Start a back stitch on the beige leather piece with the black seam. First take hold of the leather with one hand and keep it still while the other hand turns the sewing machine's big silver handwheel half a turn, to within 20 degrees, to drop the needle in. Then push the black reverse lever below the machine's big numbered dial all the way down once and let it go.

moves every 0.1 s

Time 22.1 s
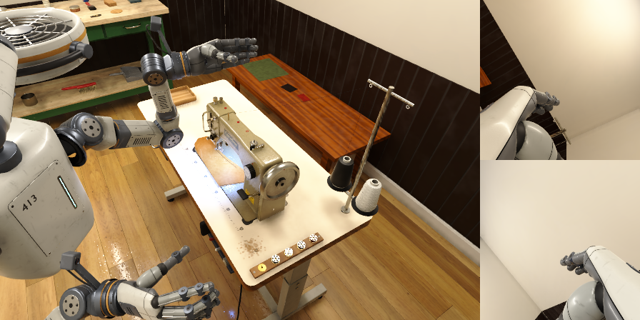C543 R479624314584490554548465419096t515488623i521606624m504606625r487607622l472604602e378676282 L501576429591484461459493409096t515512623i521394624m504394625r487393622l472396602e441648443

hold
Lm500502500
Li498500500m500519499r500511501l500502501
Li496500500m500544485r500542494l502524507
Li495500500m502555462r502563467l506554496
Lm502541456r503551448l507561468
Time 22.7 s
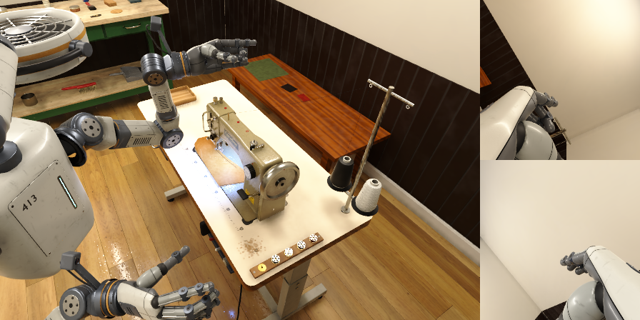C543 R479624314584490554548465419096t515488623i521606624m504606625r487607622l472604602e378676282 L501576429591484461459493409076t515512623i517395624m505447599r488450603l476437606e441648443

Li498500500m502518469l505539455
Ll501511465
Lm500501494l500500486
Lm500500495r500499495l500499494
R500502500 L500502500l501499496
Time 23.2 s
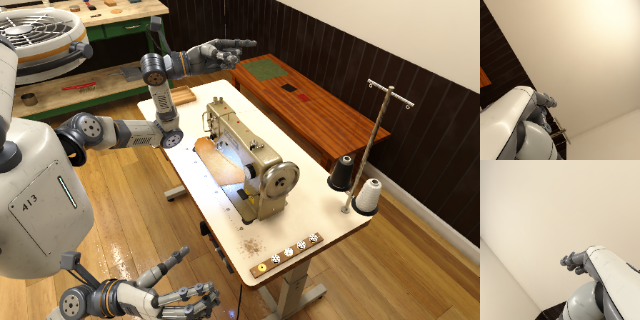C543 R479624314583490554548465420096t515488623i521606624m504606625r487607622l472604602e378676282 L501576429591484461459493409072t515512623i515395624m506457575r490460568l478461561e441648443

R500506500e500506500 L500506500e500506500
R500511500e501512499 L500511500e500511501
R500516500e501517499 L500517500e501516501
R500521500e499520501 L500521500e500521499
R500526500e496522504 L500525500e498526497
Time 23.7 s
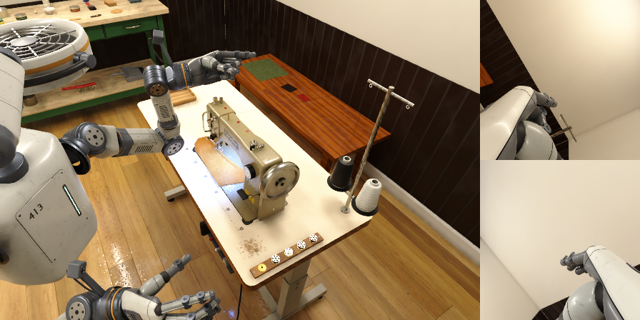C543 R479632314583490554548465420096t515488623i521606624m504606625r487607622l472604602e378683282 L501583429591484461459493409072t515512623i515395624m506457574r490460566l479461560e441655442

R500526500e496522503 L500525500e498526498
R500521500e499521501 L500522500e499522499
R500519500e500520500 L500520500e500520500
R500520500e500520500 L500520500e500520500
R500520500e501520499 L500519500e501519501
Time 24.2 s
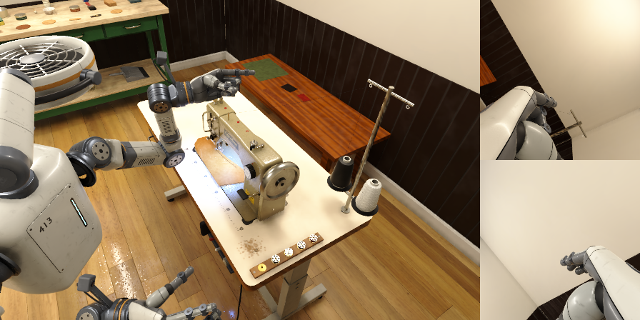C543 R479646314583490554548465419096t515488623i521606624m504606625r487607622l472604602e377695283 L501597429591484461459493409072t515512623i515395624m506457574r490460566l479461560e440668442

R500520500e501521499 L500520500e501519501
R500520500e501521499 L500520500e500520500
R500520500e500520500 L500521500e500521500
R500521500e500520500 L500521500e500521500
R500521500e500521500 L500520500e500520500
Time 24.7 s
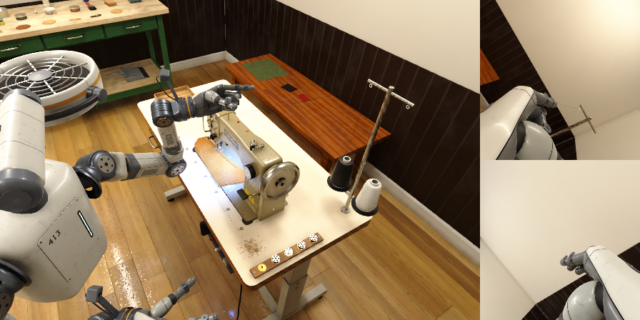C543 R479657314583490554548465419096t515488623i521606624m504606625r487607622l472604602e377706283 L501609429591484461459493409072t515512623i515395624m506457574r490460566l479461560e440679442

R500520500e500520500 L500520500e500520500
R500520500e500520500 L500521500e500520500
R500520500e501521500 L500520500e500520500
R500519500e501520499 L500519500e501519501
R500518500e501520499 L500518500e501518501
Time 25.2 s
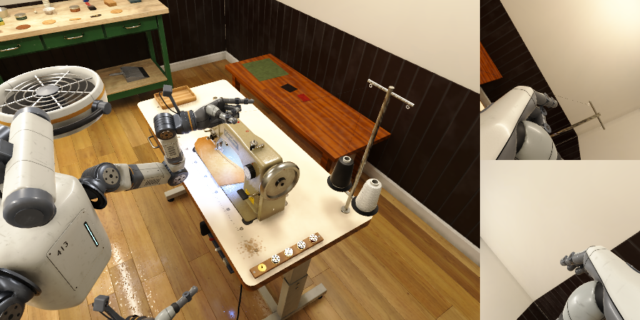C543 R479668314583490554548465420096t515488623i521606624m504606625r487607622l472604602e377718283 L501620429591484461459493409072t515512623i515395624m506457574r490460566l479461560e441690442

R500516500e504519497 L500516500e502515502
R500511500e505514496 L500510500e502510503
L500505500
hold
L500501500
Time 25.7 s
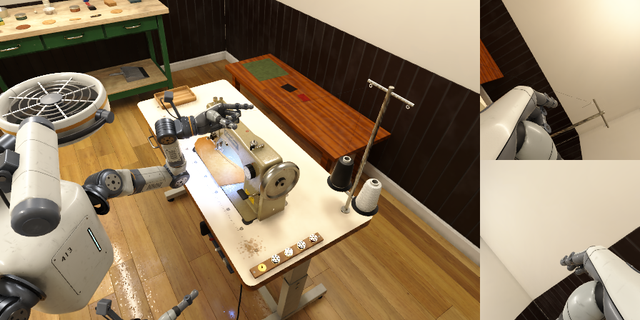C543 R479672314583490554548465420096t515488623i521606624m504606625r487607622l472604602e379724282 L501623429591484461459493409072t515512623i515395624m506457574r490460566l479461560e441695443

hold
hold
R502500507500499501500t500503501i500497501m500496500r500497500l500498501 L496507504501499503500t500497501i500503501
R505499515500497503500t500512501i500488501m500488500r500488500l500491505 L492515508501498507500t500488501i500511501
R509498523501495505500m500488500r500488500l500492504 L487524514502496511500i500511501
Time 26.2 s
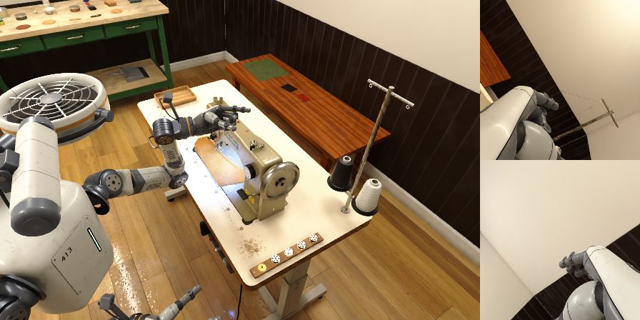C543 R481671319582492557551467421087t515496625i521597626m504598625r488599622l472599605e381724282 L499628432592491463462492408060t515505625i516403625m506457574r490460566l479461560e440696443

R512497530501494506500t500512500i500489500m500488500r500489500l501493503 L483530517503495513500t500487500i500513500
R514496537501492507500t500511500i500489500m500488500r500488500l501489503e537496507 L480534521504495516500t500489500i500513500
R514496539501491508500t500512500i500488500m500488500r500488500l500494502e539494509 L480536522504495517500t500487500i500513500
R514496540501491508500t500512500i500495500m500498500r500494500l499496500e538493515 L480536521504494517500t500486500i500513500e482509505
R515496542501491508500t500503500i500498500m500496500r500497500l499501499e537490517 L480537521504494517500t500488500i500512500e473508510
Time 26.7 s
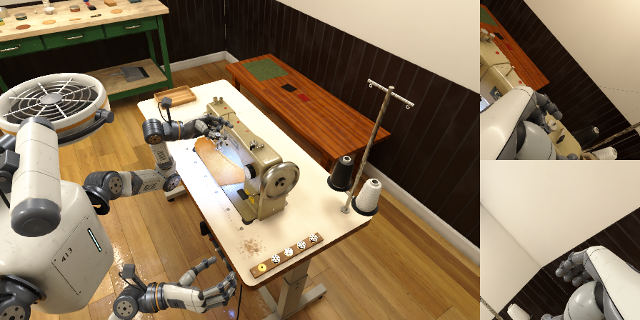C543 R489670340573501568567478429056t515513624i521583626m504585625r488584622l473584611e401721288 L488649444594522473475489404031t515485624i516422625m506457574r490460566l479461560e432702445

R515496541501491508500t501511499i500494499m500496499r500498500l499499499e539483509 L481536521504494517500t500490500i500510500e464505514
R515496541501492508500t502524495i500485498m500490498l499501498e541475503 L481536521504494517500t500492500i500504500e460504514
R515496540501492508500t500505500i500497500m500498500e537477510 L480536521503494517500t500498500i500503500e458503511
R515496541501491509500t499490501i500505501m500502501l501497499e530481519 L480537522503494518500t500497500i499502500e456501509
R515496542501491509500l500501499e526483524 L481537522504494518500t501492498i501510498m500500499r500500499l500500499e454498508
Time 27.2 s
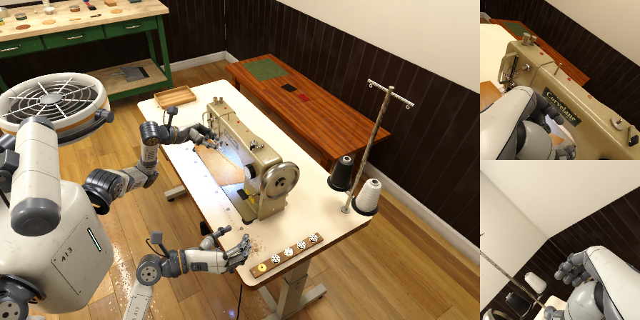C543 R497668363560510579580491440046t515518624i521579626m504580625r488582622l473582610e421711294 L476670457584552486489490401018t515477624i515430625m506457574r490460566l479461559e410704451

R516496542500491508500i500504500e525481524 L482538522504494517500t500498500i500501500m500500501r499500500l500501500e453495506
R516497542501491508500e527473516 L483540521504494517500t500490498i501510498m500500499r500500499l500500499e454492504
R515497541501492508500e528464509 L486541520503494517500t499503501i499496501m500500501r500500501l500500501e464493500
R515497541501492508500e527458508 L491543519503494517500e475497498
R515497540501491508500e524457510 L497546517503495516500e484498498
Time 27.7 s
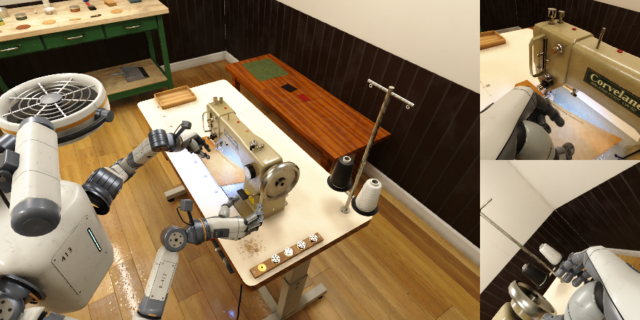C543 R506666386545516588589505454053t515513624i521581625m504581625r488582622l473584609e436694303 L469694468564577498502496400015t515474624i515432625m506457574r490460567l479461560e389702452

R515498538501492508500e519458512 L505547513503496514500e492497500
R513498533501493507500e514463514 L511543509503496511500r500500499e500496503
R510498526501495505500e509470512 L511534506502497508500e504496504
R507499517500497504500e505478508 L507523503501498505500
R503499508500498502500e503487504 L503511501501499503500
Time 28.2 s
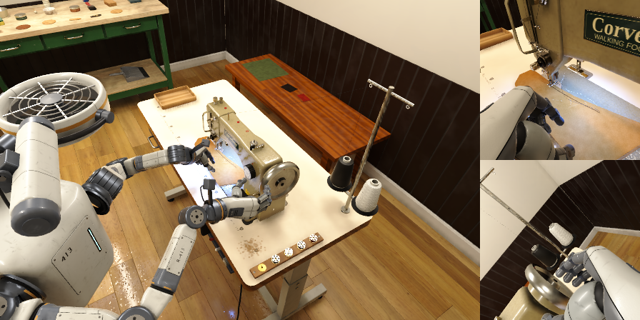C543 R511665400534519592592515463053t515513624i521581625m504581625r488582622l473584609e443676310 L472713472551586505508501400017t515476624i515431625m506457574r490460566l479461560e388700453

R501499502
L500500500
hold
R501501501 L501501501
R506505507e500496505 L507508505
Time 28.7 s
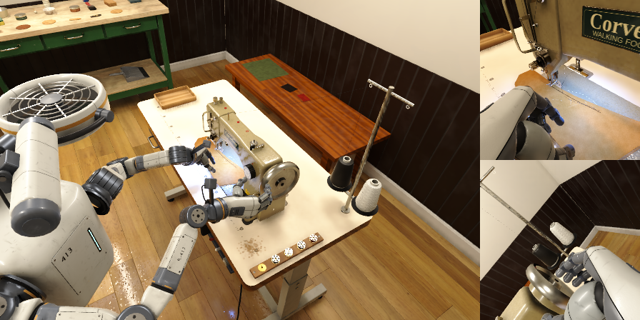C543 R512665401534519592592515464053t515513624i521581625m504581625r488582622l473584609e443675310 L473714473550587505508502400017t515476624i515431625m506457574r490460566l479461560e388700454

R511510513e501491512 L513517510
R514512517e501489518 L516523514
R514511518t500504500i500496500m500496500r500496500l500496500e499489519 L516524514
R512509515t501511499i500495500m500497500e499490519 L510521509
R509507511t500503500i500497500m500497500e498490513 L501516504
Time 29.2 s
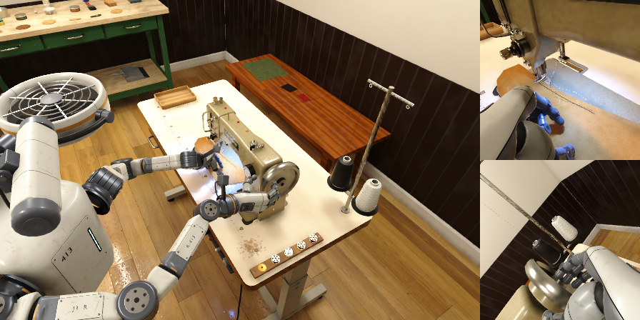C543 R519671410533518592592515464044t515519624i521577625m504578625r488578622l473580609e443669319 L479726479549587505508502400017t515476625i515431625m506457574r490460566l479461560e391700454

Rt501514498i500493499m500496499 L498510501
R501501502t500497500i500501500m500499500
Ri500501500
Rt499501501i500501500m500495500r500494500l500493500
Rt500510500m500500501r500488500l500487500 Lt498500500
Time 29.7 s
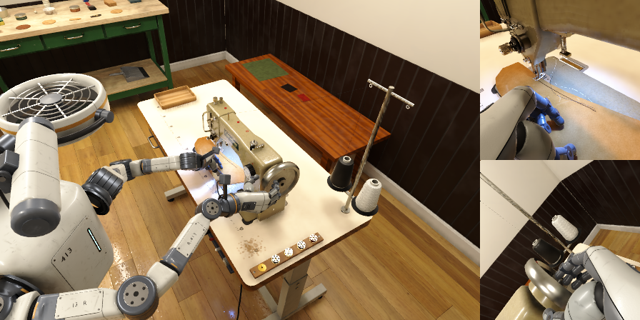C543 R520671410534518592592515463040t515521624i521577625m504576625r488575622l473576609e443668321 L479727479550586505507502400017t517476624i515431625m506457574r490460566l479461560e390701453

Rt500511500i500500501m500501500r500488500l500487500 Lt497500500
Rt500507500i500500501m500499499r500492500l500493500
Rt500505499i500496500m500496499r500499499l500505500
Rt501506498i500495499r500500499
Rt501510498i500493499m500494500r500496498l500503500 Lt496500500
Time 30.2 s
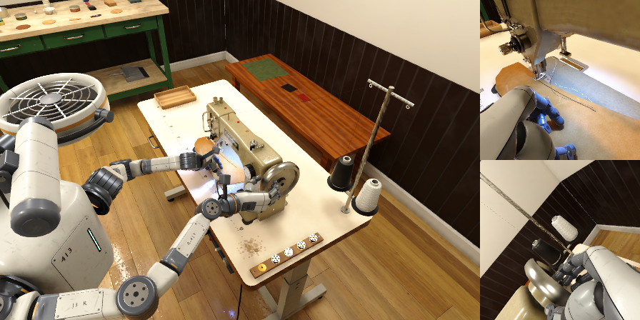C543 R520671410534519592592515463034t515526624i521575625m504575625r487572622l472572609e443668321 L479726479550586505507502400017t516476624i515431625m506457574r490460566l479461560e390701453

Rt501511497r500497499
Rt501512497i500494499m500494499l500498500
R499501501t501513497 Lt496500500
R498507499t501514496i500494499m500493498 L499504501t495500499
R496514497t501516496i500493499l500499500
R495521496
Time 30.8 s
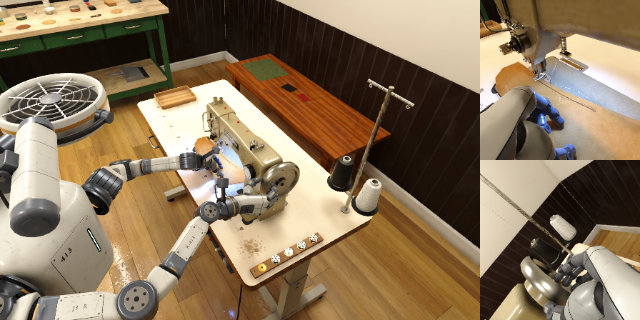C543 R518674409534518592592515463030t517527624i522572625m504574625r487570621l472570609e443670319 L479727479550586505507502400017t516476624i515431625m506457574r490460566l479461560e390701453

R496525497t498516495i499493499m500493499 Lt495500500
R499526499t497513496i499496499m500494499
R502525502t497506498i499499500m500496499 Lt498498500i500504499l500500499
R505523504t500503499e497509506 Lt498500500i499500500
R505519505t501502500m500498500e498505508 Li500499500
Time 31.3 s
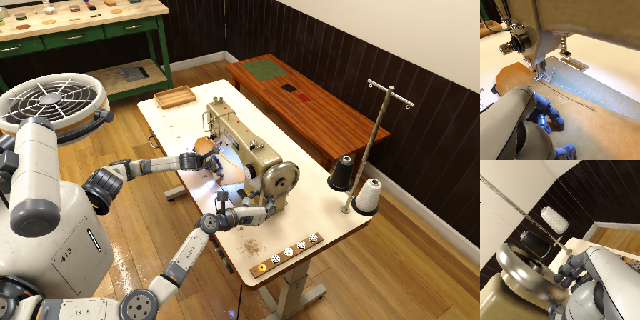C543 R518686408534518592592515463027t513529623i521571625m504571624r487569621l472570609e442678318 L479727479550586505508502400016t516476624i515432625m506457574r490460566l478461559e390701453

R504511504t501502500m500499500
R502504503t501500500i500500499m500502500r500501500l500501500 Lt497500500i500499500
Rt501498500i500503500m500504500r500504500l500504500
Rt501497500i500504500m500505500r500505500l500505500
R501501502m500502500
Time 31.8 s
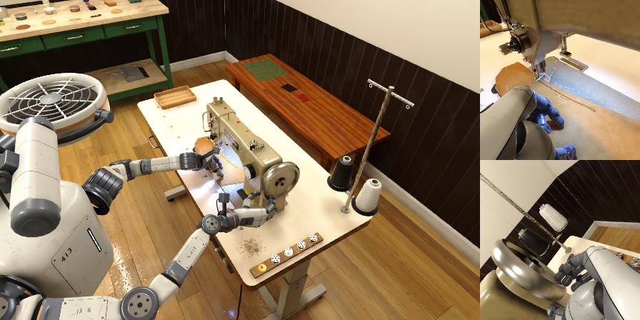C543 R519688409533519592592515464034t513526623i521575625m504575625r487573621l472574609e442679320 L479727479550586505507501400017t516476624i515431625m506457574r490460566l478461559e390701453

Rm500499500 L499504500t496499500
hold
R500499500t501500500m500499500
R496491498i500498500
R494481495
R496475497i500498500 Lt495500500
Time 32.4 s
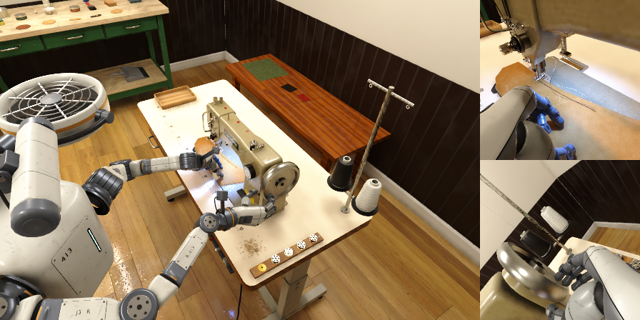C543 R517683408534519592592515463033t514525623i521574625m504574625r487574621l472575609e442677318 L479727479550586505507501400017t516476624i515431625m506457574r490460566l478461559e390701453

R501473501t500497500r500501500l500503500
R507475504t500496500e503478507
R510479506
R507488505
Rt501498500i500501500
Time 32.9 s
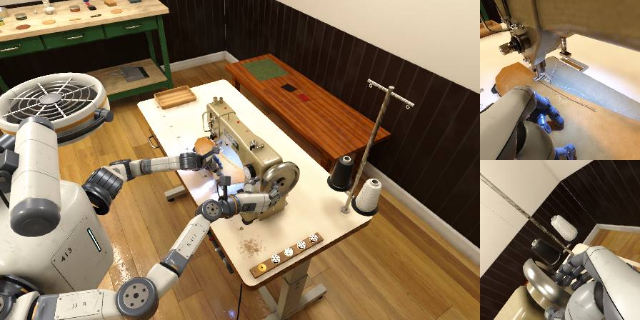C543 R520671410534518592592515464037t514522623i521573625m504574625r487575621l472577609e443668320 L479726479550586505507501400017t516476624i515431625m506457574r490460566l478461559e390701453

Lt495500500
Rt501504501i501495500m500495500r500495500l500494500
Rt500510501i500489500m500489500r500489500l500488500 Lt494500500
Rt500510501i500495501m500489501r500489500l500488500
Rt501506498i500498499m500499499r500498500l501498500
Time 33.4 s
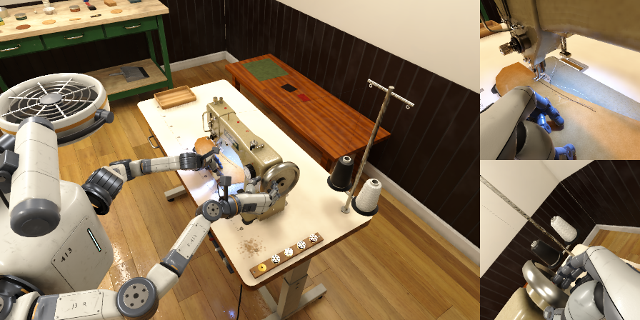C543 R520671409534518592592515463032t515522626i521570626m504570627r487565621l472566609e443668320 L479726479550586505508502400016t515475625i515431625m506457574r490460566l478461559e390701453

R499500503t501508497i500500499 Lt494500500
hold
Rt501510498i500494499m500494499r500499500l500497500
hold
hold
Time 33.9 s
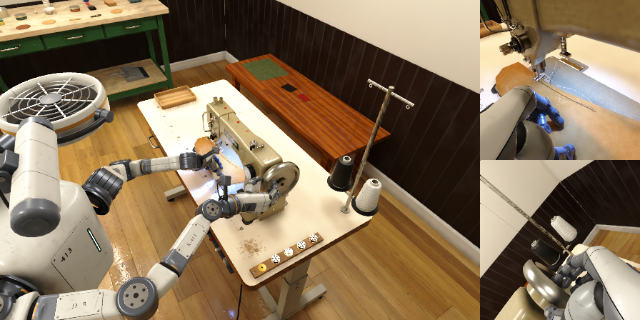C543 R520671409534518592592515463032t515524624i521570625m504571626r487567621l473566609e443668320 L479726479550586505508501400016t515475625i515431625m506457574r490460566l478461559e390701453

R498506500
R495512499
R494518499t499509499i500496500 Lt494501499
R495521500t497507499
R497523502
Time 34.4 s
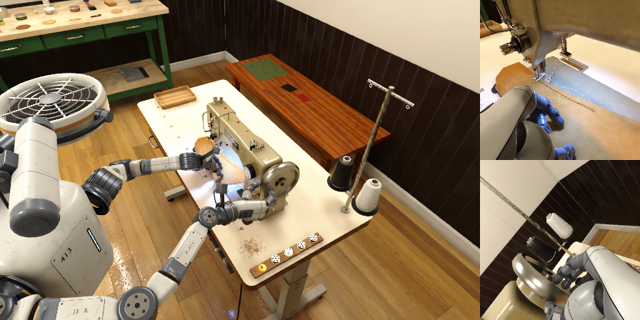C543 R518678408534518592592515463027t516527624i522568625m504569625r487566621l473565609e443673318 L479726479550586505508502400017t515476624i515431625m506457574r490460566l478461559e390701453

R499524503
R501522504e498509504
R502517505t499504499m500497499
R501510505t501501500i500499500m500499500
Rt502498500i500501500m500502500r500501500l500501500
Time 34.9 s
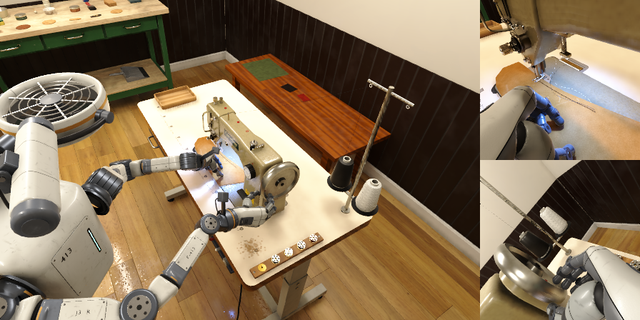C543 R519686408534519592592515463026t514527624i522568626m504569625r487566621l473565609e442678318 L479726479550586505508502400017t515476624i515431625m506457574r490460566l478461559e390701453

R500502504t502496500i500504500m500504500r500504500l500504500
Rt501494500i500506500m500506500r500506500l500506500
Rt501493500i500506500m500505500r500508500l500511500 Lt495500500
Ri499504500
Ri499503500m500501500
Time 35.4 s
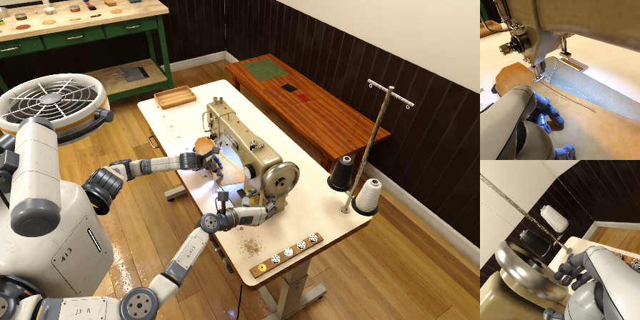C543 R518686409534519592592515464042t515519624i521576626m504576625r487575621l473577609e442678319 L479726479550586505508501400017t515476624i515431625m506457574r490460566l478461559e390701453

R500499500t500499501i499500500m500499500
R498492498i500499500m500499500
R496483497
R497478499 Lt495500500
R502477501i500499500
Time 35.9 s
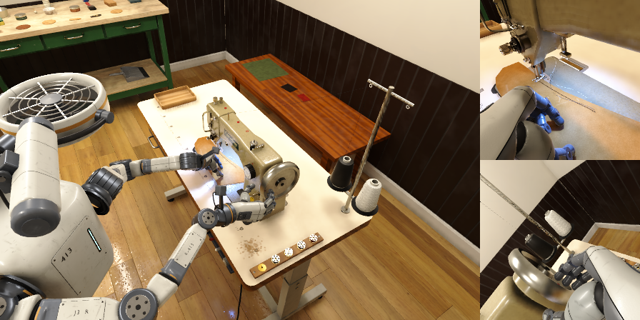C543 R517678408534519592592515463041t515518625i521576626m504575625r487576621l473577609e443675317 L479726479550586505507501400017t515476624i515431625m506457574r490460566l478461559e390701453

R507478504e502480506
R510481506
R507490505
R503497502
hold
R500500500t500507500i500493500m500494500r500494500l500494500
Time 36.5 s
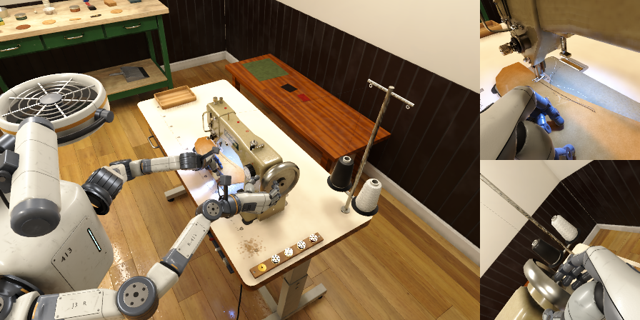C543 R520671410534518592592515464041t515518625i521575626m504575625r487576621l473577609e443668321 L479726479550586505507501400017t515476624i515431625m506457574r490460566l478461559e390701453

Rt500513500i500487500m500488500r500488500l500488500
Rt500513500i500499500m500488500r500488500l500488500
Rt500508498i500496499m500499499r500496500l500496500
R499502503t501510497
R497506501t501510496m501498497
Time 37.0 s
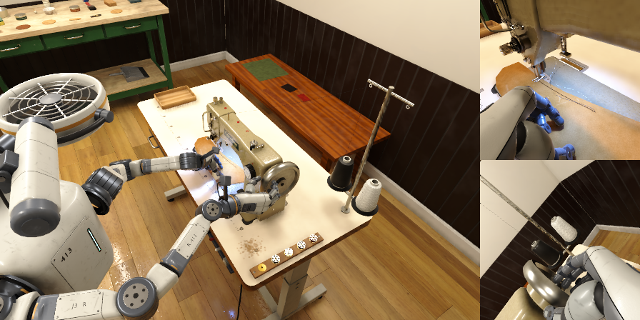C543 R520671409534518592592515463032t515523625i521570626m504571626r487567622l472567609e443668320 L479726479550586505508501400017t515476624i515431625m506457574r490460566l478461559e390701453

R495512499t500514497i500491499m500493499r501498499l500496500
R495518499
R495522500t498508499i500492498l500497500 L499505501
R497524502t497506499r500501500 Lt496501500
R499524504
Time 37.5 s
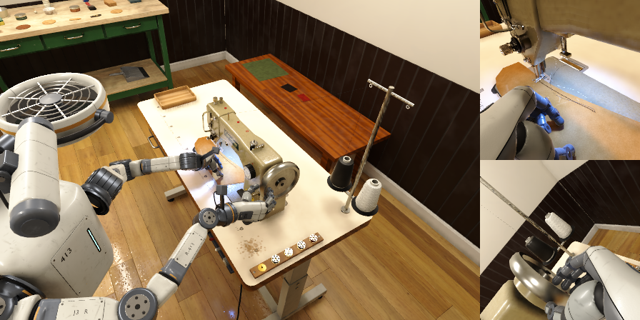C543 R518679407534518592592515463025t515527624i522566625m504568626r488565621l472563609e443674317 L479726479550586505508502400017t515476624i515431625m506457574r490460566l478461559e390701453

R501521506i499497500
R502517506t500505499m500497499e498505506
R501511506t502502500i500499500m500499500
Rt502499500i501501499m500502500l500501500
R499502505t502496500i501503499m500504500r500503500l500504500
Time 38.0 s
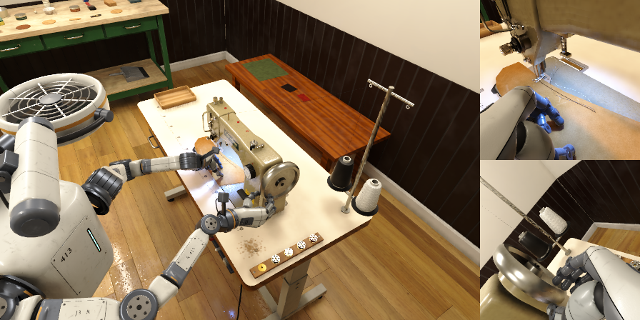C543 R519686408534519592592515463025t513527624i522567625m504568626r488566621l472564609e442678318 L479726479550586505508502400017t515476624i515431625m506457574r490460566l478461559e390701453

Rt502494500i500505500m500506500r500505500l500506500
Rt502491500i499508501m500507500r500508500l500511500
Ri499508501l500511500
Rt500497500i499506500m500502499
R500499500i500502500m500499500
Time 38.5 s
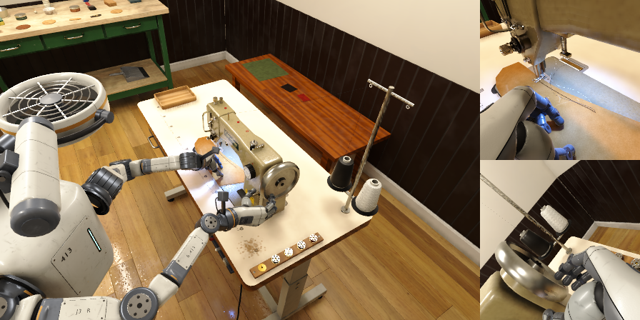C543 R518686409534519592592515464044t515518624i521577626m504576625r488574621l472577609e442678319 L479726479550586505507501400017t515476624i515431625m506457574r490460566l478461559e390701453

R498492498t500501500i500498500
R496483497
R498478499
R502476501i500499500
R507478504e502481506
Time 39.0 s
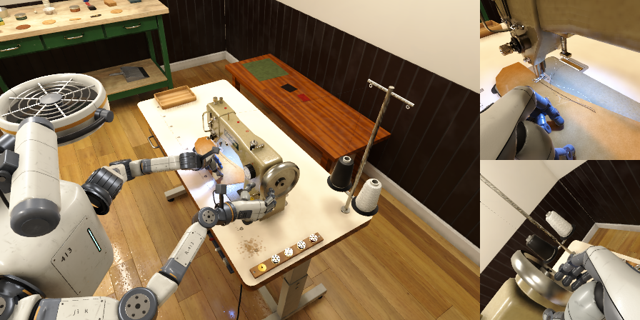C543 R517676408534519592592515463041t515519624i521575626m504575626r488575621l472578609e443673318 L479726479550586505507501400017t515476624i515431625m506457574r490460566l478461559e390701453

R510482506e501481511
R507490505
hold
hold
Rt500505500i500494500m500493500r500495501l500495500
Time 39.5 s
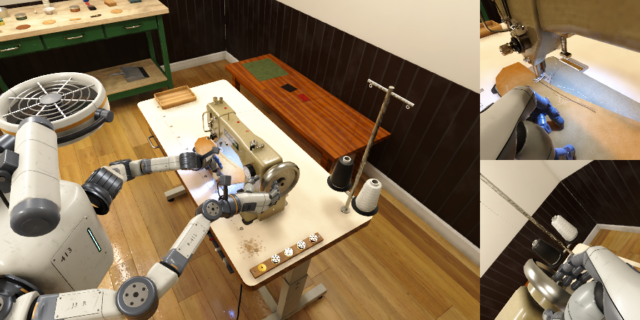C543 R520671410534518592592515464041t515519624i521575626m504575626r488575621l472578609e443668321 L479726479550586505507501400017t515476624i515431625m506457574r490460566l478461559e390701453

Rt500511500i500488500m500487500r500489501l500489500 Lt497500500
Rt500511500i500487500m500490500r500489500l500489500
Rt500501500i500499500m501498499r500494500
R498501503t500508498i500498498m501497497
R496506502
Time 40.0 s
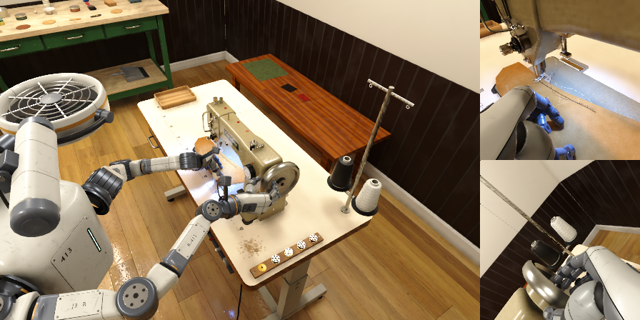C543 R520671409534518592592515463031t516523625i521569625m504570626r488566622l472566609e443668320 L479726479550586505507501400017t515476624i515431625m506457574r490460566l478461559e390701453

R494512500t500511498i500493499m500494499r500498499l501496500
R494517500r500497499
R495521501t498508499
R496523503r500499500 Lt496500500
R498524505
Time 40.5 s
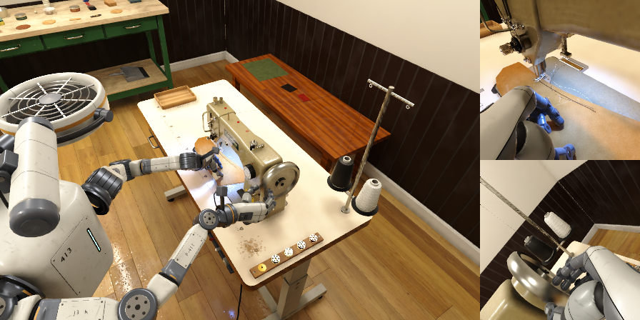C543 R518680407534518592592515463025t515527624i521566626m504567626r488563622l473562609e443674317 L479726479550586505508502400017t515476624i515431625m506457574r490460566l478461559e390701453

R500521506
R501517507t500504499i500497499m500497499
R500511506t501501500i500499500m500499500e499502505
Rt502499500i500501500m500501500r500501500l500501500
R499502505t502496500i500503500m500503500r500504500l500504500
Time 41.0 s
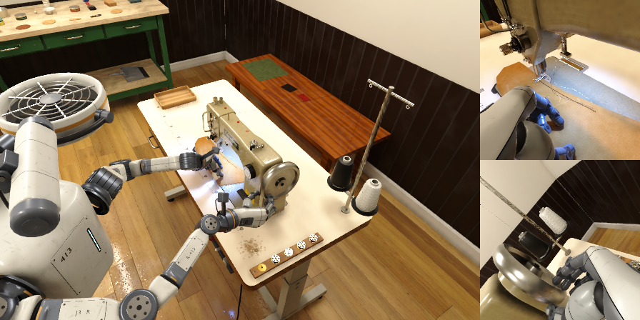C543 R519686408534519592592515463026t514526624i522567626m504568626r488564622l473563609e442678318 L479726479550586505507502400017t515475624i515431625m506457574r490460566l478461559e390701453

Rt501494500i500505500m500506500r500506500l500506500
Rt501491500i500509499m500508499r500511500l500514500
Rt500494500i499508499m500507499l500511500
Rt500498500i499506499m500502499l500508500
R499500499t500499500i499502500m500501500r500503500l500504500
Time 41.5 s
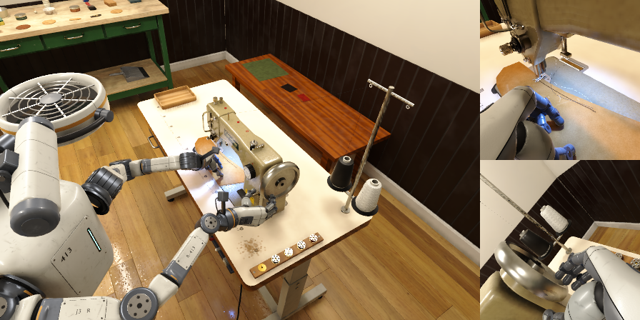C543 R518686409534519592592515463044t515518624i521578625m504576625r488575622l473577610e442678319 L479726479550586505507501400017t515476625i515431625m506457574r490460566l478461559e390701453

R491499492
R482499482t500494500i500504500m500506500r500507500l500507500
R477497473t500482500i500516500m500517500r500517500l500517497e500507462
R474495466t500474500i500524501m500526501r500527501l500523493e497506455
R475493461t500477499i500520500m500523500r500523500l500518493e492512455
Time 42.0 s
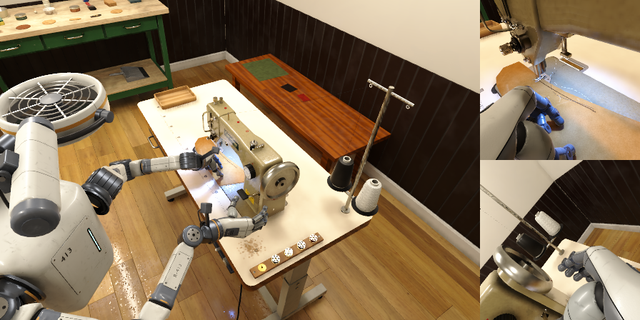C543 R507684396534519592592515463087t515496625i521599626m504598626r487599623l473598605e441681303 L479726479550586505507501400017t515476625i515431625m506457574r490460566l478461559e390701453

R479492459t500487498l499510495e489511457
R484493467i500504498r500505499e491503465
R489495478e493499475
R495498489e496499487 Lt496501499
Re499499496
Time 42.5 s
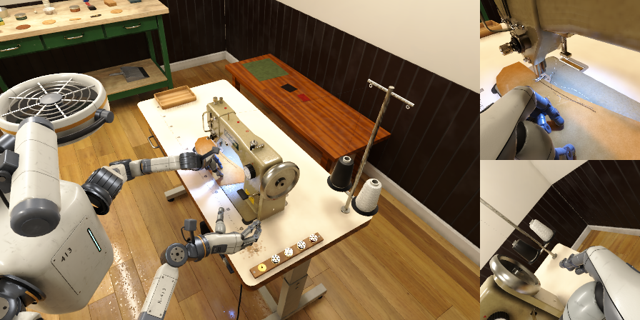C543 R500681383534519592592515463096t515488623i520601626m504606625r487607622l472604602e437683288 L479726479550586505507501400017t515476624i515431625m506457574r490460566l478461559e390701453

hold
hold
hold
hold
Lt495500501
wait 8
Lt496501500
hold
hold
hold
hold
hold
Lt497501499
hold
hold
hold
hold
hold
Lt497500501
hold
Lt496500501
hold
hold
hold
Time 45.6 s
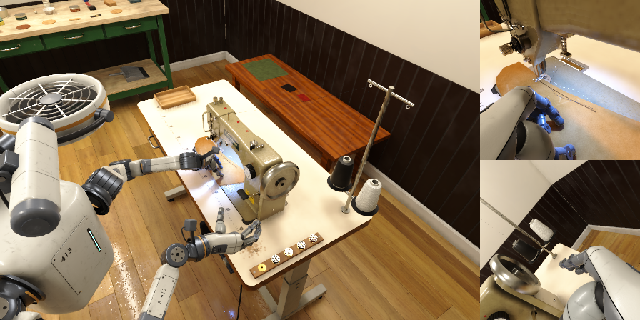C543 R500681383534519592592515463096t515488623i520601626m504606625r487607622l472604602e437683288 L479726479550586505507501400017t515476625i515431625m506457574r490460566l478461559e390701453

R503498508t500506501i501500500m500496500r500496500l500498502
R506494516t500517501i501491500m500488500r500488500l501491505
R510489524t500516501m500488500
R512487531t500513500i500492499m500488500r500489500l501490504e511486530
R513486534t500513500i500492499m500488500r500489500l500489503e511476531
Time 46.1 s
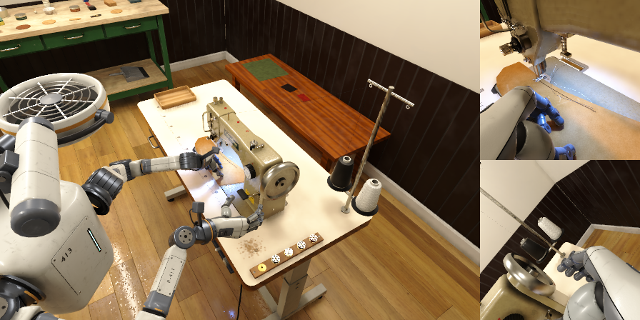C543 R505676395533519592592515464069t515506624i521591626m504591625r488593622l473593608e441679298 L479726479550586505508501400017t515476625i515431625m506457574r490460566l478461559e390701453

R514487533t500508500i500489500m500488500r500489500l500491502e509475533
R517492528t500508500i500488500m500488500r500489500l500492501e505483531
R519499521i500495500m500495500r500490500l500494500e502492527 Lt497501499
R519504515i500495500m500495500r500495500l500495500
R517506511i500498500m500499500r500497500l500496500
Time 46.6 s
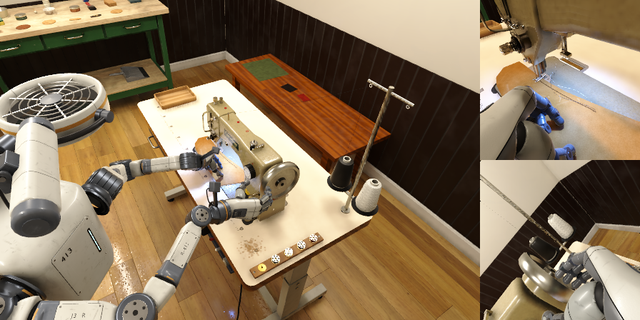C543 R514674407533518592592515464047t515516624i521578626m504578625r488578622l473581609e444671313 L479727479550586505508501400017t515476624i515431625m506457574r490460566l478461559e390701453

R515506508t501515498i500490499m500495499
R512506507t500506499i500496499m500498499
R507504504t501517497i499490499m500494499
Rt499492501i500504501m500501501
Ri500505501 Lt497500501
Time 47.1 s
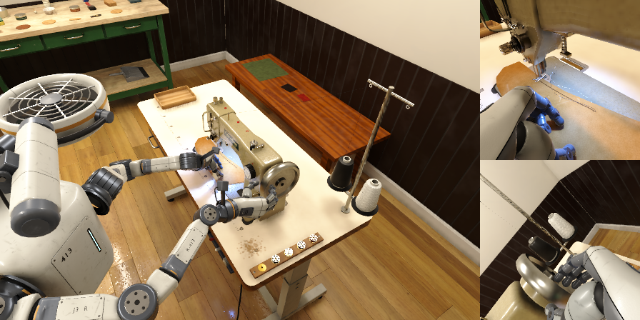C543 R518675409534518592592515464036t515523624i521574626m504574625r488577622l473579609e443671318 L479727479550586505508501400017t516476624i515431625m506457574r490460566l478461559e390701453

Rt500494501i500502500m500496500r500494500l500494500 Lt496500501
Ri500499500m500488500r500488500l500488500
Ri500499500m500488500r500487500l500488500
Rt500508499i500496499m500499499r500497500l500498500
hold
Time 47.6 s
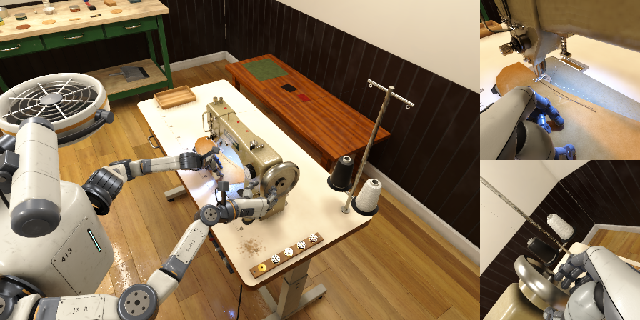C543 R519675408534519592592515463034t515522624i521573625m504571626r488567622l472569609e443671318 L479726479550586505507501400017t515476625i515431625m506457574r490460566l478461559e390701453

Rt500506499
R500501502t500504499i500497500m500497499r500497499l500499500
R499507501r500497499
R498513500
R498518501
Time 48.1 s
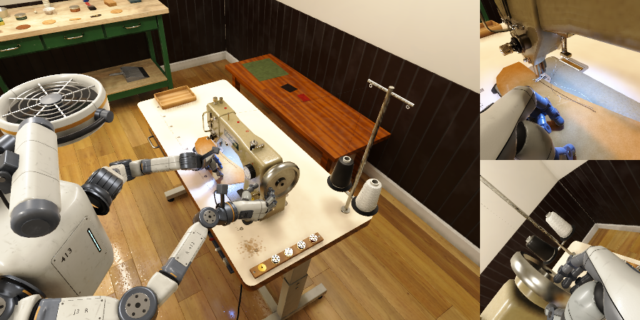C543 R518679408534519592592515463030t515525623i521570625m504571625r487567621l472569609e443673318 L479726479550586505507501400017t515475625i515431625m506457574r490460566l478461559e390701453

R500520503t500503500i500498500m500497500l500499500
R501520504e498508505
R502517504t500503500m500498500
R502511504t500502500i500499500m500499500
Rt500499500i500501500m500501500r500502500l500502500 Lt497501499
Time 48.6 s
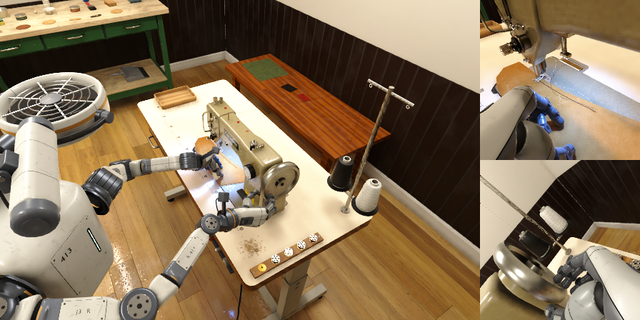C543 R519686408534519592592515463031t515524624i521570625m504571625r487566621l472568609e442678319 L479726479550586505507502400017t515475625i515431625m506457574r490460566l478461559e390701453

Rt500497500i500503500m500503500r500504500l500504500
hold
Rr500502500 Lt497501500
R500500501
hold
R498500499t501499500i500502500m500502500r500501500l500501500
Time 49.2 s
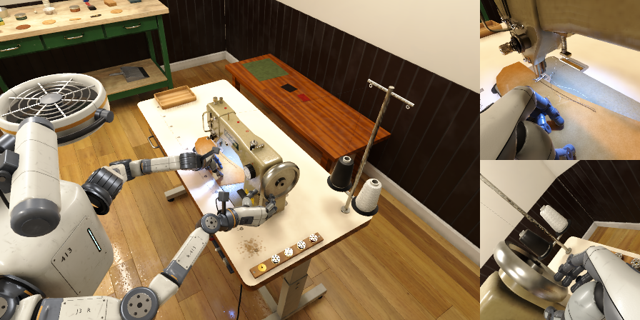C543 R519686409534519592592515463037t515522624i521574625m504574625r487570621l472572609e442678320 L479727479550586505508501400017t515476624i515431625m506457574r490460566l478461559e390701453

R490499492
R482499483t500496500i500504500m500505499r500507500l500507500
R477497472t500483501i500516500m500516500r500516501l500520499e500507461
R475495465t500474501i500527500m500524501r500525501l498527495 Lt497501501
R476493460t500474499m500524500r500524501l500522493e492511454
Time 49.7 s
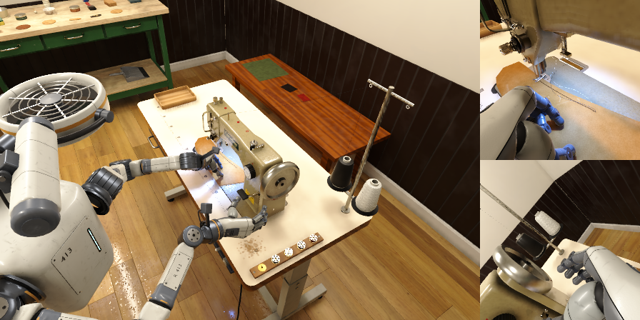C543 R507684396534519592592515463080t515501625i521597626m504595626r487591623l471596607e441681303 L479726479550586505507501400017t515476624i515431625m506457574r490460566l478461559e390701453

R479492460t500482498m500516500r500517499l501512494 Lt496500501
R485494468t500491498i500505498m500508499r500511499
R490496478i500503499r500507499l500503498
R495499489
R499500497 Lt496501500
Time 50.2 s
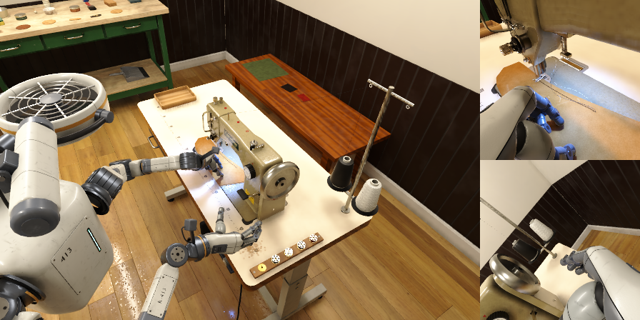C543 R500681383534519592592515463096t515488623i521606624m504606625r487607622l473602604e437684288 L479726479550586505507501400017t515475625i515431625m506457574r490460566l478461559e390701453

hold
hold
hold
hold
hold
hold
Lt497501499
hold
hold
Lt496501500
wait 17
Lt495500501
hold
hold
hold
hold
hold
Lt496501499
hold
hold
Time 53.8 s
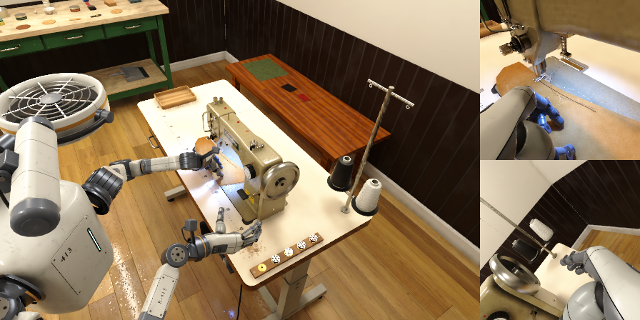C543 R500681383534519592592515463096t515488623i521606624m504606625r487607622l472603603e437684288 L479726479550586505507501400017t515476624i515431625m506457574r490460566l478461559e390701453

hold
Lt496501500
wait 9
R502498503t500504501i500497501m500497500r500498500l500498501
R504495507t500517501i500484501m500488500r500488500l500490505
R507491512m500487500r500488500l500490505
R509488516t500513500i500489500m500488500r500488500l500489504e508489516
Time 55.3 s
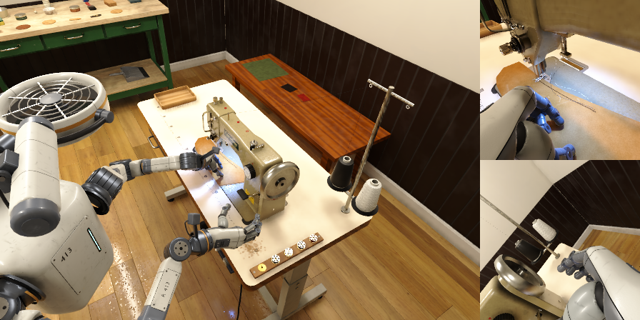C543 R502678387534519592592515464073t515504624i521590625m504595625r487595622l472594608e438682291 L479726479550586505508501400017t515476624i515431625m506457574r490460566l478461559e390701453

R509486519t500512500i500489500m500488500r500488500l500489502e509486518
R510486520t500512500i500488500m500488500r500488500l500488501e508486519
R511485521t500507500i500489500m500488500r500488500l500495500e508481521
R511485521t500504500i500495500m500495500r500495500l500496500e508475522
R513488520t500503500i500498500m500495500r500495500e506475521
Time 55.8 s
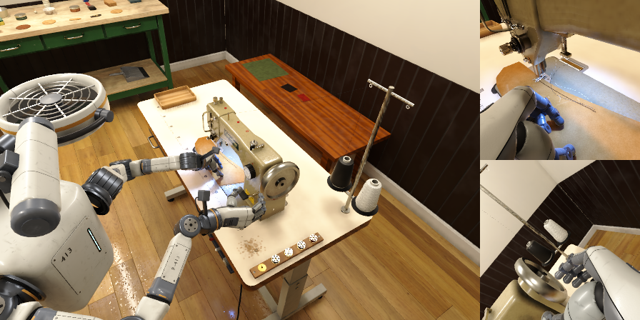C543 R508670398533519592592515464048t515515624i521577626m504580625r487580622l472581609e443672302 L479726479550586505508501400017t515476624i515431625m506457574r490460566l478461559e390701453

R515492518t500503500i500497500m500499500r500497500e504478521
R516496516t501516497i500490498m500495499r500497500l500499500e502485520
R516500514t500505500i500497500m500498500
R514504512t499497500i500503500
R512505511 Lt497501501
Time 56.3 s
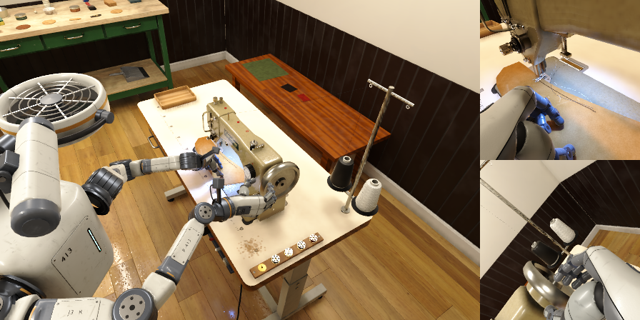C543 R516669406533518593592515464039t515521624i521574625m504576625r487577622l472579609e444666313 L479726479550586505508501400017t515476624i515431625m506457574r490460566l478461559e390701453

R509505510
R507505509
R506505508
R506504507
R504503505
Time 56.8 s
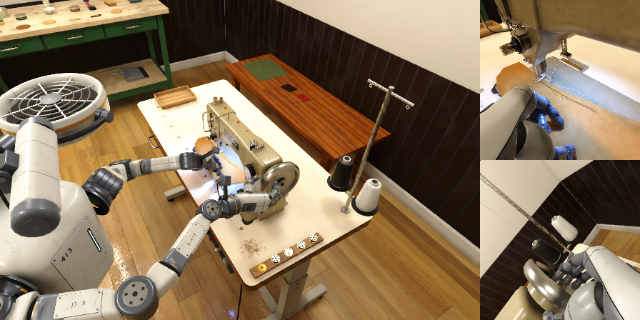C543 R520671410534518592592515464043t515518624i521576625m504576625r487577622l472579609e443667320 L479726479550586505508501400017t515476625i515431625m506457574r490460566l478461559e390701453

Lt497501499
hold
R500500500t500505500i500494500m500494500r500494500l500495500
Rt500511500i500488500m500488500r500488500l500489500
Rt500511500i500488500m500488500r500488500l500489500
Rt500504501i500499500m500499500l500492500
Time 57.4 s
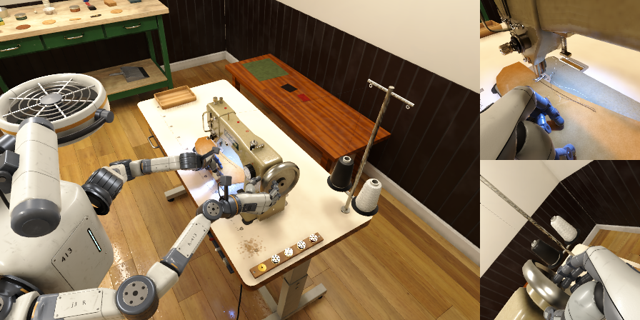C543 R521671409534518592592515463033t515521625i521569626m504571627r487567622l472570609e443667320 L479726479550586505507501400017t516476624i515431625m506457574r490460566l478461559e390701453

Rt502515496i499495498m500496497r500499500l500498500
Rt503532489i499486495m501492496r500499499
Rt505542482i499479493m501489496r500496499
Rt504540483m501488496r501493498 Lt496501501
Rt504541482i500477493m500485496l500497500
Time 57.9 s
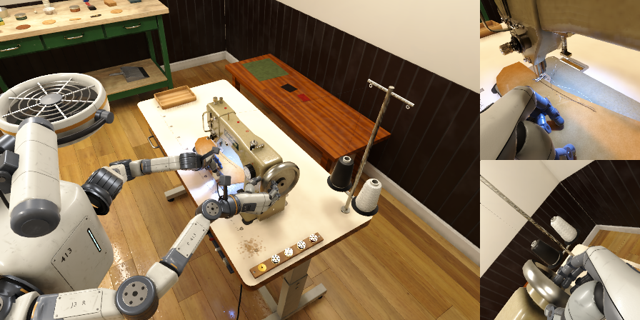C543 R520671409534519592592515463030t515525624i520569625m504571625r487567622l472568609e443667320 L479726479550586505508502400017t516476624i515431625m506457574r490460566l478461559e390701453

Rr501492498
Rt504538484i500480494m500486496r500494498 Lt496501500
Rt502528488i499485495m501492497
R499508506t502526489i499486495
R496516504t502524491i499487496m500493498r500499500
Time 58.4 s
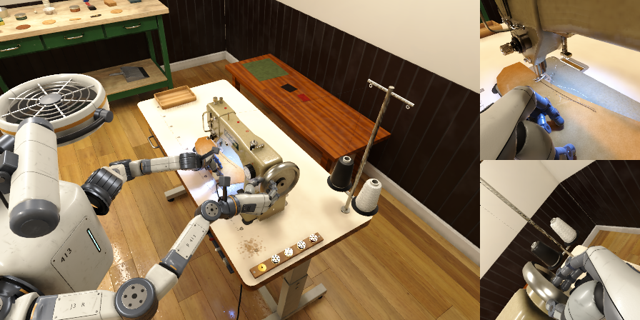C543 R520671408535518592592515463019t517531623i522564625m504566625r488562620l472565609e444667319 L479726479550586505508502400017t516475625i515431625m506457574r490460566l478461559e390701453

R493524503t500520493i499490497m500495498e499511495
R494527503t499515495i499493498m500496499e499513497
R497522505t499509498i499496499m500498500r500500501
R499514506t499505499i499498500m500499500
Rt501499500i499501500m499500500
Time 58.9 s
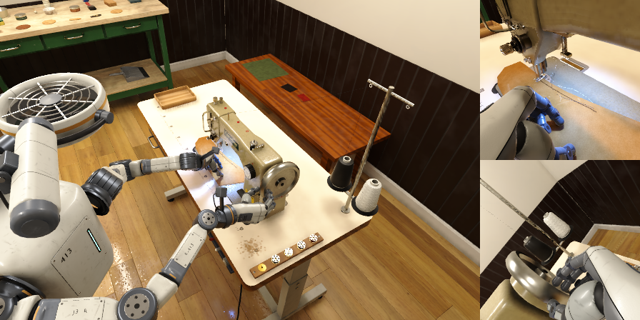C543 R518680407535518592591515463019t515531623i521564624m504566625r487562622l472565609e443673317 L479726479550586505508502400016t516475625i515431625m506457574r490460566l478461559e390701453

Rt502500500
Lt496502500
Rt501501500
Rt499501500m501500500
Rt499498500i500501500m501502500r500502500l500502500
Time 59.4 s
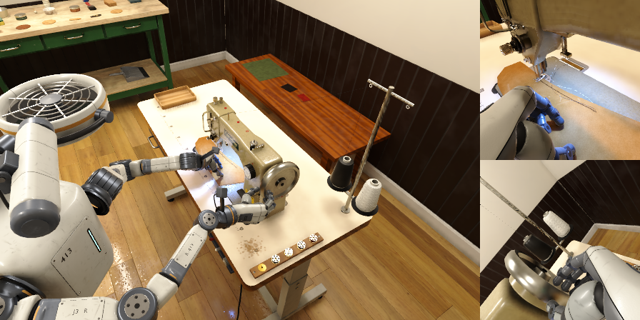C543 R518680407534518592592515463021t516530623i521566625m504567625r487563622l472565609e443673317 L479726479550586505508502400016t516475624i515431625m506457574r490460566l478461559e390701453

Rt499496500i500504500m501504500r500505500l500505500
Rt500489501i500511501m500511500r500512500l500514500 Lt496503500
Rt501486501i500513500m500512500r501513500l500513500
Rt501488501i500511500r500512500l500510500
Rt500495501i500505500m500502500r500506500
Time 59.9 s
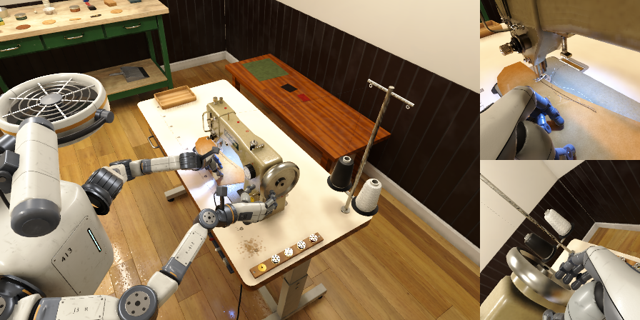C543 R518680409534519592592515464049t515515624i521579625m504580625r488577622l472579610e443673318 L479726479550586505508501400017t515476624i515431625m506457574r490460566l478461559e390701453

Ri500499500 Lt496502500
Rt500501500
R501500499t500501500i500498500
R502500497r500499500
R496500492
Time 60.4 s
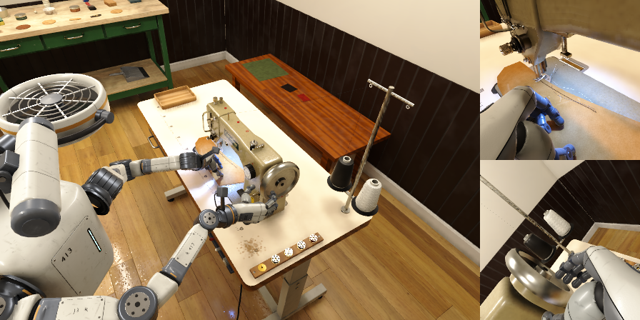C543 R518680408534519592592515463048t515515624i521579625m504579625r488579622l472580610e443673317 L479726479550586505508501400017t515476624i515431625m506457574r490460566l478461559e390701453

R486499486
R478498478t500488500i500512500m500512500r500513500l501509499
R474498471t500476499i500523500m500524500r500523500l501519495e498504460
R473497465t500475498i500525499m500524500r500522500l500520494e494508456
R476496461m500516500r500512499e489519458
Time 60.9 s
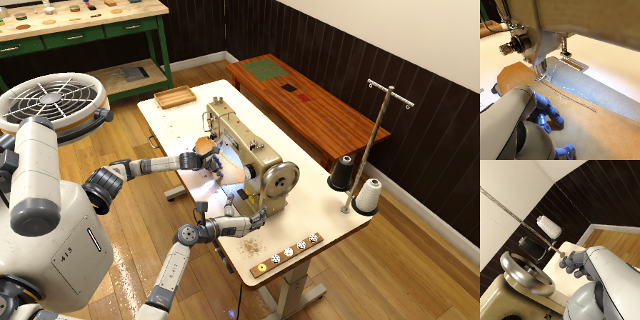C543 R505679393534519592592515463096t515492623i521604625m504602625r488601622l472600605e442676299 L479726479550586505508501400017t515476624i515431625m506457574r490460566l478461559e390701453

R481497464t500493499r500508499l500506497e487521464
R487498473l500503498
R492499484r500503500 Lt496501500
R497500494
hold
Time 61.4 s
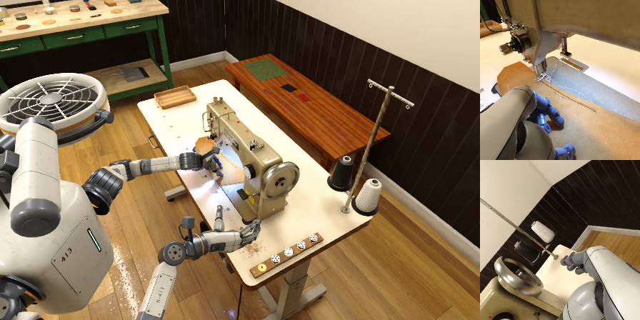C543 R499678382534519592592515463096t515488623i521606624m504606625r488607622l472604602e437682287 L479726479550586505508501400017t515476624i515431625m506457574r490460566l478461559e390701453

R500501501l500499501
hold
Rl500500501 L499504500t496506500i500496500
Rl500501500 L499502500t496507500
L500497500t496508501
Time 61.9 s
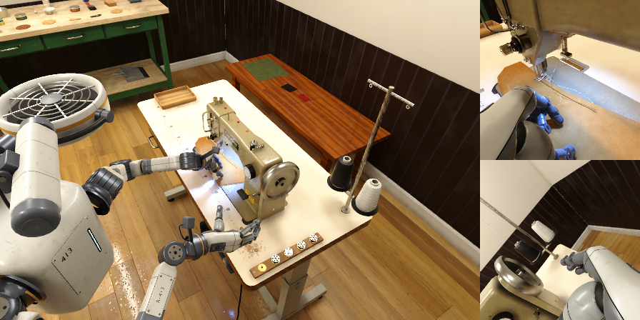C543 R499678383534519592592515463096t515488623i521606624m504606625r488607622l472604603e437682287 L479726479550587505508501400021t515478624i515427625m506457574r490460566l478461559e390701453

L503489498
L503481490499502500500t499504501
L499475476497506499500t502498500
L496472465496508499500t503496499e500496502
L494472460495509499500e502496503
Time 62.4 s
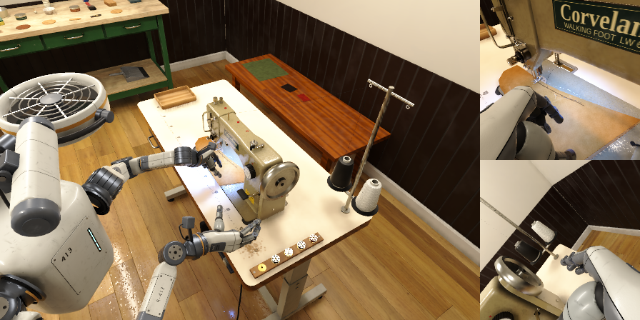C543 R499678383534519592592515463096t515488623i521606624m504606625r488607622l472604602e437682287 L479714467551586497499497400024t514481624i515427625m506457574r490460566l478461559e392700454

L495473458495510499500e507497503
L497473457495510499500l500500501e514496505
L501474457496508499500e523489508
L506475457497506500500e528475517
L512478458497505500500e533457521
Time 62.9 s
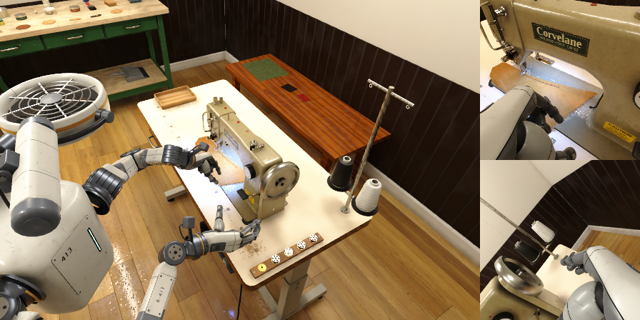C543 R499678383534519592592515463096t515488623i521606624m504606625r488607622l472604602e437682287 L479699443551584483485490402023t515479624i515427625m506457574r490460566l478461560e401694459

L518483460498503500500e539450518
L522485461499502500500
L523486464
L523488466
L524489467
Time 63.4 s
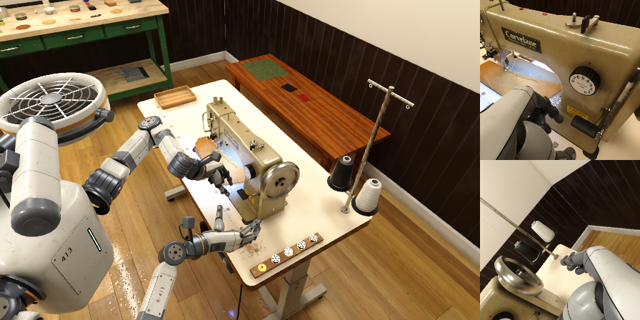C543 R499678383534519592592515463096t515488623i521606624m504606625r488607622l472604602e437682287 L490692424551584481483489402023t515479624i515427625m506457574r490460566l478461560e424662463

L523493476
L520501492499500501500
L515505501
L507503502
hold
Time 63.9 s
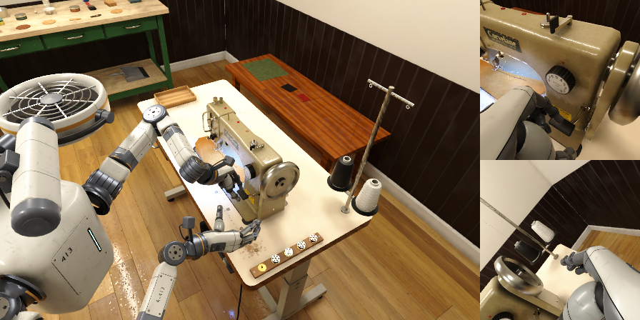C543 R499678383534519592592515463096t515488623i521606624m504606625r488607622l472604602e437682287 L499692419550584481483488402023t515479624i515427625m506457574r490460566l478461560e431647458

L500500500
hold
L500504501t501498500i500503500l501500499
L501510503t501490498i501510498m500500498r500500498l501500498
L501515503t500496500i500504500m500500499r499500500l500500499
L500518501t499502501i499497501m500499500r500500501l500500501
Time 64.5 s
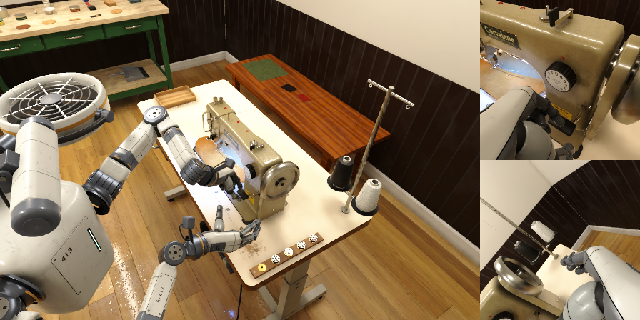C543 R499678383534519592592515463096t515488623i521606624m504606625r488607622l472604602e437682287 L499696420551584481483488402013t515473623i516433624m506457573r490460565l479461559e431649458

L499518499t500505501i499494501l500500501
L499518499m500500501
L501519501i499495501
L501519501t500501500i499494501
L501517501i499493501
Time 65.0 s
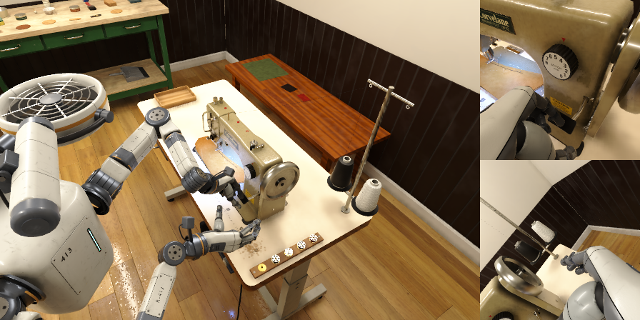C543 R499678382534519592592515463096t515488623i521606624m504606625r488607622l472604602e437682287 L499704420552584481483489402019t515478624i516432625m506457574r490460566l479461560e432650458

L501514500i499492501
L500510500i498491501
Li498490502
Li497489502
Li497488502
Li497487502
L500505500i497486502
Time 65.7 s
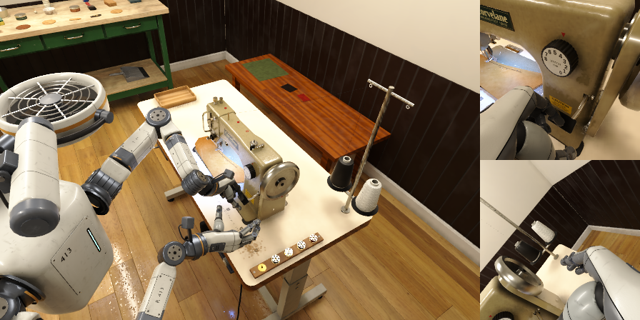C543 R499678382534519592592515463096t515488623i521606624m504606625r488607622l472604602e437682287 L499705420552583482483490402019t515479624i516432624m506457574r490460566l479461560e433650458

L499496500
L498486501i497486501
L499479502i497486501
L496477502t500511500i498474499
L488476502t500523500i499463495
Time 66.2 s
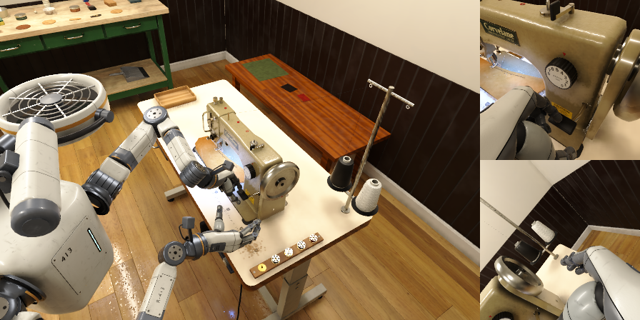C543 R499678382534519592592515463096t515488623i521606624m504606625r488607622l472604602e437682287 L498696420551584481483488402029t515481624i513417626m506457574r490460566l479461560e431649459

L478474502t500530499i501465492
L469472503t500523499i502487498
L472478503t500513498i502502501
L484488502501500500500i501508504
L492495501
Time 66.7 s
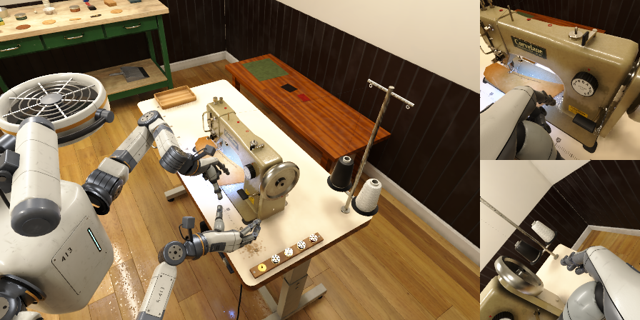C543 R499678383534519592592515464096t515488623i521606624m504606625r488607622l472604602e437682287 L486684421551584481483488402073t515512623i515392623m506457574r490460566l479461560e425656462

L494496500
L494496500
L494496501
L494496501
L494496500
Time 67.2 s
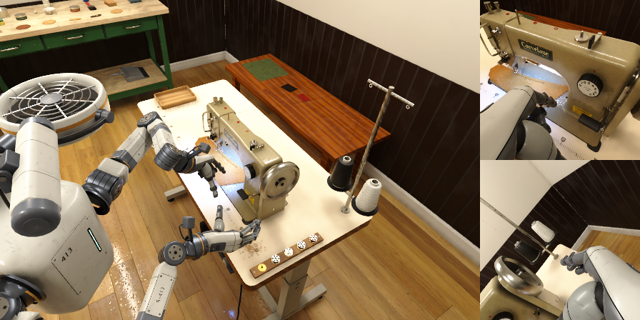C543 R499678383534519592592515463096t515488623i521606624m504606625r488607622l472604602e437682287 L483682421551584481483488402072t515512623i515394624m506457574r490460566l479461560e424657462

L495496499
L495495500e498498500
L494495501e493494503
L490494501e491493503
L488492502e488490503
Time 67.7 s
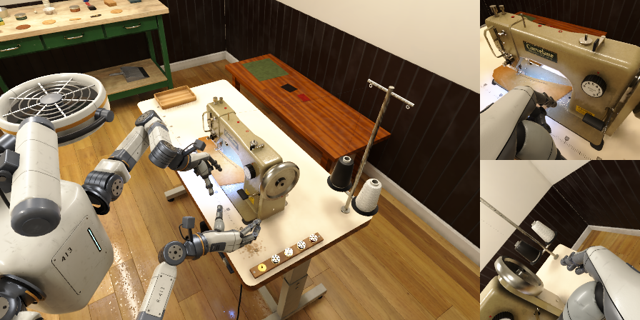C543 R499678383534519592592515463096t515488623i521606624m504606625r488607622l472604602e437682287 L479679421551584481483488402072t515512623i515394624m506457574r490460566l479461560e422655463

L490494502e491494502
L496497501
hold
hold
hold
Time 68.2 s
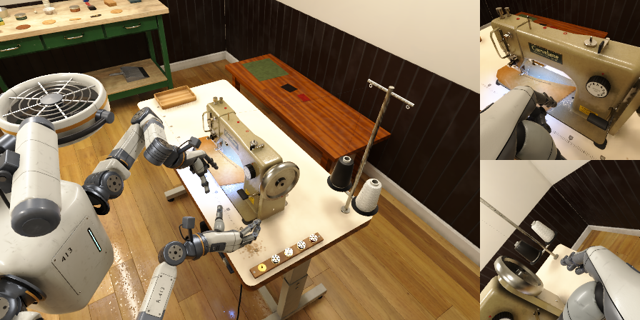C543 R499678383534519592592515463096t515488623i521606624m504606625r488607622l472604602e437682287 L477677422551584481483488402072t515512623i515394624m506457574r490460566l479461560e420653463

hold
hold
hold
hold
hold
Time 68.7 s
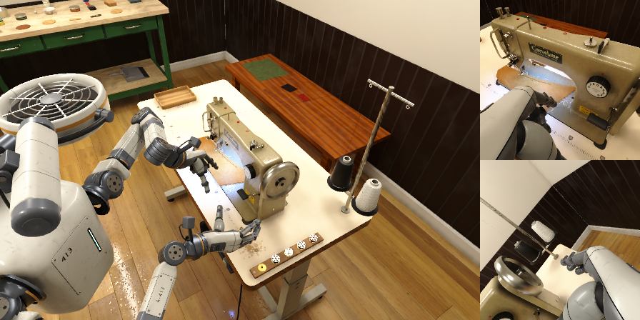C543 R499678383534519592592515463096t515488623i521606624m504606625r488607622l472604602e437682287 L477677422551584481483488402072t515512623i515394624m506457574r490460566l479461560e420653463

hold
hold
hold
hold
hold
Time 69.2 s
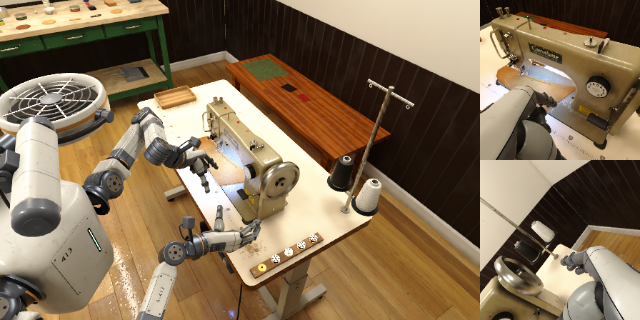C543 R499678383534519592592515463096t515488623i521606624m504606625r488607622l472604602e437682287 L477677422551584481483488402072t515512623i515394624m506457574r490460566l479461560e420653463

done
